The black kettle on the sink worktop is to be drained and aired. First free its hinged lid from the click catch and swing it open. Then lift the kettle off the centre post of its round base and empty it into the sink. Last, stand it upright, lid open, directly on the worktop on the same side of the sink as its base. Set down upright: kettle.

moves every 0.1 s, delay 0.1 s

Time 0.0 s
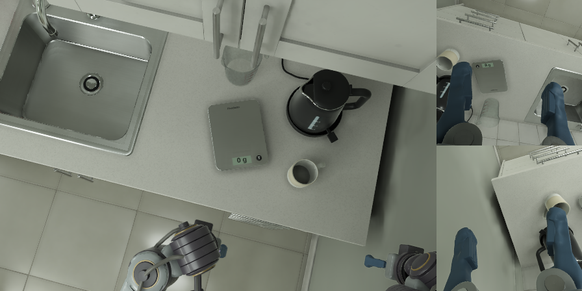C578 R585720234500600500403500525072e557681173 L487704245500600500403500525072e448679196

hold
B501500503
B503500511
B506501523
B509502534
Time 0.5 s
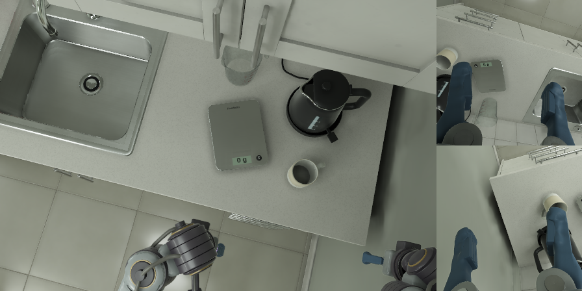C578 R583720236500600500403500523072e557681174 L485704246500600500403500523072e448679196

B512502544
B514502554
B516503562
B517503568
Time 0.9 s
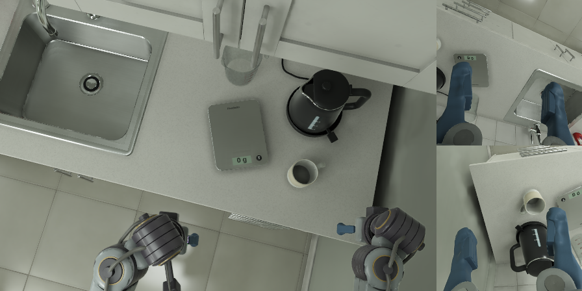C578 R569720254500600500400500508072e553681187 L471704250500600500400500508072e442678195

B519504572
B520504575
B520504577
B519504577
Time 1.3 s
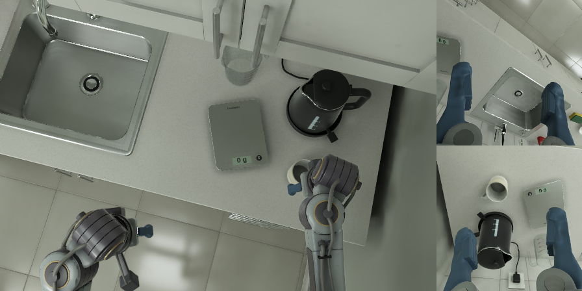C578 R543720277500600500401500486072e543681208 L449704251500600500401500486072e432678191

B519504574
B519503570
B517503565
B515503559
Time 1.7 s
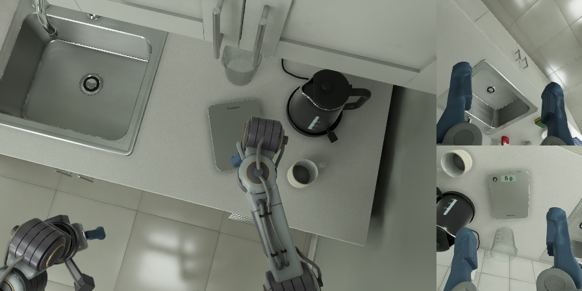C578 R512720294500600500407500464072e527681227 L426704247500600500407500464072e424678185

B513502551
B511502541
B508501530
B505501519
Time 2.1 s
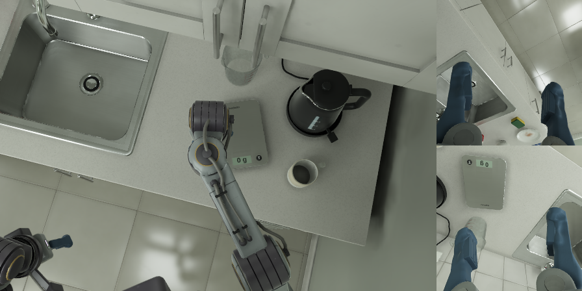C578 R491720301500600500413500451072e514681237 L413704242500600500413500451072e419678180

B502500508
hold
hold
hold
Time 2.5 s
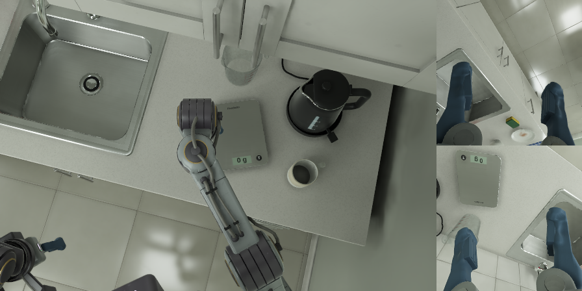C578 R487720302500600500414500449072e511681240 L411704241500600500414500449072e418679178

hold
hold
Re506498498
hold
Re511497499
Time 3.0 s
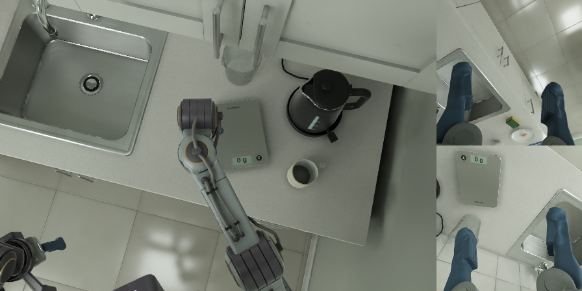C578 R487720302500600500414500449072e512681239 L411704241500600500414500449072e418679179

hold
Re510499503
hold
Re509502509
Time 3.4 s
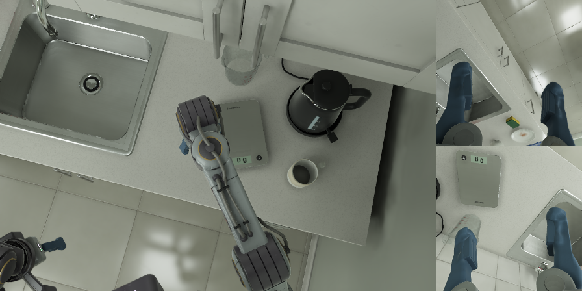C578 R487720302500600500414500449072e515680239 L411704241500600500414500449072e418679179

Re508504512
R501500500500500500471e508507516
R504502501501501500500e506505511
R508505503503502501500
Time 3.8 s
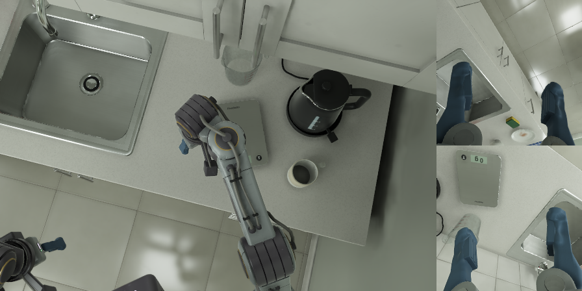C578 R487720302500600500414500449072e517681242 L411704241500600500414500449072e418678179

R515509507506504502500
R523513510510505502500
R533517513514508502500
R540520516517510503500
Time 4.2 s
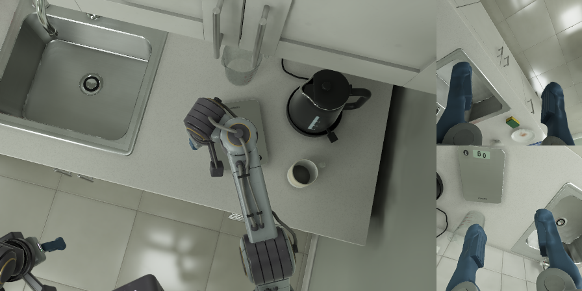C578 R492723304499600506412502452046e517680241 L411704241500600500414500449072e418679179

R546521518519511503500
R548522519521512503500
R549522519522512503500
R549522519522512502500
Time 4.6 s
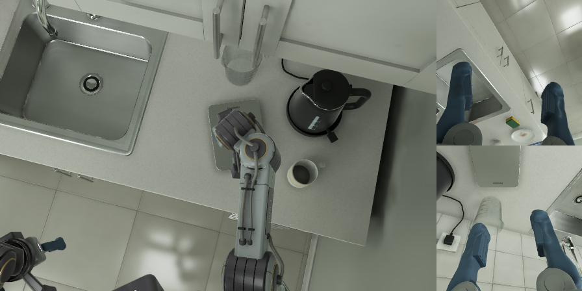C578 R505730309497597526407507464043e509679233 L411704241500600500414500449072e418679179

R550522519522512502500
R550523519521512502500
R550523519521512502500
R550523519521512502500
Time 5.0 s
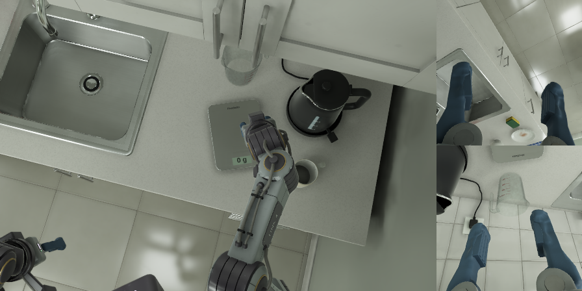C578 R521738316498587549403510479043e504680231 L411704241500600500414500449072e418679179

R550523519521512502500
R550524518521512502500
R551524517521512502500
R550524517521512502500
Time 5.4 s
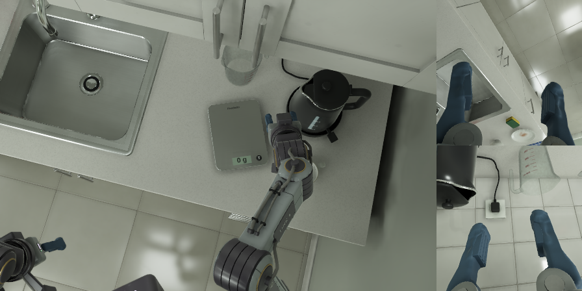C578 R537745322503574568401509495043e508681237 L411704241500600500414500449072e418678179

R550523517521512502500
R550524517520512502500e526517536
R547522516519512502500e526520534
R542520514518511502500
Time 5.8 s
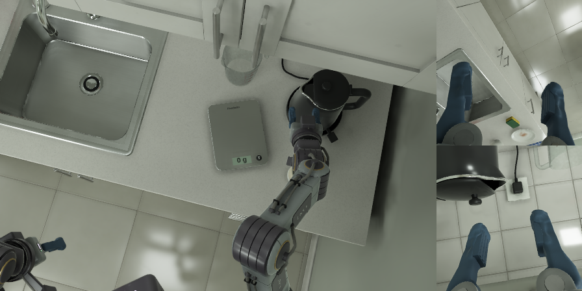C578 R554753328511556582401505510043e516684248 L411704241500600500414500449072e418678179

R534516511514508501500
R525512508510506501500
R515508505506504500500
hold
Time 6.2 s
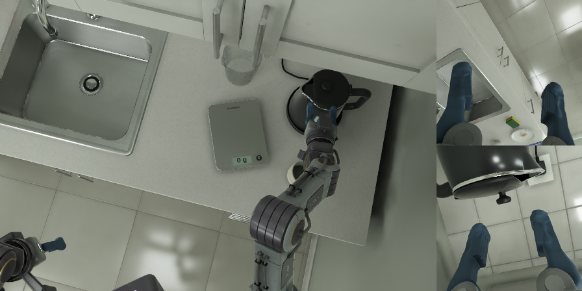C578 R566758332519542589402501521043e524690256 L411704241500600500414500449072e418679179

hold
hold
hold
R501502505
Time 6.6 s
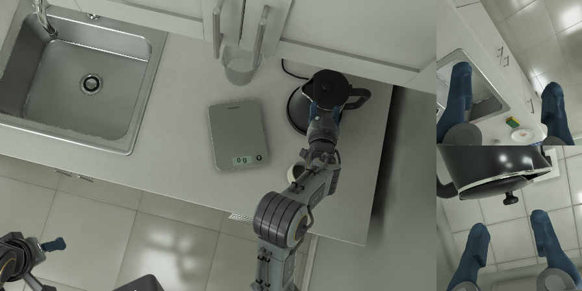C578 R568759332521539590403500523043e525692257 L411704241500600500414500449072e418679179

R503504511
R505507521501499500500
R506509528
R507511531500499500500
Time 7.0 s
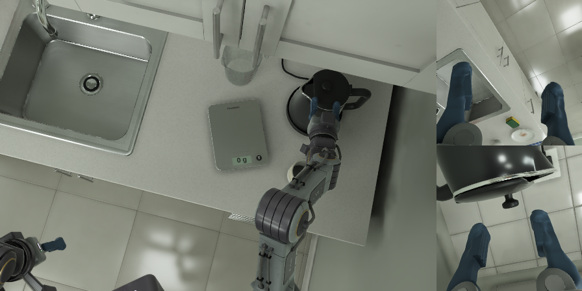C578 R569761337520539590402500522043e526693259 L411704241500600500414500449072e418679179

R507511531
R506511527
R504509522
R503507516
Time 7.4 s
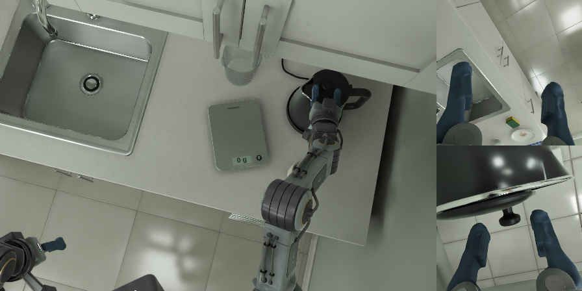C578 R571765347520539590402500521043e530700264 L411704241500600500414500449072e418679179

R502505511
hold
R501502502
hold
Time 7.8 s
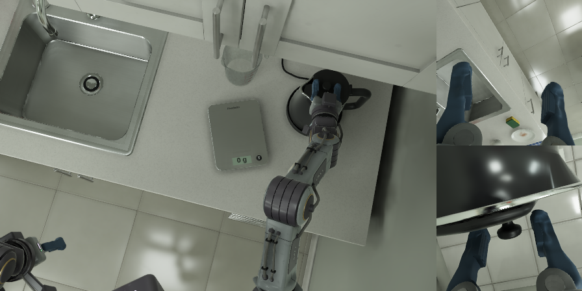C578 R571766350520539590402500521043e531703267 L411704241500600500414500449072e418679179

R500501500500500500460
R500500500500500500460
R500500500500500500460
R500500500500500500463
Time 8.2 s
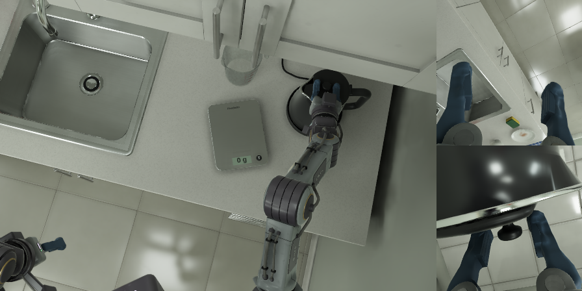C578 R572766350520539590402500521033e531703267 L411704241500600500414500449072e418679179

R500500500
hold
hold
hold
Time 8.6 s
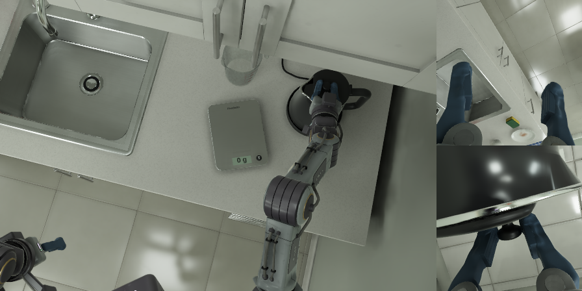C578 R571766350520539590402500521022e531703267 L411704241500600500414500449072e418679179

hold
hold
R501499500500500501500
R502498500500500502500
R502495500500500504500
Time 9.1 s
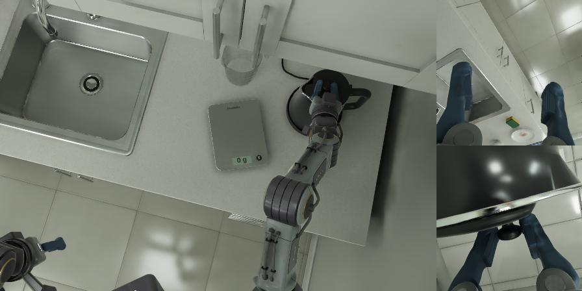C578 R571766350520539590402500521021e531703267 L411704241500600500414500449072e418679179

R503493500500500506500
R502492500
R501492501501500505500
hold
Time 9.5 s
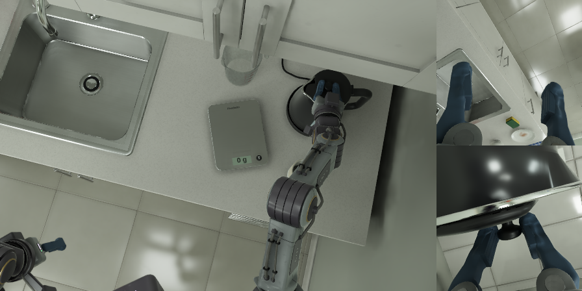C578 R573766350518541589402496521021e533703266 L411704241500600500414500449072e418679179

hold
hold
hold
R500496501501500500500
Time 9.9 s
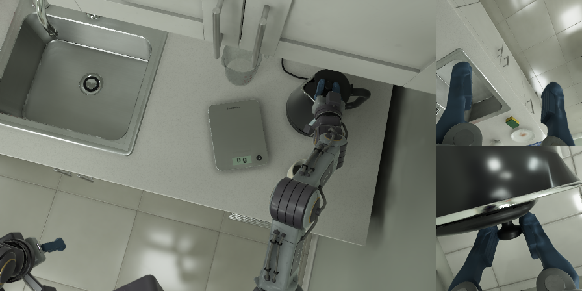C578 R572765350516541590403492521021e534702266 L411704241500600500414500449072e418679179

R500496501501500502500
R499497501501500504500
R498497500500500506500
R497498500500500508500
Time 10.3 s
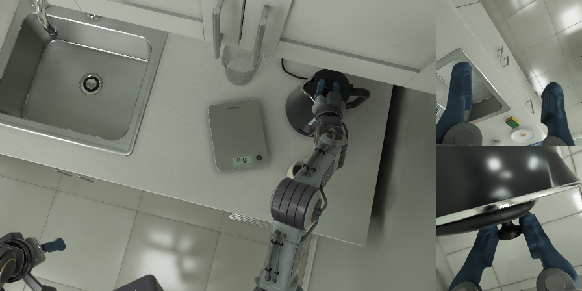C578 R572764350516541590403490521021e535702265 L411704241500600500414500449072e418679179

R496499500500500510500
R497500500500500509500
R497500500501499508500
hold
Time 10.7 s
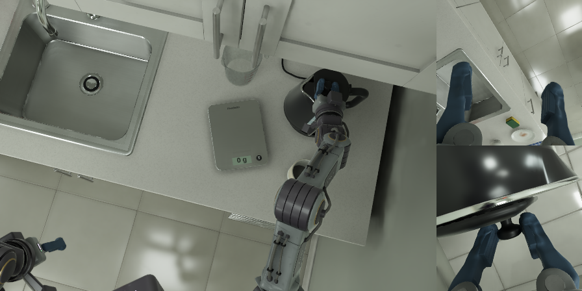C578 R572764350513542590404483522021e536701265 L411704241500600500414500449072e418679179

hold
hold
R499500501500500503500
hold
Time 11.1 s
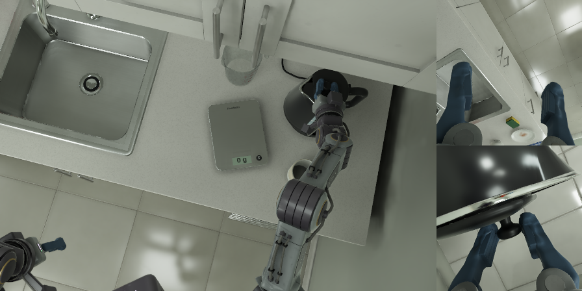C578 R571764350511542590404481521021e537701265 L411704241500600500414500449072e418679179

hold
R500500500
R500500500501500502500
R501499500501500500500
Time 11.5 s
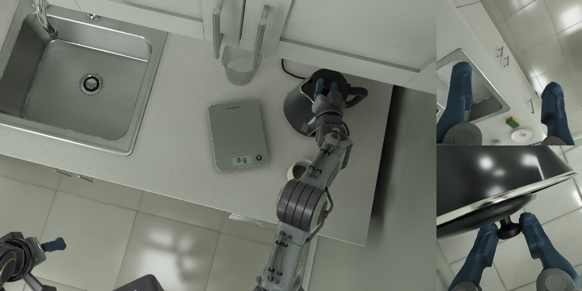C578 R571764350511543590404480521021e537701264 L411704241500600500414500449072e418679179

R502498500501500498500
R503498500500500495500
R504498500500500493500
R503498501500500491500
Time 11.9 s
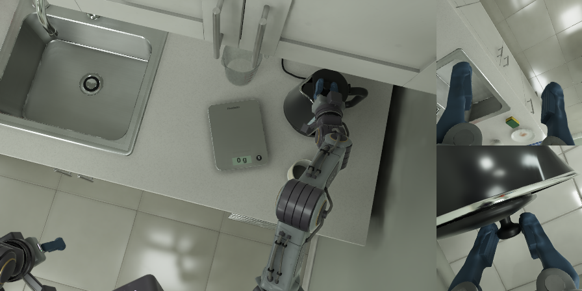C578 R571764350511542590404481521021e537701265 L411704241500600500414500449072e418679179

R501499501501500492500
R499500502
R499501502501500496500
R499501501
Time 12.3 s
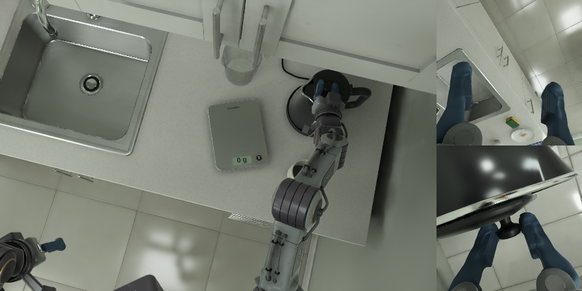C578 R572765350515541590403489521021e535702266 L411704241500600500414500449072e418679179

hold
hold
hold
R498500500
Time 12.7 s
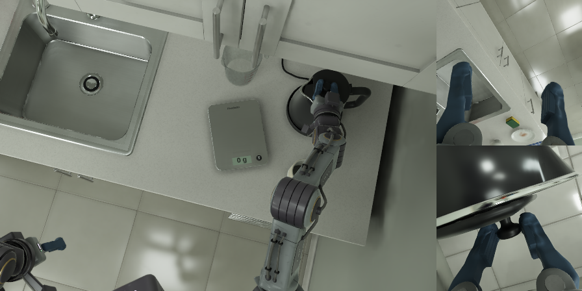C578 R571766351516541590403490521021e534702266 L411704241500600500414500449072e418679179

R497500500500500501500
R495500499500500504500
R493500499500499507500
R492499500500499509500
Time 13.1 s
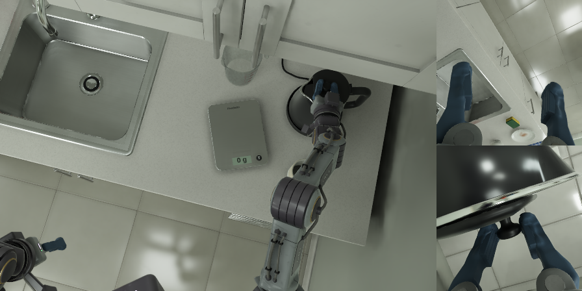C578 R571766350516541590403490522021e534702266 L411704241500600500414500449072e418679179

R492498500500499511500
R492498500500499512500
R492498500501500512500
R493498500501500512500
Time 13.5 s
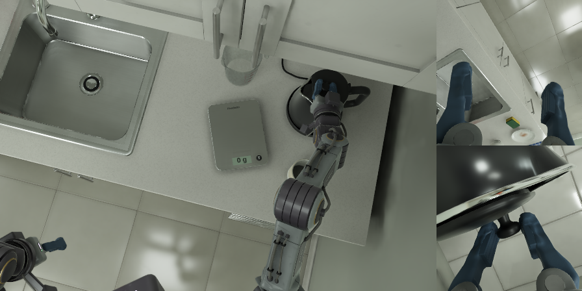C578 R570765350512542590404483521021e536701265 L411704241500600500414500449072e418679179

R494498500500499511500
R495499500500499510500
R496499500500499508500
R496499500
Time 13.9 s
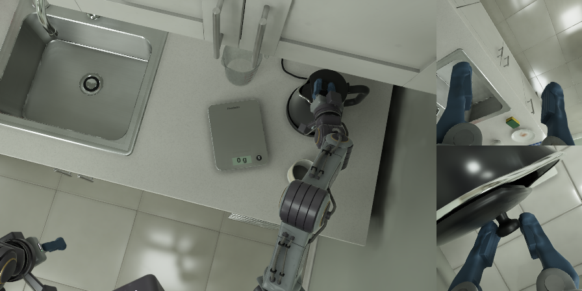C578 R569764350508543590406473522020e538701264 L411704241500600500414500449072e418679179

hold
hold
R497499500
R497498500500500504500
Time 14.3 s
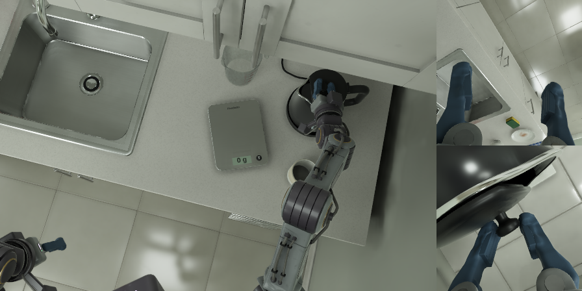C578 R569764350507543590407470521020e539701264 L411704241500600500414500449072e418679179

R498497500500500505500
R498496501500500506500
R498495501
R498494501501499504500
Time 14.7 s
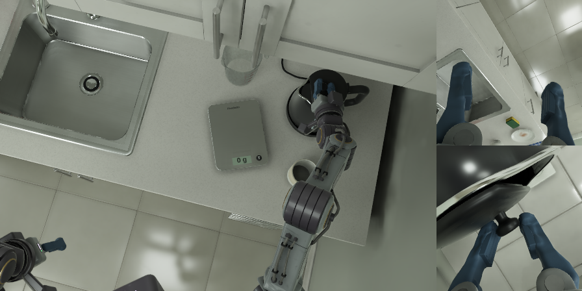C578 R569764350506544590408468522020e540700263 L411704241500600500414500449072e418679179

hold
hold
R498496501501500502500
hold
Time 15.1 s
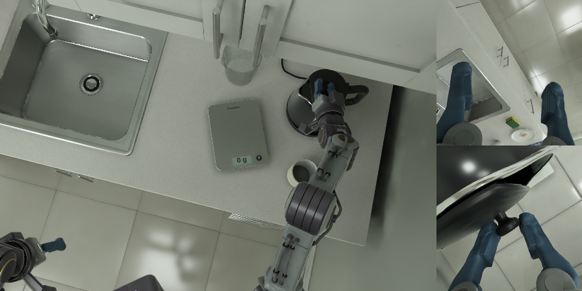C578 R569764350504544590409466521020e541700263 L411704241500600500414500449072e418679179

hold
hold
R499497501501499500500
R500499501501499499500
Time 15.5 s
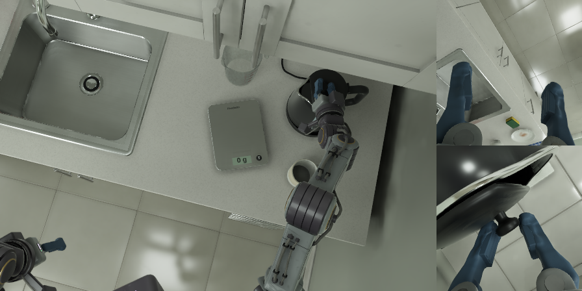C578 R569764350505544590409465522020e541700263 L411704241500600500414500449072e418679179

R502500501501500496500
R504502501501500494500
R504502501501500492500
R504503501500499491500
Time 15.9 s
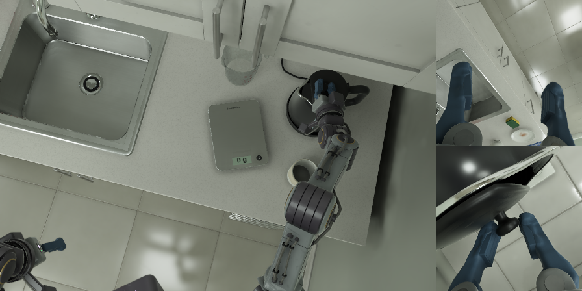C578 R570764350505544590408467521020e541701263 L411704241500600500414500449072e418679179

R503503500500500491500
R502503499499500492523
R501503498499500494500
hold
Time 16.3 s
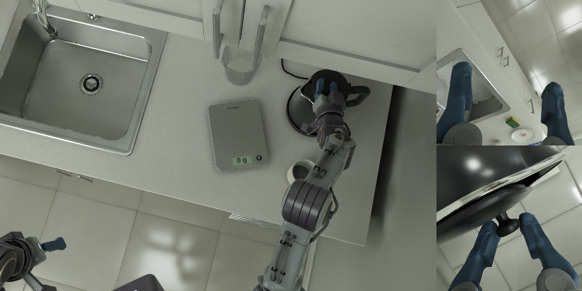C578 R571765351509542590406475521020e539702264 L411704241500600500414500449072e418679179

R499502499
hold
hold
hold
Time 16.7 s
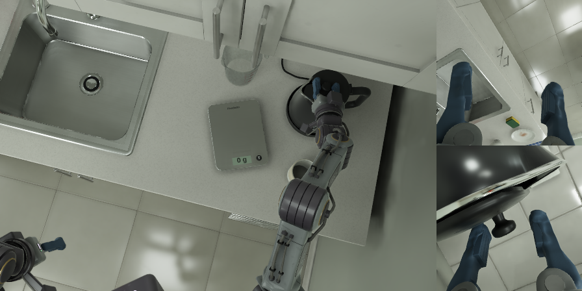C578 R571765351510542590405478521042e538702265 L411704241500600500414500449072e418679179

hold
R501501498
R501499496
R500495492500500500503
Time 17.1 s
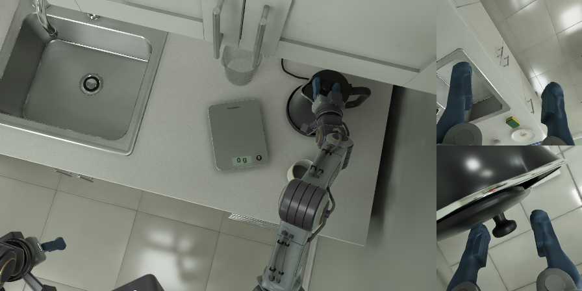C578 R571765351510542590405478521043e538702265 L411704241500600500414500449072e418679179

R500491487
R502489481502500500500
R509489477503500500500
R519494476504500500500
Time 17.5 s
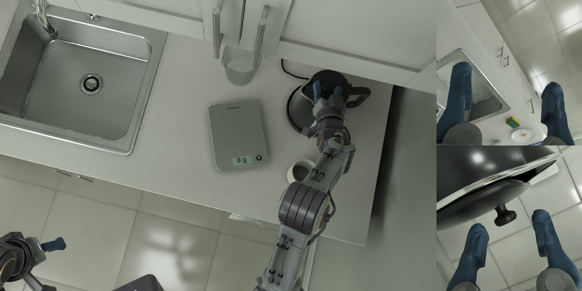C578 R571762347510542590405478521046e538699262 L411704241500600500414500449072e418679179

R531500478506500499500
R542507482507500499500
R551512485508500499500
R554515488508500499500
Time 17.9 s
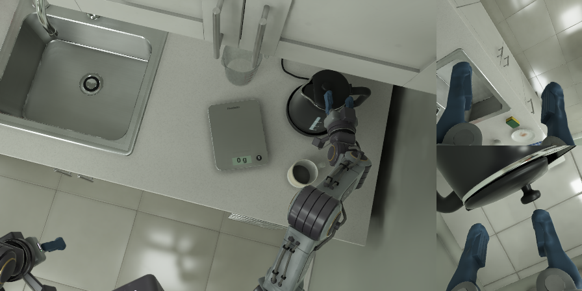C578 R580762339510536593404478519046e544698261 L411704241500600500414500449072e418679179

R553519490509500499500
R545526494509500499500
R536533499509500499500
R524537503508500499500
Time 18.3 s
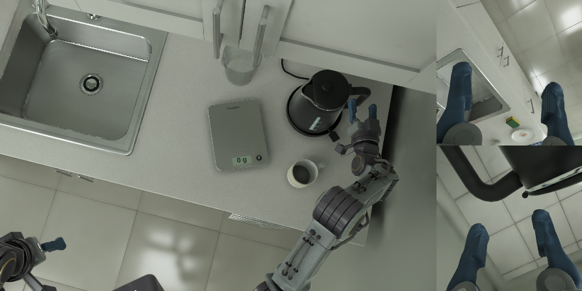C578 R597768336511527596404477517046e559709261 L411704241500600500414500449072e418679179

R515537505507500499500
R507531505506501500500
R503523505504501500500
R501514503
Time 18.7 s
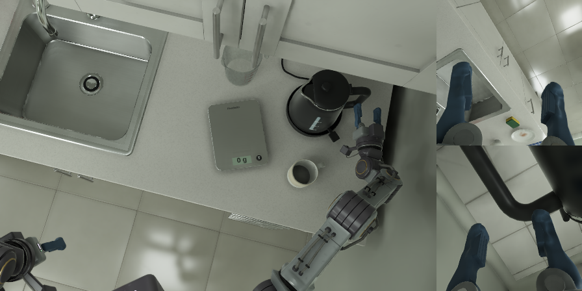C578 R603780338510519598404476515046e569724260 L411704241500600500414500449072e418679179

hold
hold
hold
hold
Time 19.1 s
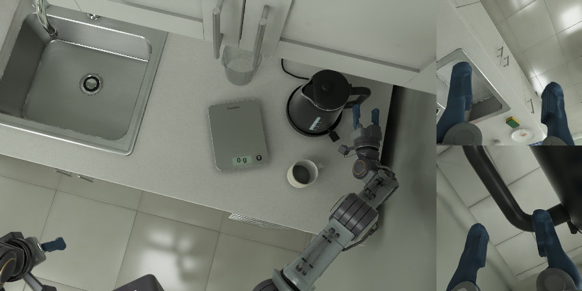C578 R603783338511517598404476515046e571728259 L411704241500600500414500449072e418679179

R501501505
R502502510
R503504518
R504506525500501500500
R505507528
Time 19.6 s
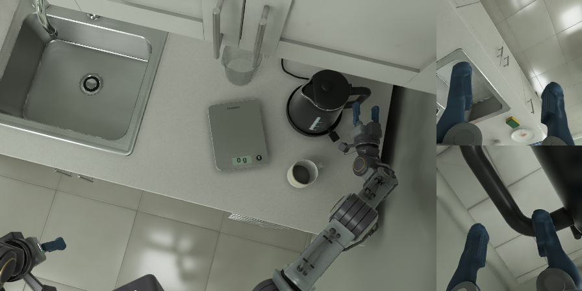C578 R604784341511517598404476515046e571730259 L411704241500600500414500449072e418679179

R506506527
R506504523
R505503520500501500500
R503503515
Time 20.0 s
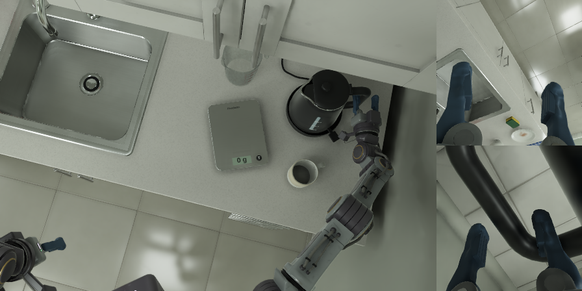C578 R605786350512517598404476515046e571739260 L411704241500600500414500449072e418679179

R502503511
R501502506
R500501503
hold
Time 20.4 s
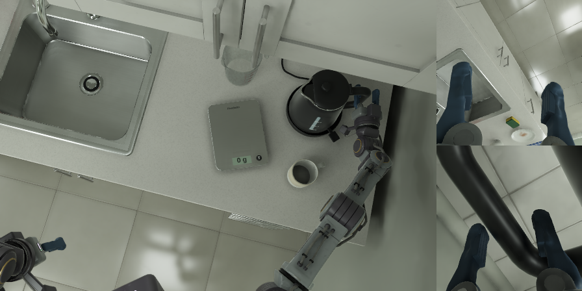C578 R606787354512517598404476516046e569744261 L411704241500600500414500449072e418679179

R499500501500500500460
R500500500500500500460
R500500500500500500460
R500500500500500500460
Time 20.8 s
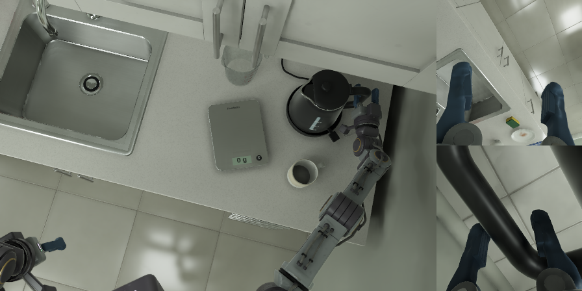C578 R606787355512517598404476516040e569745261 L411704241500600500414500449072e418679179

hold
hold
hold
hold
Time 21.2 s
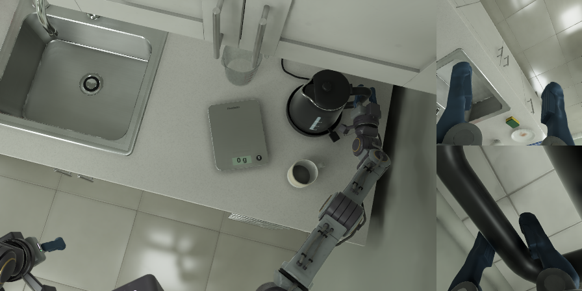C578 R606787355512517598404476516021e569744261 L411704241500600500414500449072e418679179

hold
hold
hold
hold
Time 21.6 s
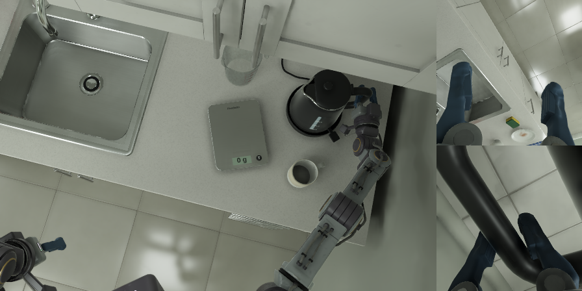C578 R606787355513517598404478516018e569745261 L411704241500600500414500449072e418679179

R500499499
R500496499
R500491500
R499485500
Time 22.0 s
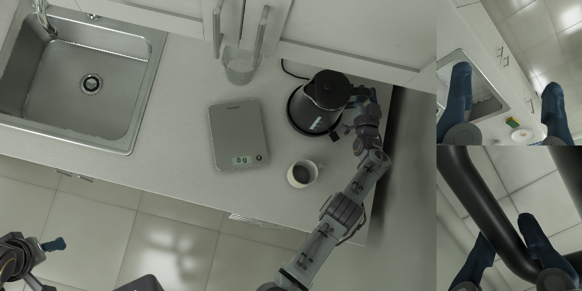C578 R606787355513517598404479516018e569744261 L411704241500600500414500449072e418679179

R497477501
R493472500
R485467497500501506500
R478467494
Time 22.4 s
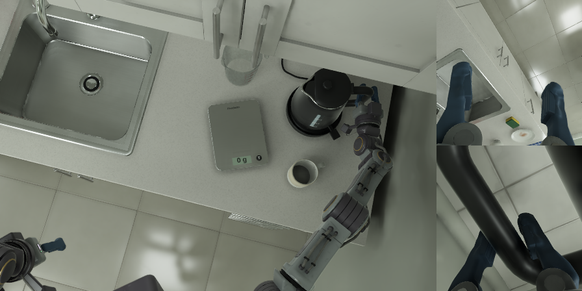C578 R606781354513516598403481516018e570738261 L411704241500600500414500449072e418679179

R468469491501502506500
R461473488501503506500
R453479486501504505500
R447484485501504505500
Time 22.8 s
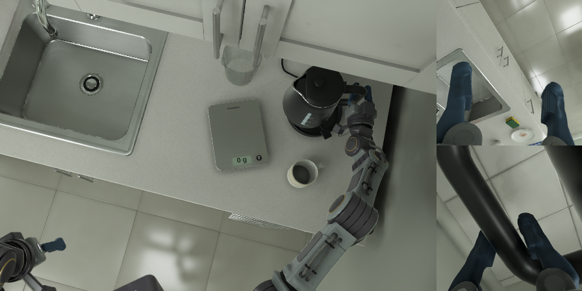C578 R596773351515517597404481519018e568721260 L411704241500600500414500449072e418679179

R441489486501504505500
R438493487501504505500
R436495488501505506500
R435496488501505506500
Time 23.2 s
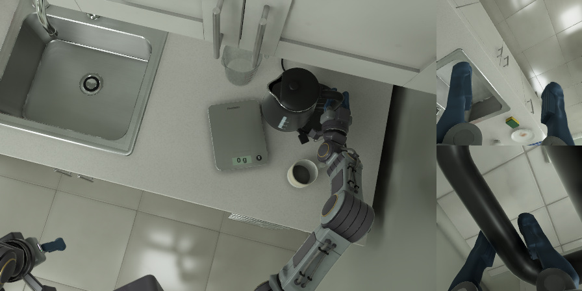C578 R578770346521517596405481524018e561709259 L411704241500600500414500449072e418679179

R434496489501504506500e508502496
R434496489502504506500e518516497
R437496490502503506500e524531500
R441495490502503506500e525545503
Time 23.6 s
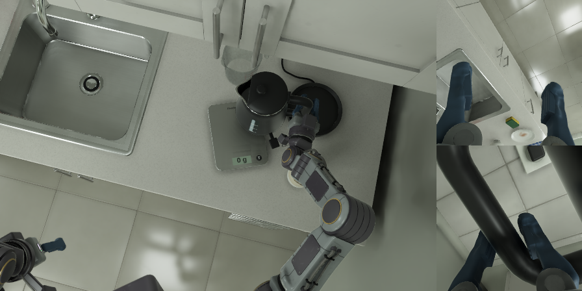C578 R558770341528517595407482531018e562708258 L411704241500600500414500449072e418679179

R449494492e522551506
R460494494502502506500
R470494497
R475495498503503506500
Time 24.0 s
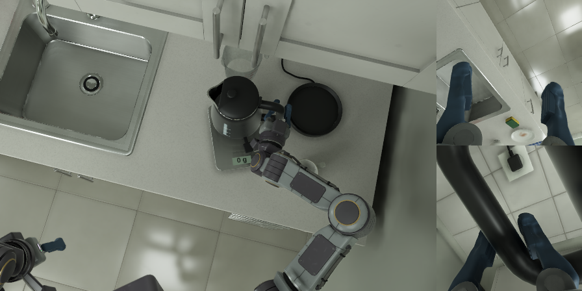C578 R540770338530517594407482533018e569724260 L411704241500600500414500449072e418679179

R476495498
R476497497502503506500
R474497497
R472498497502502506500
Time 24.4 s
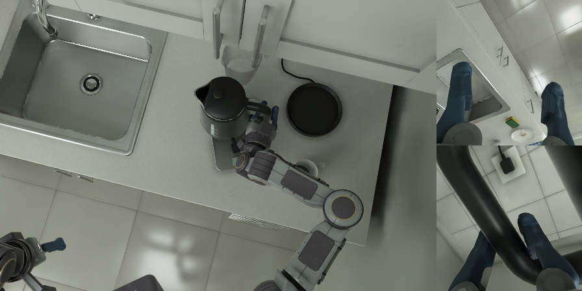C578 R532770337533516593408482535018e566736264 L411704241500600500414500449072e418679179

R472498497502503507500
R468500497502503507500e484533505
R461503497502504506500e474530508
R452504497502503506500e464526512
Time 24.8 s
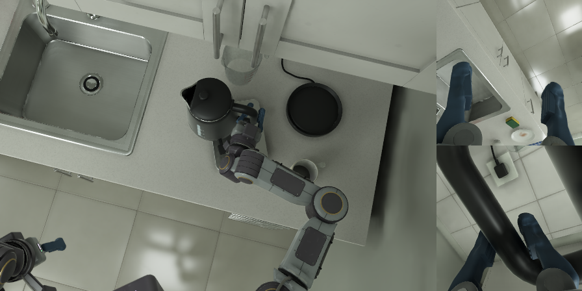C578 R522771336535517592409482538018e561749266 L411704241500600500414500449072e418679179

R446506497502503506500e455523513
R447507497502503506500e454517512
R453506497502503505500
R462504498
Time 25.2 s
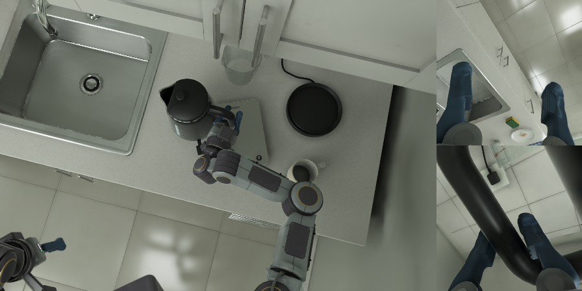C578 R506774334539516590411481542018e547758271 L411704241500600500414500449072e418678179

R472502499501501505500
R481500500
hold
hold
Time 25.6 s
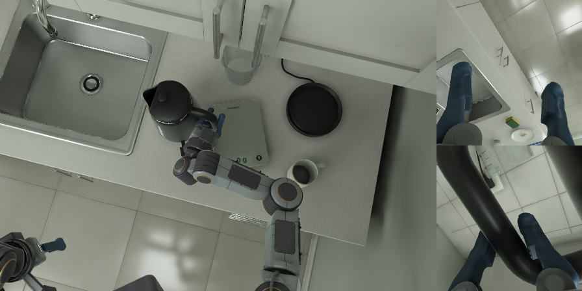C578 R495776334542516590412481544018e536759272 L411704241500600500414500449072e418678179

hold
R499498501502500507500
hold
R499497501503500508500
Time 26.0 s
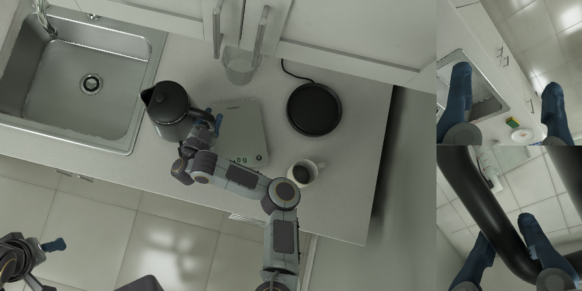C578 R494776334541517590412481544018e536759273 L411704241500600500414500449072e418678179

hold
hold
R500498501501500506500
hold
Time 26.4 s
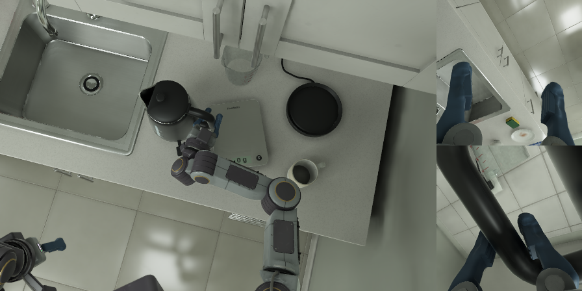C578 R494776334541516590413478544018e536759273 L411704241500600500414500449072e418678179

hold
R499500501
R499503502
R498509503500500505500
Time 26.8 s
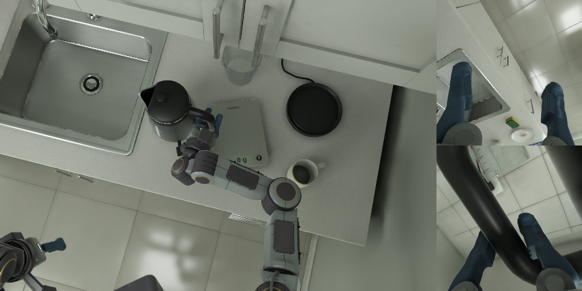C578 R494777334541517590413477544018e536759272 L411704241500600500414500449072e418678179

R497515503499499505500
R497519503498498505500
R497522503498498505500
R497521503499498505500
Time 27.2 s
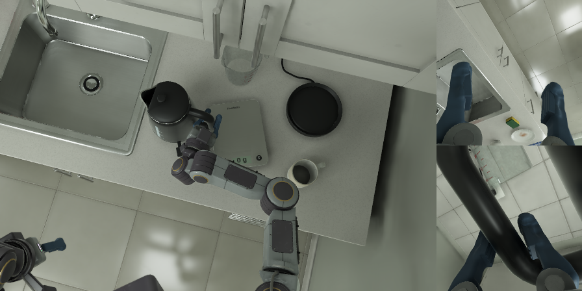C578 R494782334540519590413478544018e535759273 L411704241500600500414500449072e418678179

R497520504499499505500
R497516503499499505500
R498513502
R499508501
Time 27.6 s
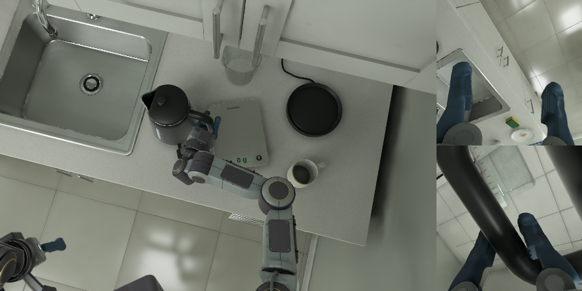C578 R493789335539521590412479543018e533759273 L411704241500600500414500449072e418678179

R499508501499499500526
hold
hold
hold
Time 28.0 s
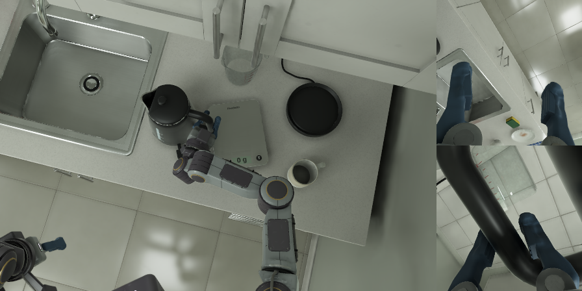C578 R493792336538523590412480543023e532759273 L411704241500600500414500449072e418678179

hold
hold
hold
hold
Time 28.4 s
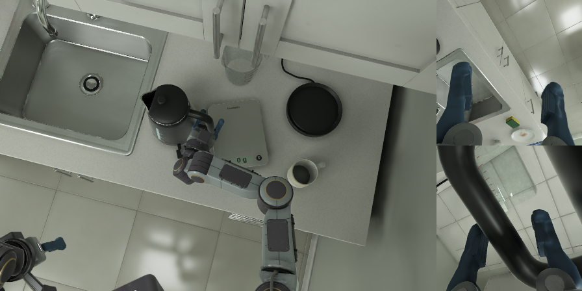C578 R493792336538522590412479542045e532759273 L411704241500600500414500449072e418678179

R498499495 L498502503502501501460
R496497490 L494505508504501501460
R492494482500499500500 L489510515508502503460
R488490475500498499500 L484515522512503504500
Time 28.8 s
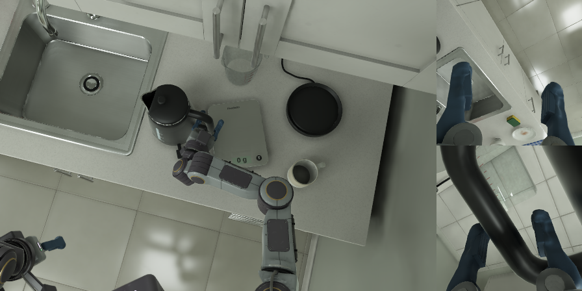C578 R492792334538523590412479542045e533760273 L410704242499600502414500450071e418678179

R483484468500495499500 L480520528516504506460
R480479465501492498500 L478521531518505506460
R485482474501493498500 L483516524514504505460e517498502
R492489486 L490508513508502503460e513496495
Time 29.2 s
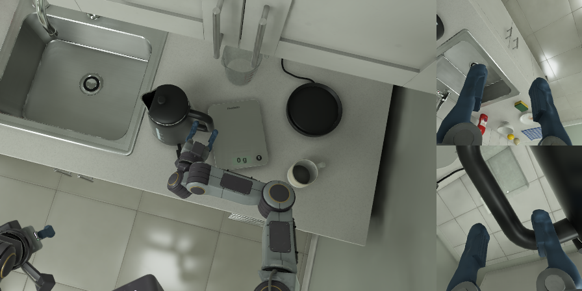C578 R487788325533523592410480538045e534765270 L404711250495598517412503453040e421679180

L495502505504501502500e510495490
Le506496490
hold
hold
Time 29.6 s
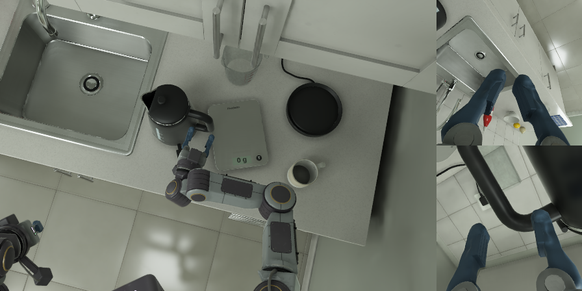C578 R485785321530521593408481535045e534766270 L402713254493597524411505455004e424677179

hold
hold
hold
Le496501503
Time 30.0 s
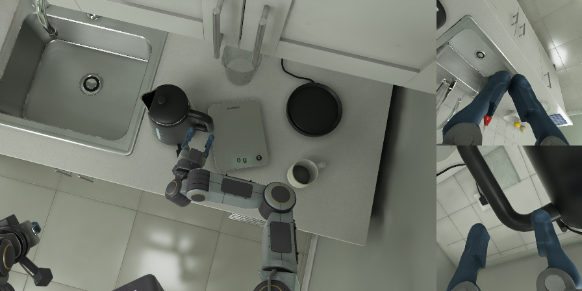C578 R485785321531521593408481535045e534766270 L402713254492597524411504456000e425677178

Le495503507
Le495505512
R495495496500496500500 L496504505503501501500e489506515
R484485488500490498500 L488512516509502504500e506502508
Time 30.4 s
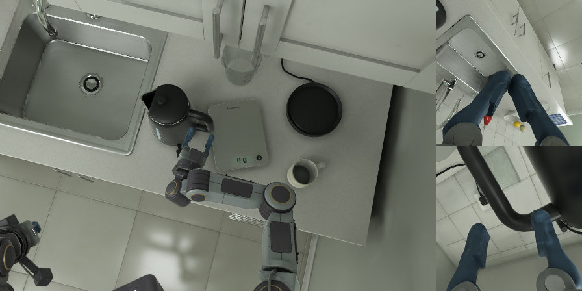C578 R485785321531521593408481535045e534766270 L402712254492597525411504455000e425677179

R473478480500483497500 L481520526515504506500e465507500
R464477477500479496500 L476524532518505507500
R458480479500477496500 L475529529520505509500
R454483482500476496500 L476535517520505512500
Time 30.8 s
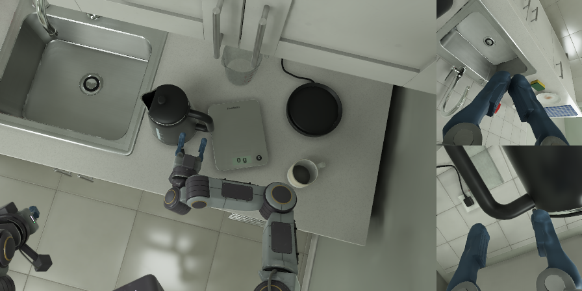C578 R478779316516521596403484520045e534766270 L398716265493592539409510460000e422679181

R453486483500476495500 L481538510519504515500
R452488483500476495500 L492536512519505514500
R453488484500476495500 L503534518520505511500
R452488483500475496500 L510535519521505509500
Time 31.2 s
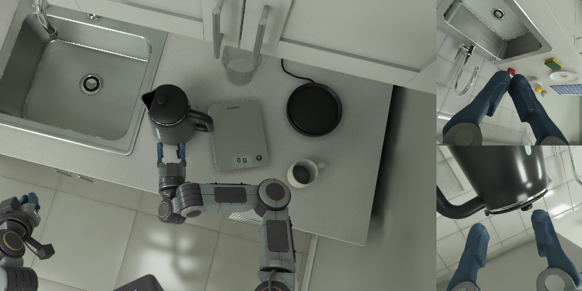C578 R462774310491521597401489493045e530762272 L393728272485579559406507467000e405683178

R452488483500475496500 L513536518522506508500
R452488482499475496500 L515536517522506507500
R452488483499476495500e476435505 L515536517522506507500
R453489483499476495500e478431501 L515536517522506507500
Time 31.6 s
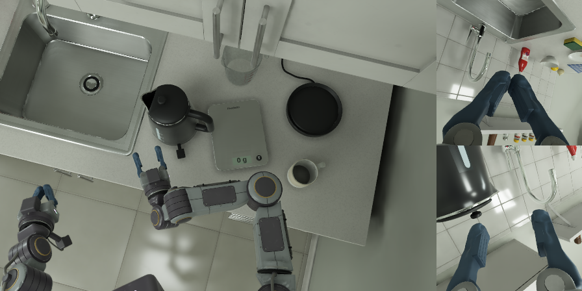C578 R446770304465521591406494465045e523749276 L396739278483561577403505474000e398687179

R456489484499477495500e481436496 L514535516521506507500e491521523
R461490486499479496500 L512532513519505507500e492523523
R467491488500482496500 L510527511516504506500
R475492491500486497500 L508520508512503504500
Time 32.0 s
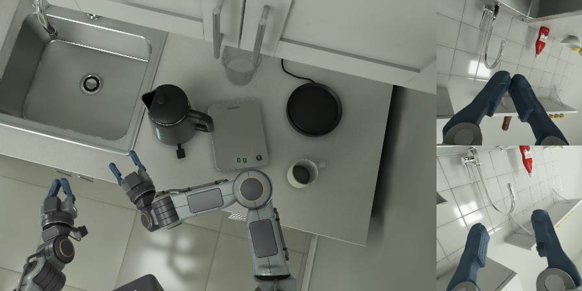C578 R431767299444524579418498443045e516729275 L400751284484540590402502482000e395694186

R483494493500491499500 L505514505508502503500
R491497496500495500500
hold
hold
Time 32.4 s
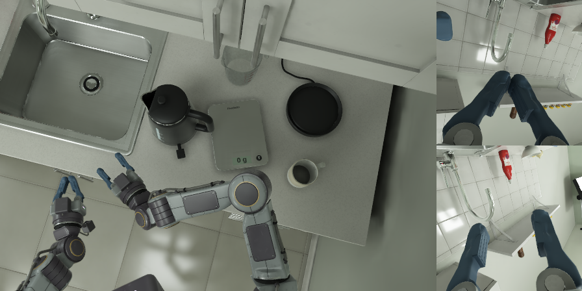C578 R424765296435526572426500433045e514723274 L403756286485529594401500484000e393699190

hold
hold
B500501498
B502506490
B505513479
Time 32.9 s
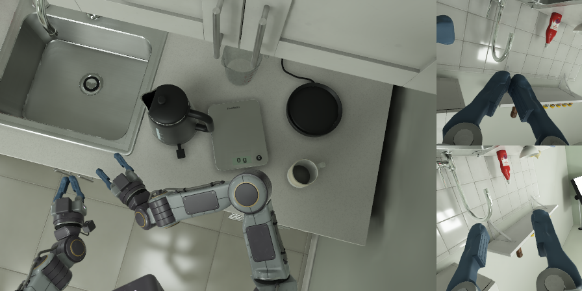C578 R424765296435525571426500433045e514723273 L403757286485529595401500485000e393699191

B509521467
B512528457
B515534447
B517538439
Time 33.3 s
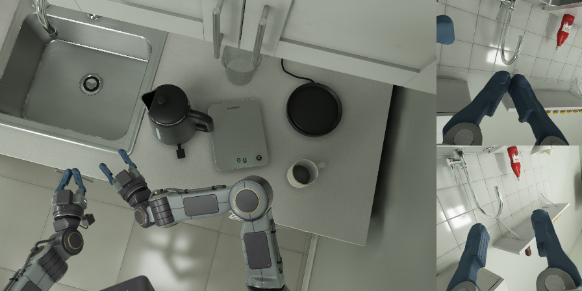C578 R427765300442525577420500440045e514723269 L405757292494529596400500494000e386699198

B519542433
B520545428
B521547425
B522547424
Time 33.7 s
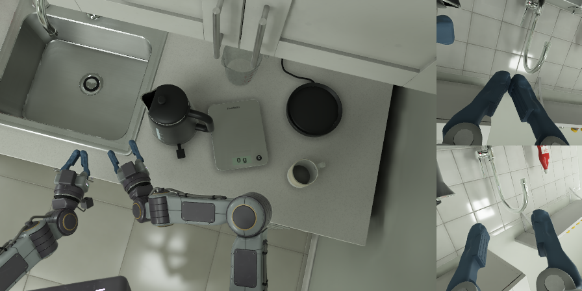C578 R433765308458525587410500457045e513723260 L410757304513529595401500514000e373699216

B522547424
B521545426
B519543431
B518539437
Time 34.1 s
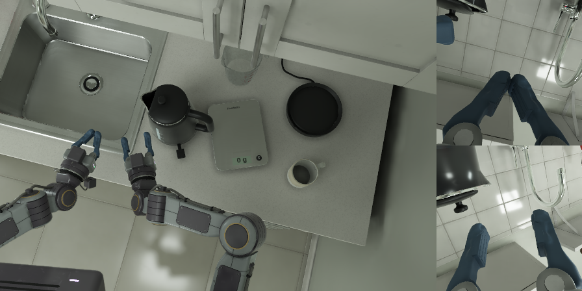C578 R443765315480525595402500479045e509723249 L419757317535529589407500537000e363699239

B515535445
B513529454
B510523464
B506516474
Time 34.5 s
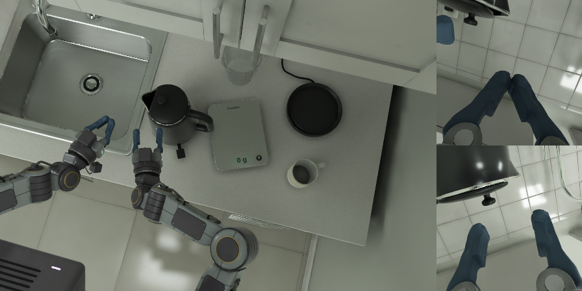C578 R451765318496525597400500496045e505723243 L428757324550529582415500552000e359699258

B503509486
R501500499
hold
hold
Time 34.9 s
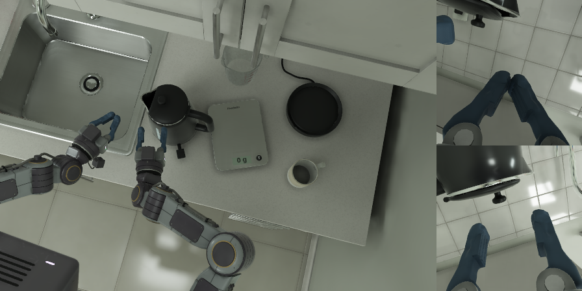C578 R453765319501525597400500501045e503723241 L430757326554529579418500557000e358699264

hold
hold
R501501505 L503502503
R503502510 L507506507
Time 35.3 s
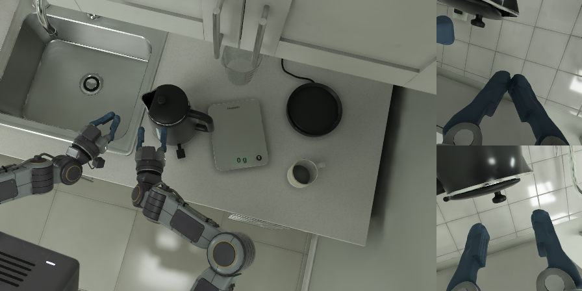C578 R453765319501525597400500501045e503723241 L431757326554529579417500556000e358699263

R505503519500501500500 L512511514500501500500
R508504527 L517515520
R509506533500502500500 L521518525500502500500
R510507536 L524520527
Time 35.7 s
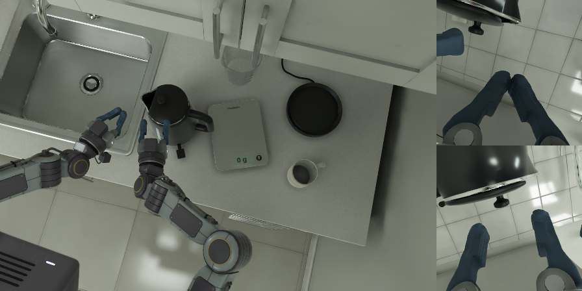C578 R455766326502525597400500502045e501723242 L435760331555529579418500557000e362702266

R509507534 L524521527500502500500
R507507531499501500500 L523520526500502500500
R505506526 L520519522
R503505521 L516518517
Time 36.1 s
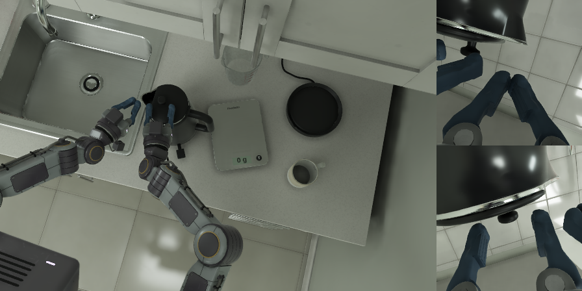C578 R458768337504526597400500504045e496725245 L443767340556529577419500559000e370711270

R502505515 L510517512
R501503510 L506515508
L503511505
L502508503
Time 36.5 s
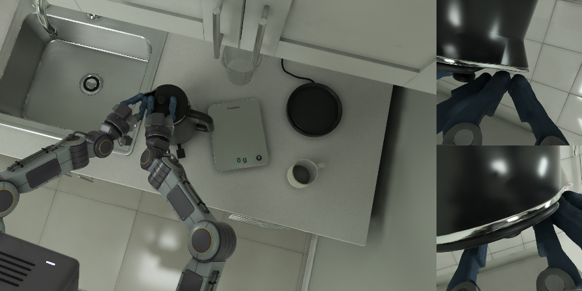C578 R458770342504526596400500504045e493727247 L446772344557529577419500559000e376719272

R500501501
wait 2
R500500500500500500460
R500500500500500500460
R500500500500500500460
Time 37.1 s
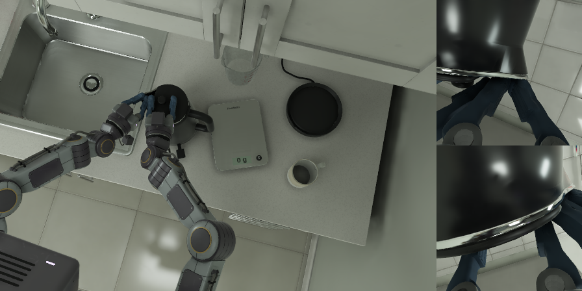C578 R459770343504526596400500504045e492727247 L447773345557529577419500559000e376720272

hold
R500500500500500500460
hold
hold
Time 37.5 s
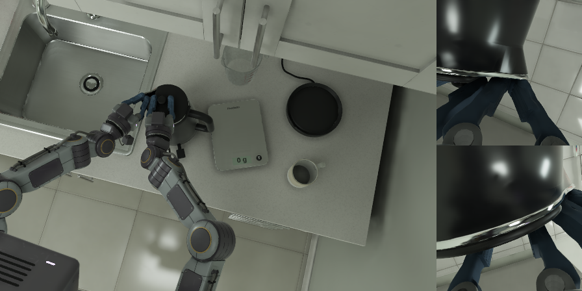C578 R458770343504526596400500504024e492727247 L447773345557529577419500559000e376720272

hold
hold
hold
hold
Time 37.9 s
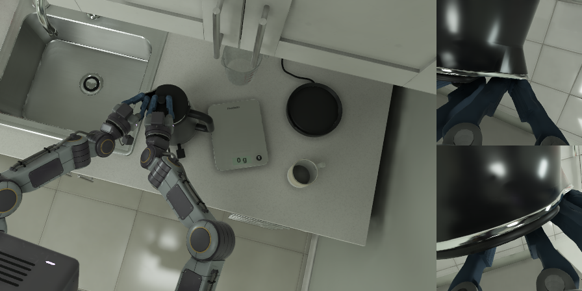C578 R458770343504526596400500504021e492727247 L447773345557529577419500559000e376720272

hold
R502498499 L500504500
R502497499501500502500 L500505500
R503495499501500503500 L500507500
R504492498502500505500 L500509500
R505490498502501507500 L500510500
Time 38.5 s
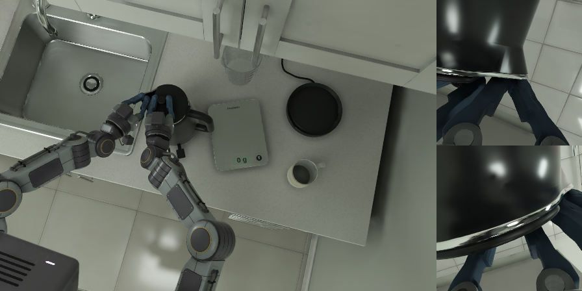C578 R458770343503526596400499504021e493727247 L447773345557528577419500559000e377720272

R505487498503501507500 L499511500
R505490498502500505500
R503494498502500503500e507501497
hold
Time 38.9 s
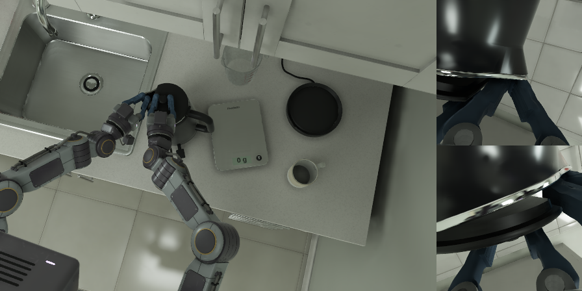C578 R459767342502524597400491504021e495727246 L447773345557527578419500559000e377721272

hold
hold
hold
R501499498500500500500 L499508500
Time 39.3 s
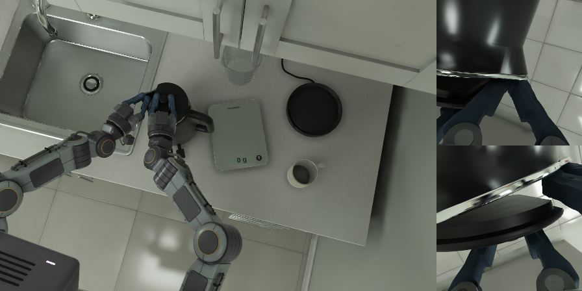C578 R460766342501523597401489504020e496727246 L447773345557527578419499559000e377721272

R501498498501500501500 L498505499
R502497498501500503500 L496498498
R502497498502500505500 L493490495
R503496498503500507500 L485482490
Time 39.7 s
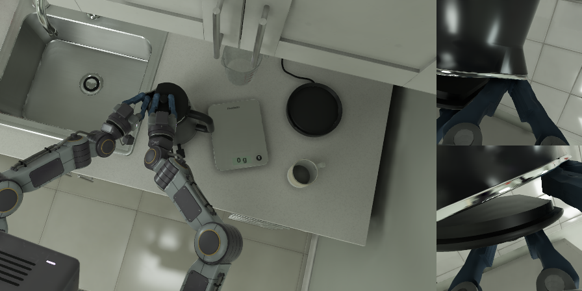C578 R460766342501523597401487504020e497727245 L447773345557528577420500559000e377720272

R503496498503500508500 L478475484
R504495498504501511500 L471474478501501501500
R505494498506501513500 L467476475503501503500e466467489
R506493497507501517500 L468480476507502506500
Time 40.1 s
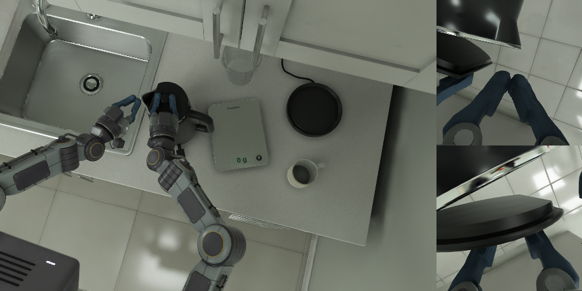C578 R461764342499519598402478503020e499728244 L440766340557529577420499559000e370711270

R507493497508501519500 L472484478510502509500
R508492497509501521500 L479487482514503512500
R509493497509502522500 L484489486516503514500
R510493497509502523500 L487490489517504515500
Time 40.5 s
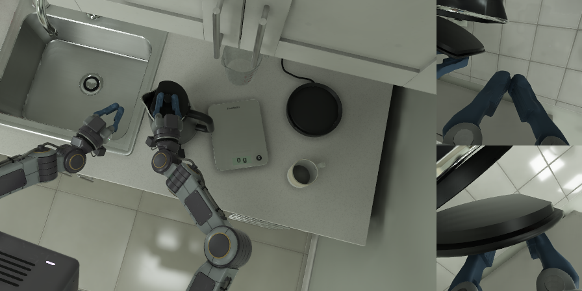C578 R463761341497510599408460501020e502730243 L431760333556526579422486561000e362703266

R511493496509502523500e508515496 L489491489518504516500
R512494496509503523500e508516497 L489491489518504516500
R513494496509503523500 L489491489518503516500
R513495496509504523500 L489491490518503515500
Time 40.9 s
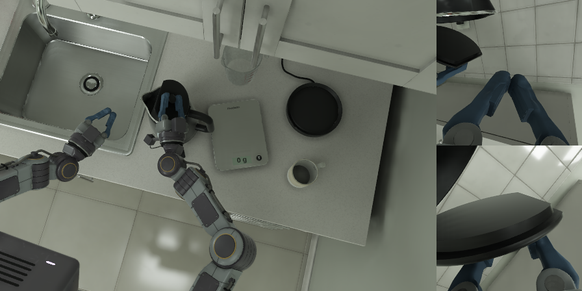C578 R466758340498498600421438497020e505734242 L427757329556520581429461559000e363698263

R514496495509504523500 L489490490518504515500
R514496495509504523500 L489491490518504515500
R515497495509504523500 L489491489518504515500
R515498495508504523500 L489491489518504516500
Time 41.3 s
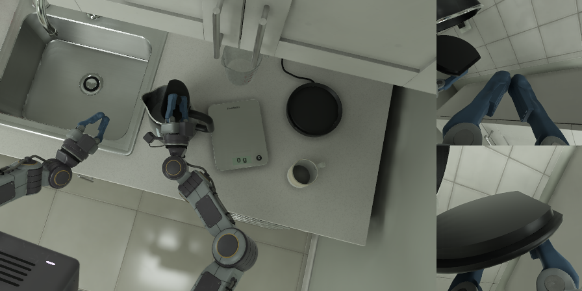C578 R471756339504488599439421492020e506738241 L423754326556513582441438551000e366694259

R515499495508504523500 L489491489518504516500
R515500496507504522500 L490491489518503515500
R515501496507504521500 L490491490518503515500
R513502496506503519500 L490491491517503514500
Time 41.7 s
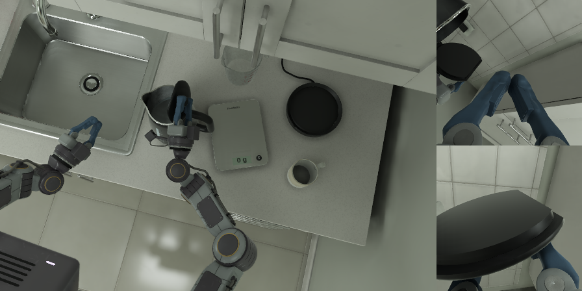C578 R476755337511480597461409486020e506743241 L420751322558507581456419538000e371692256

R512502497505503516500 L492492492515503512500
R509502498504502512500 L494494494511502509500
R506502499502501508522 L496496496508502506500
L498498498505501504500
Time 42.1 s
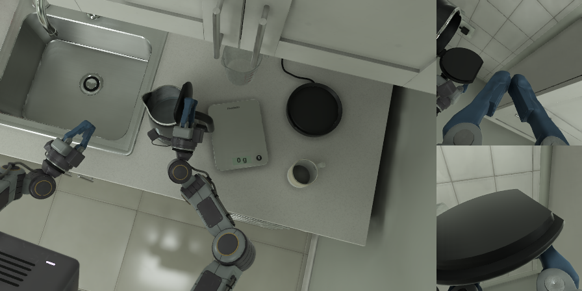C578 R480755336518477595478404481020e505746241 L417748319560501580470408524000e377692255

R502502499500500503500
hold
hold
L500500500
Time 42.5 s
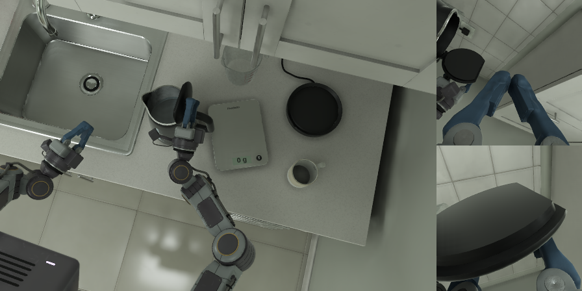C578 R481755336519477595482404480035e505746241 L416748318561500579473406521000e378693256

hold
hold
R499501495500501499503
R498503490499501497500e503502498
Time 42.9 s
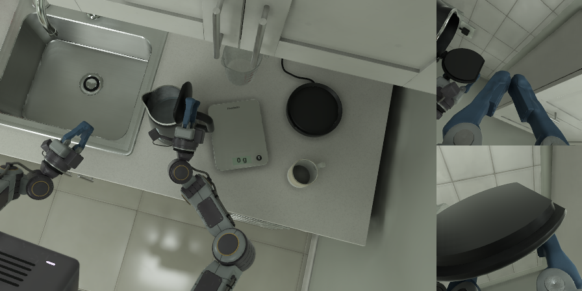C578 R481755336520477595482404480042e505747241 L416748318561500579473406521000e378693256

R497506483497501495500
R497509478495501492500
R497512476494501488500
R499515478492501485500
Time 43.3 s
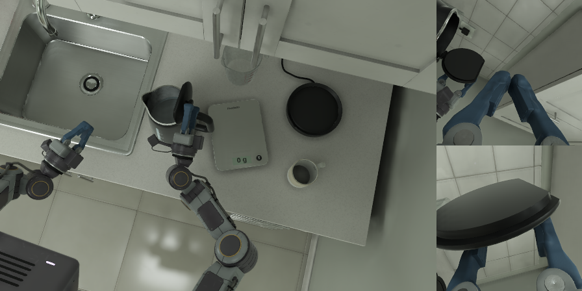C578 R480757331519478596478404483045e507746240 L416748318561500579473406521000e378693256

R502518483491502483500
R504519489490502481500
R505519493490502480500
R506520494490502480500
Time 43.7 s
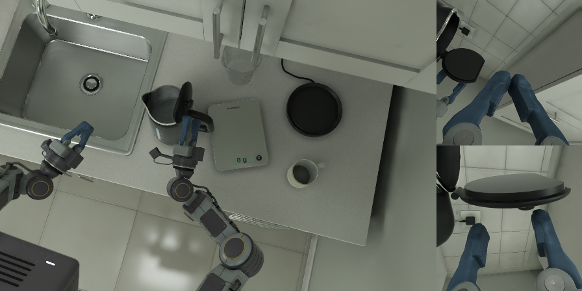C578 R480762325518484597460409493045e510744238 L416748318561500579473406521000e378693256

R506520494490502481500
R506520495490502481500
R506520495489502480500
R507520495489502480500
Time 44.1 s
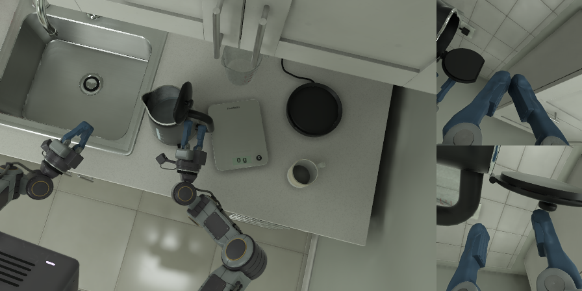C578 R482769323517492598440420504045e511742237 L416748318561500579473406521000e378693256

R507520494489503480500
R507520494489503481500e503498498
R506520494489502481500e504500498
R507520494489502481500
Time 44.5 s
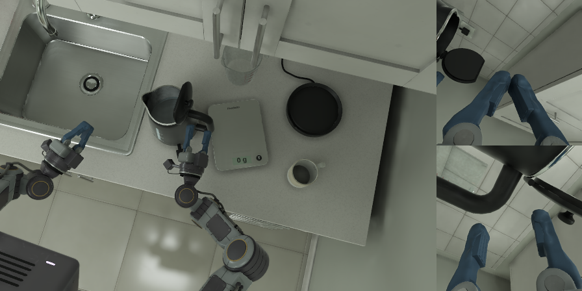C578 R484776321519500598424437514045e512740237 L416748318561500579473406521000e378693256

R507520494490502480500
R507519495490502481500
R506518495491502482500
R506516496491502484500
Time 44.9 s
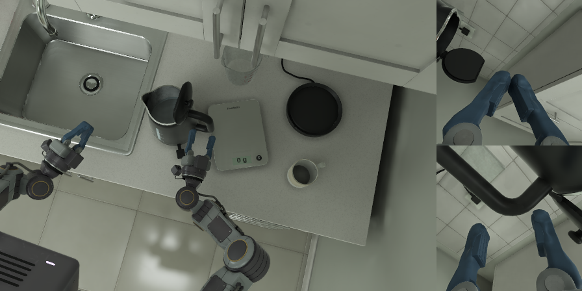C578 R486782319522507597412458523045e512740236 L416748318561500579473406521000e378693256

R504512496493501488500
R503508497495501492500
R502505498
hold
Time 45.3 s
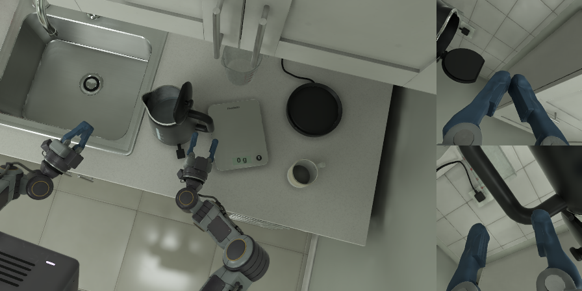C578 R488787318525511596407474527045e512740237 L416748318561500579473406521000e378693256

R500501500
hold
hold
R501501504
R502503510500500499500
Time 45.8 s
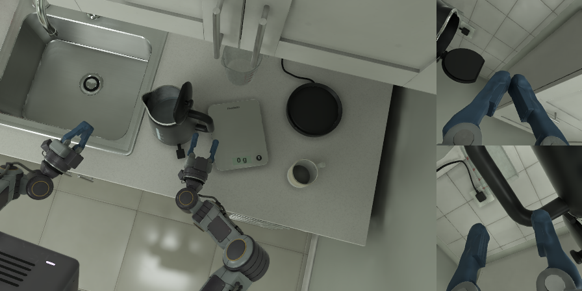C578 R488787318525512596407475528045e512740237 L416748318561500579473406521000e378693256

R504504519
R505505525
R507506527
R507506527
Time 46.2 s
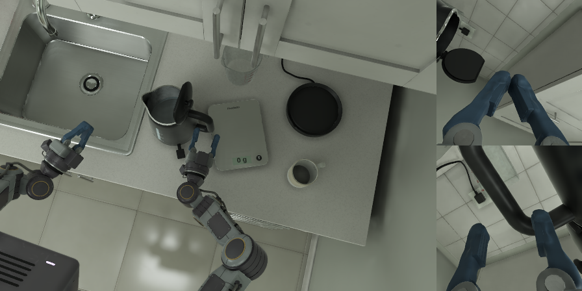C578 R489789323525511596407476528045e511742237 L416748318561500579473406521000e378693256

R507505524
R505503521
R504502516
R503501511
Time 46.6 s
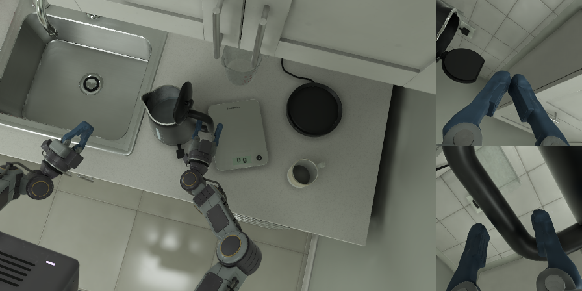C578 R491790332525511596407476527045e508746239 L416748318561500579473406521000e378693256

hold
hold
R500500501
R500500500500501500460
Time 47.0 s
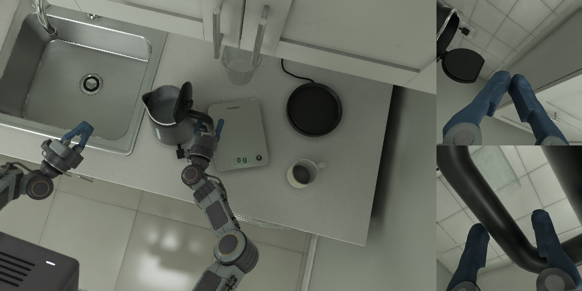C578 R492791334525512596407476528045e507747240 L416748318561500579473406521000e378693256

R500500500500501500460
R500500500500500500460
R500500500500500500460
R500500500500500500465
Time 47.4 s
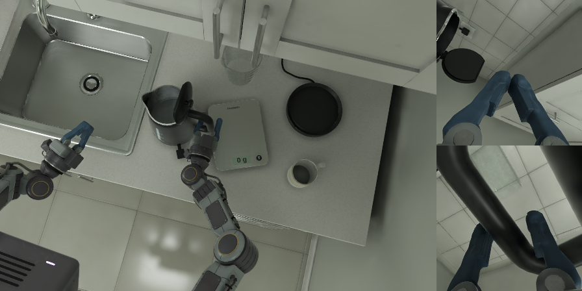C578 R492791334526512596407476528030e507747240 L416748318561500579473406521000e378693256

hold
hold
hold
hold
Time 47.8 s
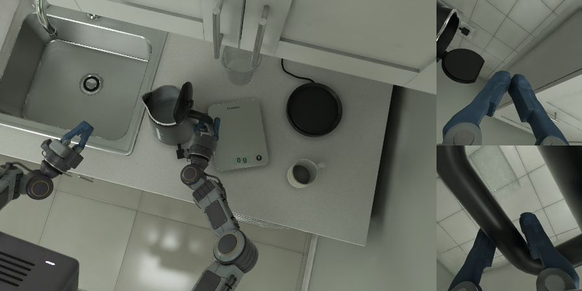C578 R492790335526512596407477528022e507747240 L416748318561500579473406521000e378693256

hold
R500500500500500502500
R500500500
hold
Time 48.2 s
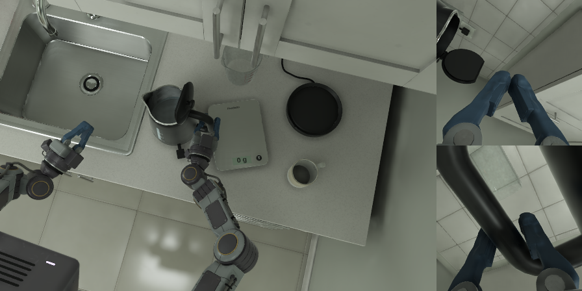C578 R492790335526512596407478528020e507746240 L416748318561500579473406521000e378693256

hold
R500499500
R500497500
R500492500
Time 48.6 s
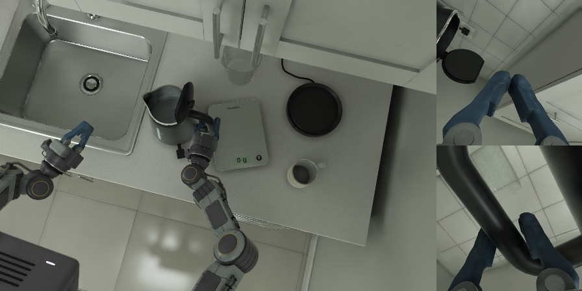C578 R492790335526512596407478528020e507746240 L416748318561500579473406521000e378693256

R500486500e507496496
R500476501
R500468502
R500465502
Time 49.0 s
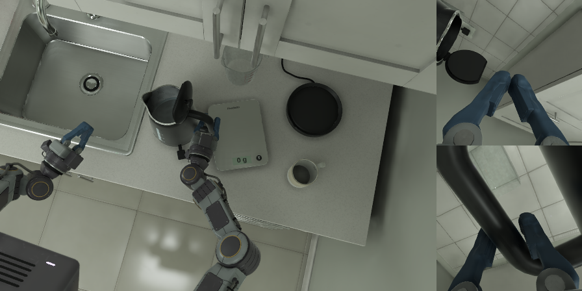C578 R492787334526513596406481529020e508745239 L416748318561500579473406521000e378693256

R500464501
R501469501
R500476502
R500485502
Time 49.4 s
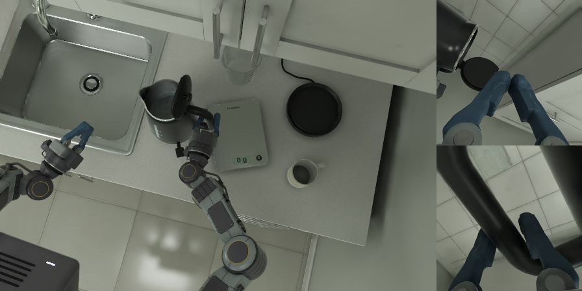C578 R492777334526513596406481528020e511740237 L416748318561500579473406521000e378693256

hold
hold
hold
hold
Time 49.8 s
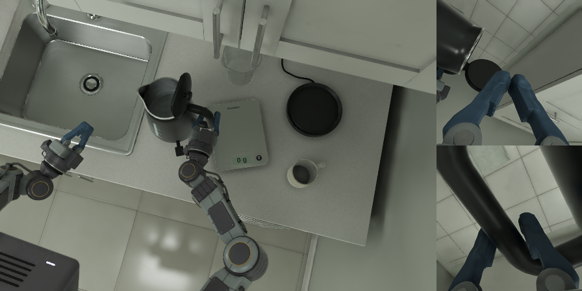C578 R492775334526512596406480528020e512738237 L416748318561500579473406521000e378693256

hold
B500503501
B501513502
B503527504
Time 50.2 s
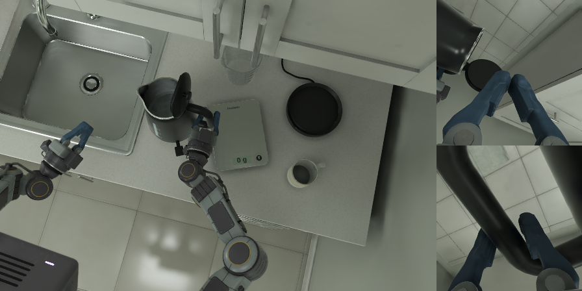C578 R491774335526512596406481528020e511738237 L415748318561500579473406521000e377693256

B504540506
B505550508
B506556509
R499498501502500506500 B506559510
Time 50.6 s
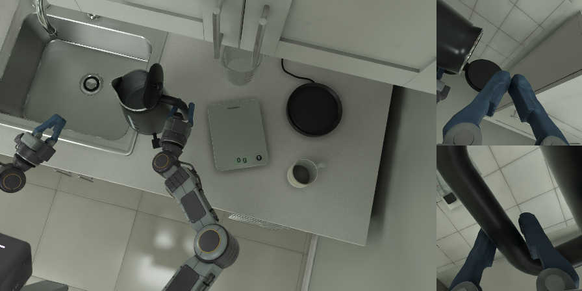C578 R470775342524512596406480526020e495738244 L395748324559500581473406520000e361693260

R500497501502500508500 B506559509
R500497500502500508500 B506555508
R501497500 B505546507
B503535506
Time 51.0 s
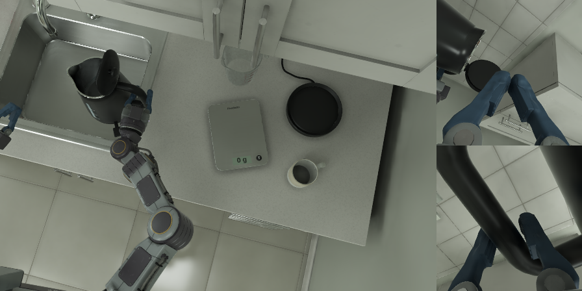C578 R441775352521512597405477523020e469739254 L366748331557500582472406519000e334693267

B502522504
B501509501
hold
hold
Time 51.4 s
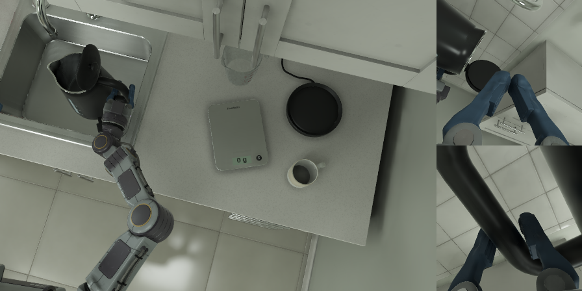C578 R432775354520512597405477523020e458739258 L357748334556500583472406519000e323693269

R500498501502500506500
hold
hold
hold
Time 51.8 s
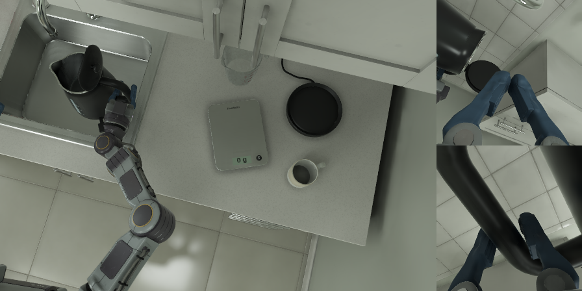C578 R433775354521512597406476523020e459739258 L358748333556500583472406519000e323693269

hold
R502498501 L505500501
R504498500 L512500502
R507499500 L522501502
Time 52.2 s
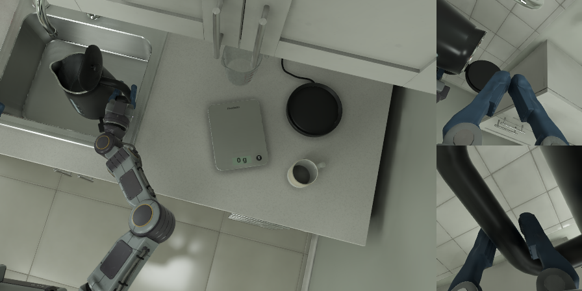C578 R433775354520512597406476523020e459739258 L359748333556500583472406519000e323693269

R509499499501499505500 L532501503
R512500499 L544502503
R515501499501499506500 L553502503
R516502499 L560501503500500500500e490511514
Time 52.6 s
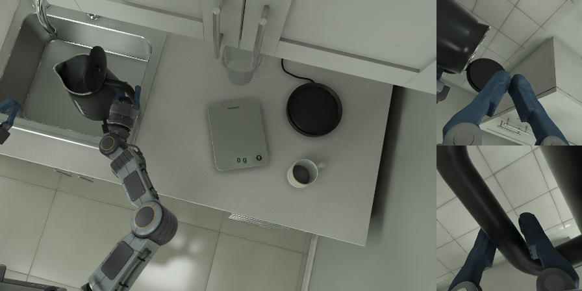C578 R436776354519512597405476522020e460739257 L370749334556500583472406519000e325692267

R517502498502499506500 L563500504e494519519
R519501498501499504500 L563498507e503525520
R519499497501499502500 L563497509e514528518
R520495497500499500500 L560495512
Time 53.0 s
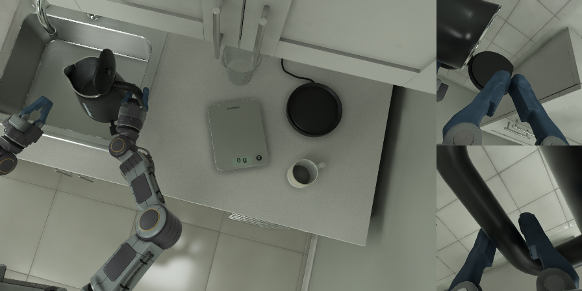C578 R442777353518512598405476520020e462739255 L391750336557500582472406519000e324697273

R520491497500499498500 L556494515
R518486497499500495500 L548493518
R517481498498500491500 L539491520
R513477498498500488500 L528491520
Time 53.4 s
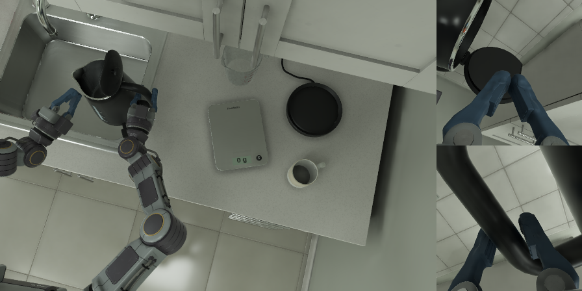C578 R448775351518512598403485520020e465736252 L409748341556500583472406519000e332706276

R510474499497500486500 L518491518
R505473500497500485500 L508493515
R501472501497500484500 L500496513
R498474501497500483500 L494498510
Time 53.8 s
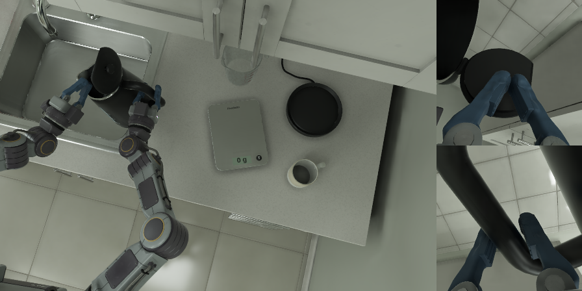C578 R451767351521513597402508520020e467730250 L414745346556500583472406519000e337710276

R496475502497500482500e496484500 L490500507
R495478502497500481500e494485502 L487502506
R493480502496500481500e492486504 L486505505
R492482502496500481500e491487505 L485507505
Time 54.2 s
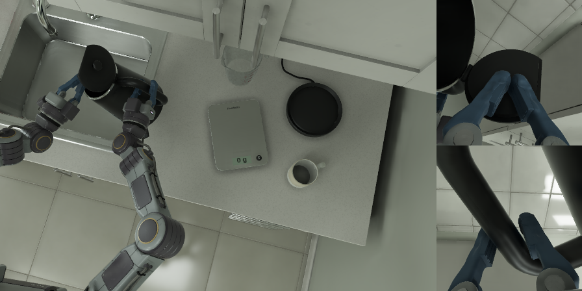C578 R450760351524511596408533519020e465724250 L411745348556500583472406519000e336710277

R490483503496500480500e490487505 L485509504
R489485503496500480500e488488507 L484511504
R487487504496500479500e486489508 L484513504
R485489504496500479500e484490510 L483515504
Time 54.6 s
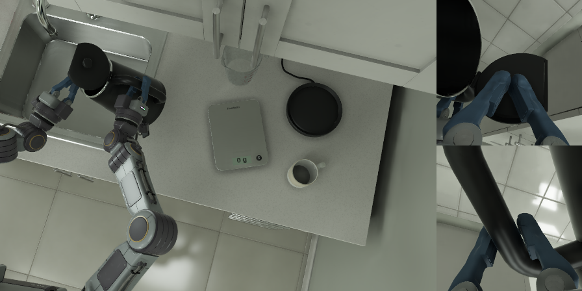C578 R446756352527510596419557517016e462719252 L406749350556500583472406519000e333710277

R484490504496500479500e484492510 L482517505
R483493504496500478500e482494512 L482520505
R481494505496500478500e481495512 L481523505
R479496505496500479500e480497512 L481525505
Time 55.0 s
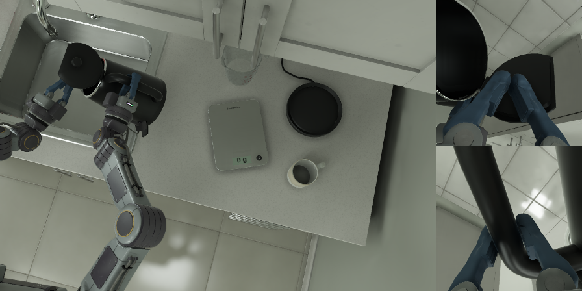C578 R441754353530508595438577513014e456716255 L400755351556500583472406519000e331711279

R477498505496500480500e479499513 L481526505
R477500505496499481500e479500512 L482527505
R478501506496499482500e479502513 L483526504
R478502506496499483500e479503512 L484526504
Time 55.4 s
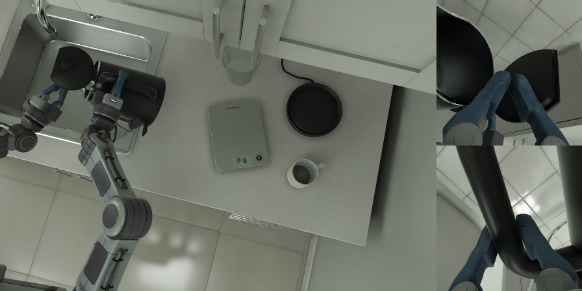C578 R433754354531505595459591509014e449716260 L393763352556500583472406519000e331714281

R479502505496500483500e478503511 L485525504
R478503505497500483500e478505511 L486526504
R478503505497500482500e478506510 L486525504
R478504505497499483500e477506511 L487525504
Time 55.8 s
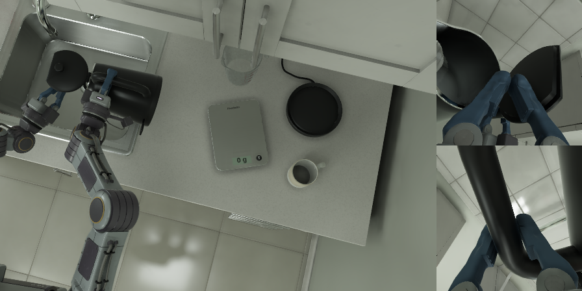C578 R426756356532503595477597505014e442717263 L388772353556500583472406519000e331720282

R477504505496500483500e477507509 L487524504
R477504505496500483500e476508510 L487524503
R476503506496500483500e476508508 L487523503
R475503506497499483500 L487522503
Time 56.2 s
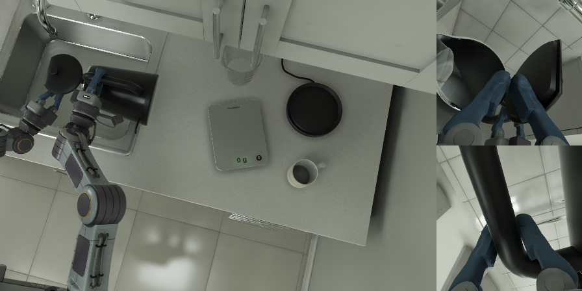C578 R418758358532501595495600501014e434720267 L384780354557500582472406519000e332726284

R475502506497499483500 L488521504
R474502505497500483500 L488520504
R474501506496500483500 L488519503
R473501506496500483500 L488518503
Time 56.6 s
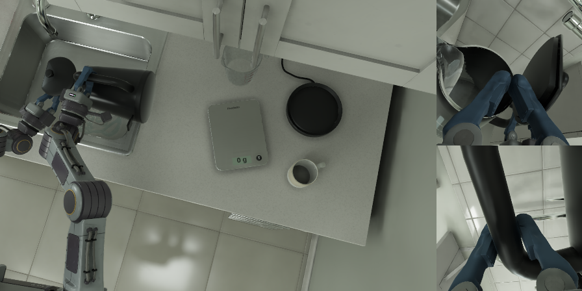C578 R410760359532498595513599497014e426723269 L379788355557500582472406519000e332732285

R474501506496499483500 L489517503
R474501505497499483500 L490515503
R475500505497500483500 L491514503e494514502
R478500505497500485500 L492512502
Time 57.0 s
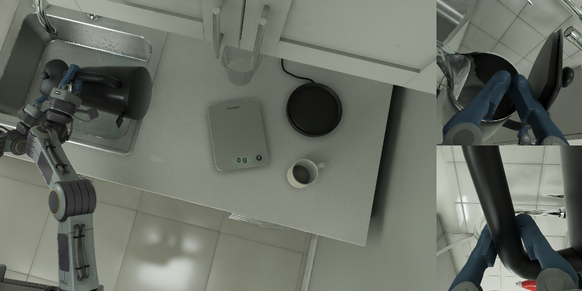C578 R401760361531496595530595494014e416726270 L376793356557500582472406519000e331737285

R481501504497500487500 L493510502
R486500503498499490500 L495508502
R490500502499500492500 L497505502
R494499502499500494500 L498503501
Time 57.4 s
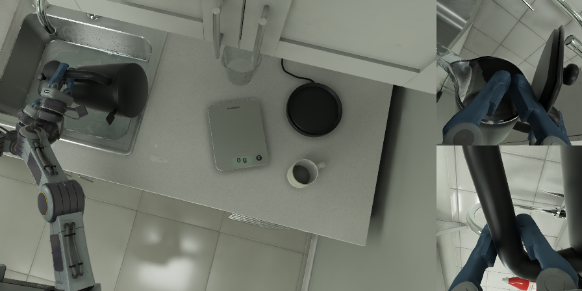C578 R395761362531495595540591492014e409729269 L373797356556500583472406519000e330741286

R497499501499500495500
R500498501499500495500
R501498501499500495500
R501498501499500494500
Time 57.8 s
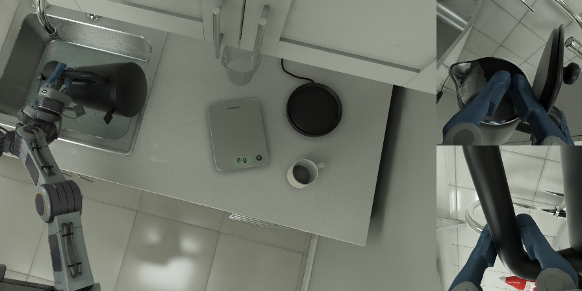C578 R394761363531495595543590491014e407730269 L373797356556500583472406519000e329741286

hold
hold
hold
hold
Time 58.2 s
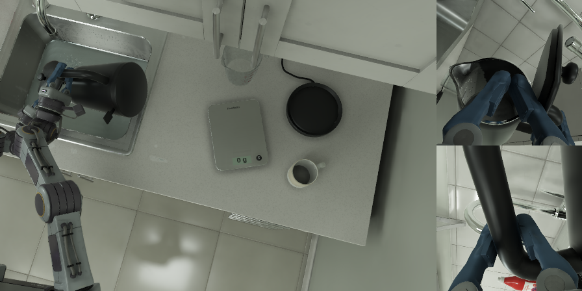C578 R394761363531495595544589491014e407730269 L373797356556500583472406519000e329741286

hold
hold
hold
hold
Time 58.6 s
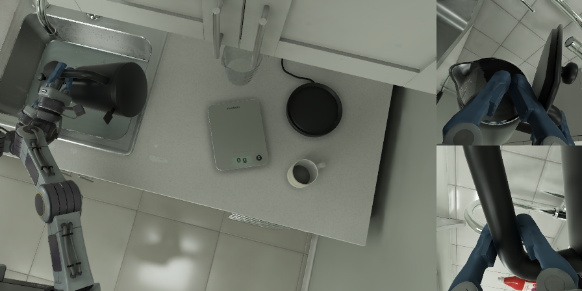C578 R394761363531495595544589491014e407730269 L373797356556500583472406519000e329741286

hold
hold
hold
hold
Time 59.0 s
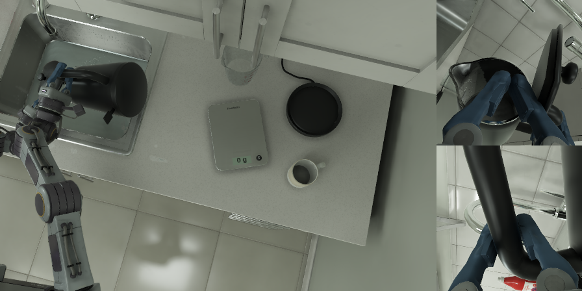C578 R394761363531495595544589491014e407730269 L373797356556500583472406519000e329741286

hold
hold
hold
hold
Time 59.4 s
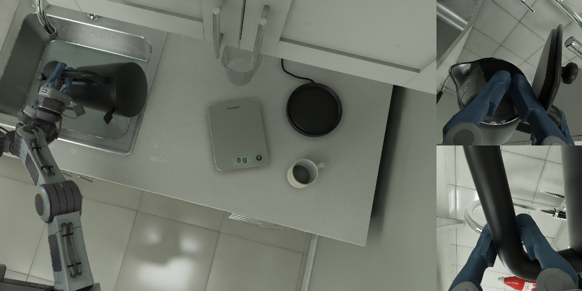C578 R394761363531495595544589491014e407730269 L373797356556500583472406519000e329741286

hold
R503498500500499498500 L501497501
R507498499500499500500 L503495500
R514497497501500504500 L506491500
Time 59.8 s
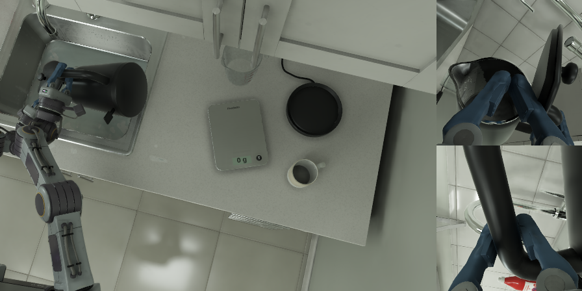C578 R395761363531495595543590491014e407730269 L373797356556500583472406519000e329741286

R521496496502500507500 L509487499
R529495495503500512500e532487501 L512483499
R535494494503500515500 L514478498
R539493493504500518500 L517474497
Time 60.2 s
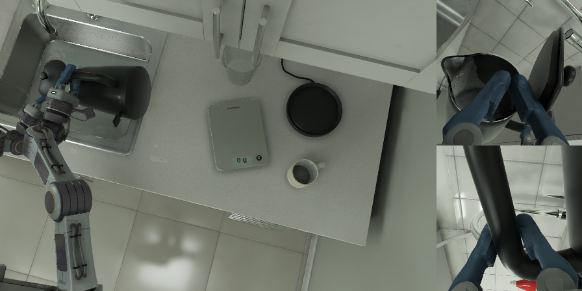C578 R402761361531496595530595494014e414727270 L376793356556500583472406519000e330738285

R541491492504500519500 L518470497
R541490492504500520500 L520467497
R542489493504500520500 L521465497
R540489493505500520500 L522462497
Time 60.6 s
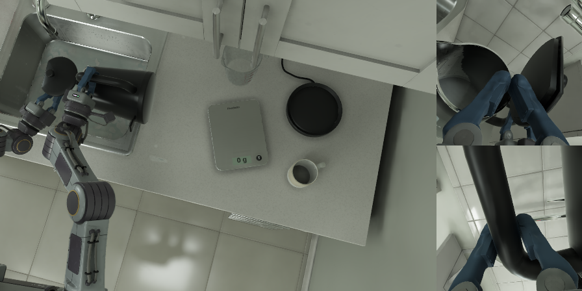C578 R415759358531500595505600499014e428722268 L382783355556500583472406519000e331729284

R539488493505501521500 L522460496
R537488493504501521500 L523459496
R536489494504500521500 L524459495e495475494
R534491494505500522500e533494484 L525460496
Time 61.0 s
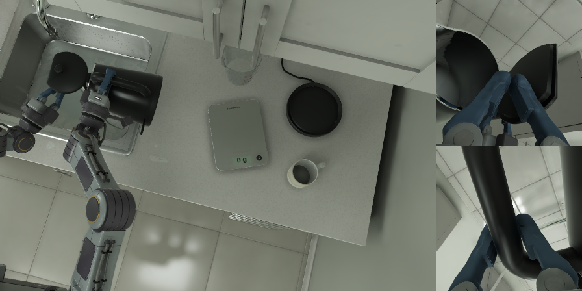C578 R428755356531503595478597504014e440717264 L389770353556500583472406519000e331720282

R532492494505500522500 L525461496
R530496494504500522500 L525464496
R528497495505500522500 L525466495
R526501496505501522500 L526469495
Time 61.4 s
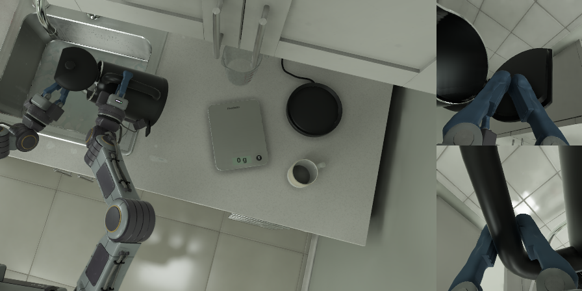C578 R438754353530506595453588509013e451715258 L398757351556500583472406519000e330713280

R523504496505501523500 L526472495
R521507496504500523500 L525475495
R519510497504500523500 L525478496
R516513497505500523500 L525482495
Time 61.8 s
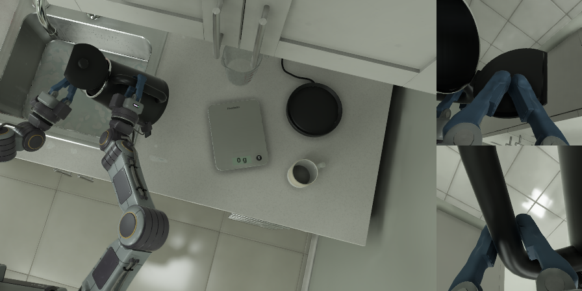C578 R446756352528509596431571514013e458716254 L406748350556500583472406519000e332710278

R514515498505500524500 L525486495
R512518498505500524500e515520494 L525490495
R512521497504500524500e514521495 L527494494e514510498
R514524495504500523500 L531497492e515517500
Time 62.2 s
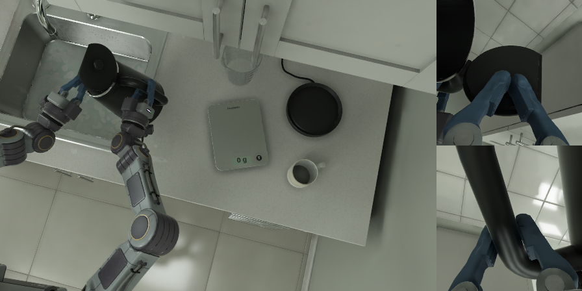C578 R450762351525510596415549517013e462721252 L414744348556500583472406519000e337711276

R518526493504500522500 L535501490e516523501
R524527491504500521500 L536505488e517528501
R530527488504501519500 L535507485e517528500
R538525485504502518500 L529507483e514523499
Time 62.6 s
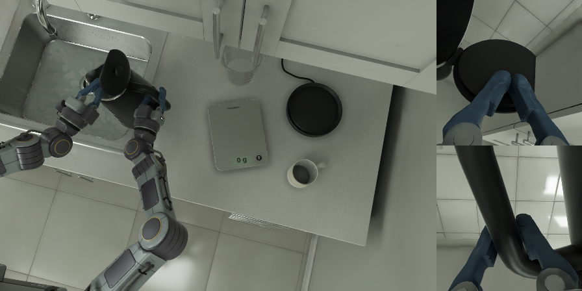C578 R457771349523512597405526519013e466728250 L426744344556500583472406519000e342717276

R543523482503502516500 L520507481e508516500
R547520480503503513500 L506506478e496503503
R550516478502503511500 L492505476
R550513478502504510500 L479503474
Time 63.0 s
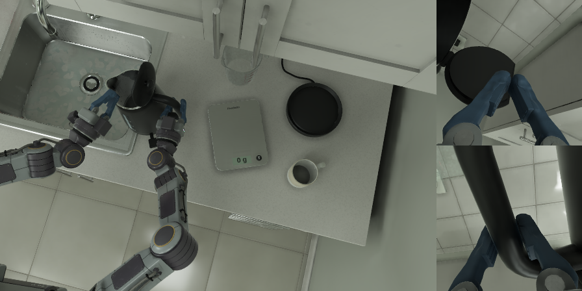C578 R471779343523512597403510521013e472733244 L431747337556500583472406519000e345723276

R549509479502504508500 L470503472
R544507482 L468502472
R538505485 L468502474
R528503489501501503500 L475501479
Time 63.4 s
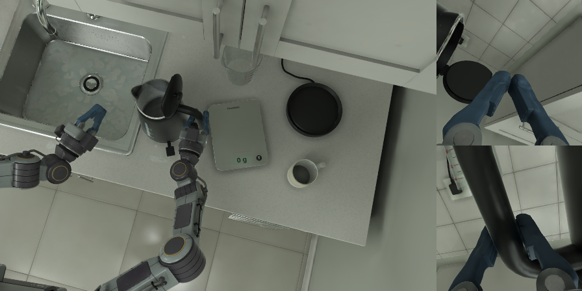C578 R486783336525513596403504524013e476736238 L422748328557500582472406519000e337718279

R520501493 L481501485
R511499496 L489500492
L494500497
R502498500501500504500
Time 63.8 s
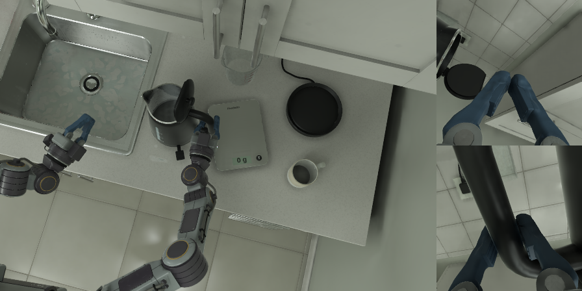C578 R493784333525512596403504525013e478737235 L416748323557500582472406519000e331715281

hold
R501498501502500505500
hold
hold
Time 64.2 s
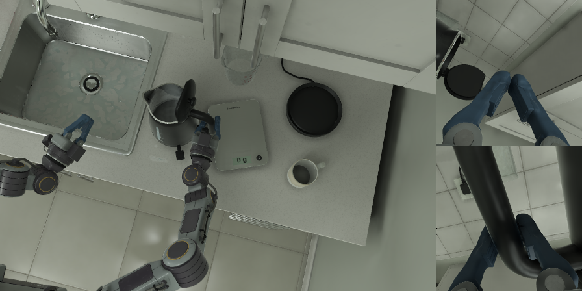C578 R493784333525512596403502525013e478737235 L416748323556500583472406519000e330715281

hold
hold
hold
R500497501501500504500 L501500501
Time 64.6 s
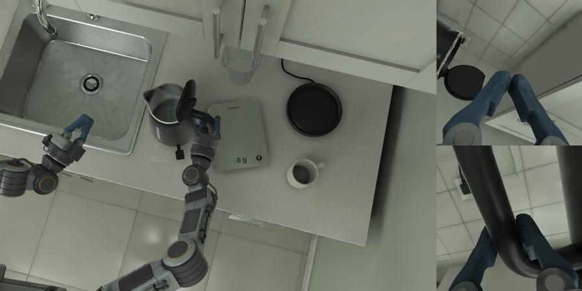C578 R493784333525512596403501525013e478737235 L416748323556500583472406519000e330715281

hold
R501497501
L501500501
hold
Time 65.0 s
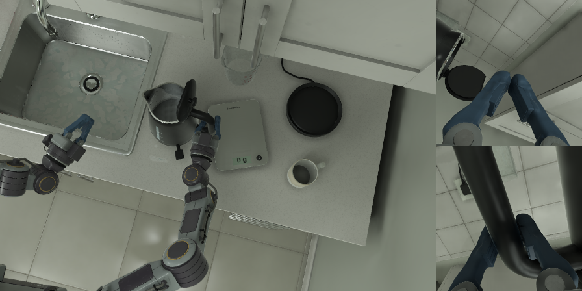C578 R493783333525512596403500525013e478737235 L416748323556500583472406519000e330715281

hold
R500500500
R500503500
R500508500501500502500
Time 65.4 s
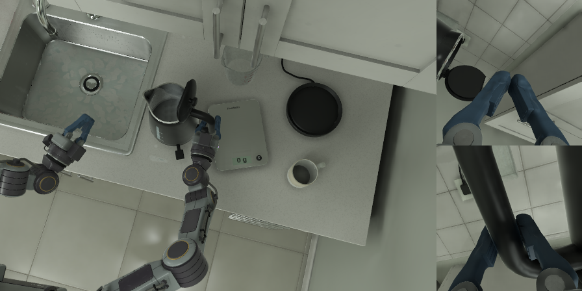C578 R493784333525512596403500525013e478737235 L416749323556500583472406519000e330715281

R500512499
R500514499
R500513499501500502500
R500511500
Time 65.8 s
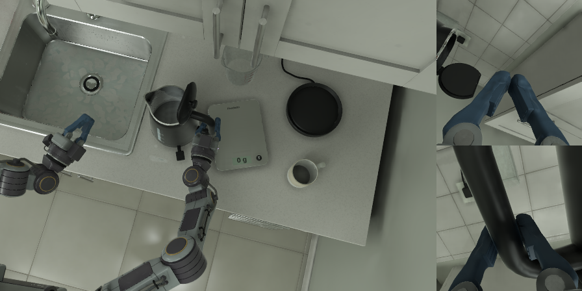C578 R493788333525512596403501525013e477740237 L416749323556500583472406519000e330715281

R501508500
R501506500
R500507500499500499531
R499507500
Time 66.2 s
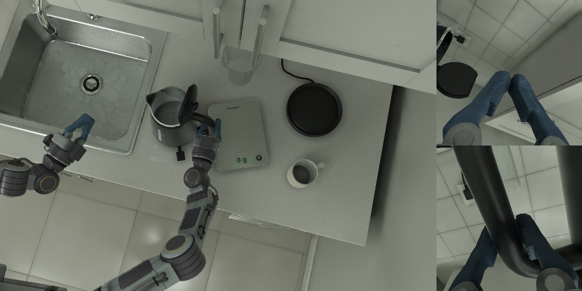C578 R494790333525510596403499525013e476742238 L416748323556500583472406519000e330715281

hold
hold
hold
hold
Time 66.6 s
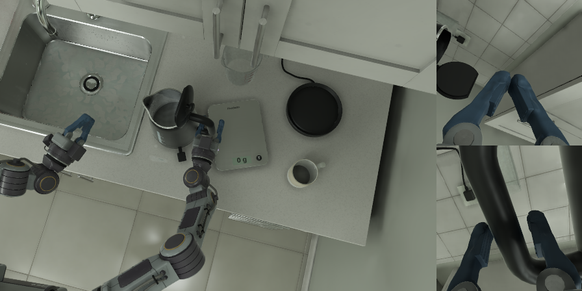C578 R493791333525511596403501525041e476743239 L416748323556500583472406519000e330715281

hold
hold
hold
hold
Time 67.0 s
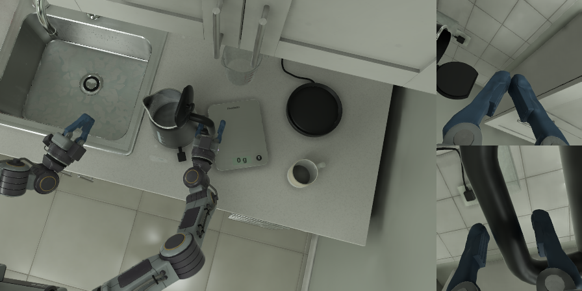C578 R493792333525511596403501525045e476743239 L416748323556500583472406519000e330715281

hold
hold
R499500495 L500500500500500500540
R497499490 L500500500500500500540
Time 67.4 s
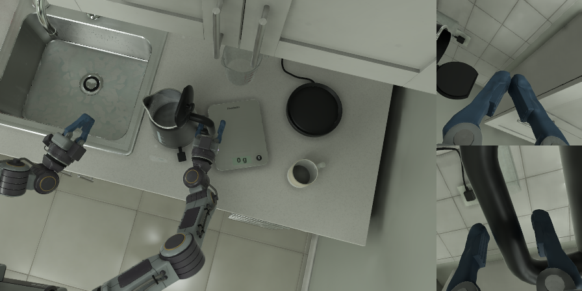C578 R493792333525511596403501525045e476743239 L416748323556500583472406519000e330715281

R495498482 L500500500500500500540
R494497475 L500500500500500500540
R492493468e514493471 L500500500500500500540
R491489462500500500513 L500500500500500500537
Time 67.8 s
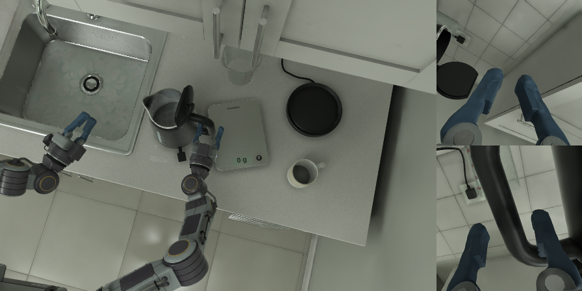C578 R492791327525511596403501525045e478741235 L416748323556500583472406519018e330715281

R490480459
R490473460
R491468464
R491468469
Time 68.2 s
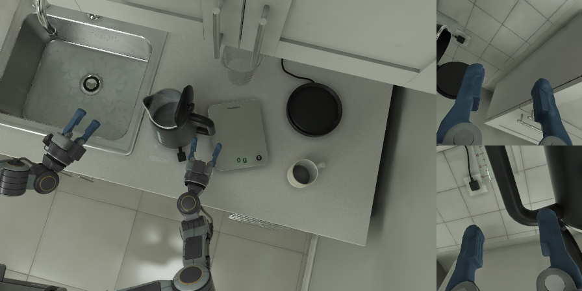C578 R489784313526512596403502526058e483738221 L416748323557500582472406519051e330715281

R492472477
R493479484
R495487491
hold
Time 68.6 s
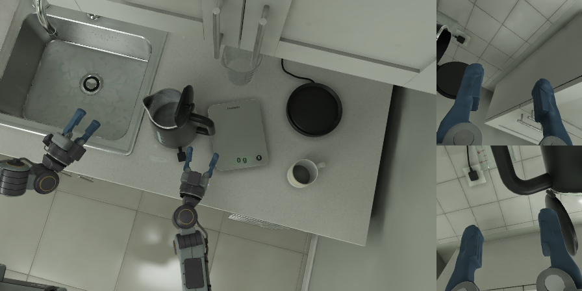C578 R486776306526511596403501526058e485741202 L416748323557500582472406519051e330715281

hold
hold
hold
hold
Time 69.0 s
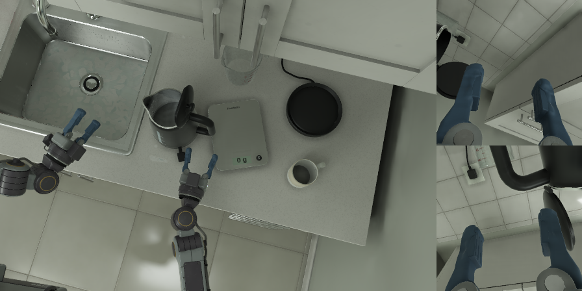C578 R486775305525511596403501525058e484742199 L416748323556500583472406519051e330715281

hold
hold
L500500499
hold
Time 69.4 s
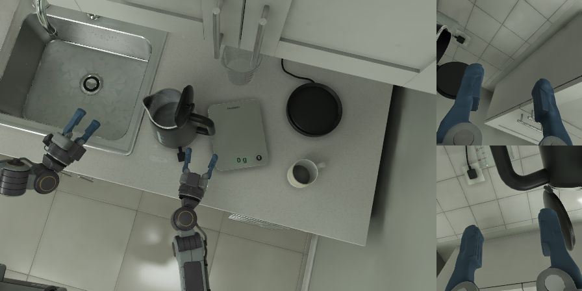C578 R486775305525511596403501525058e484742199 L416748323556500583472406519051e330715281

hold
hold
hold
hold
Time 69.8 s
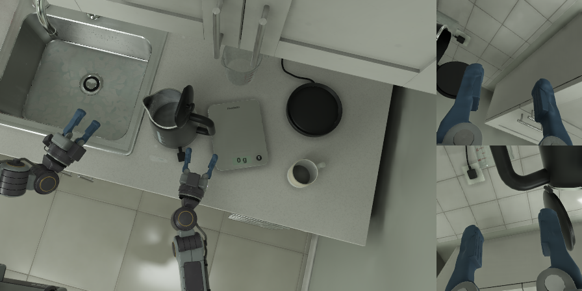C578 R486775305525511596403501525058e484742199 L416748323556500583472406519051e330715281

hold
hold
hold
hold
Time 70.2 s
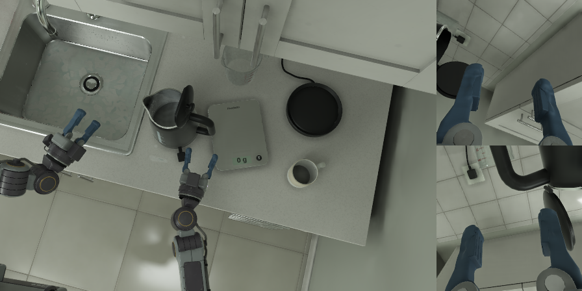C578 R486775305525511596403501525058e484742199 L416748323556500583472406519051e330715281

hold
hold
hold
hold
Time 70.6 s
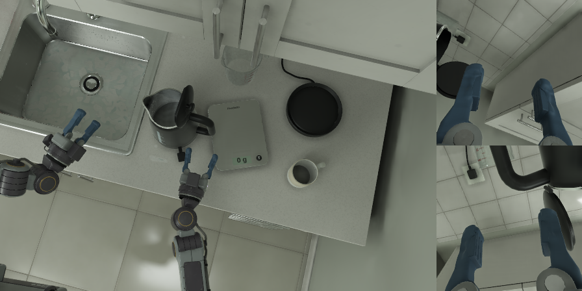C578 R486775305525511596403501525058e484742199 L416748323556500583472406519051e330715281

hold
hold
hold
hold
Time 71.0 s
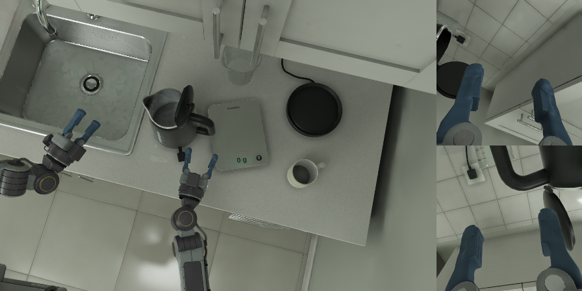C578 R486775305525511596403501525058e484742199 L416748323556500583472406519051e330715281

done
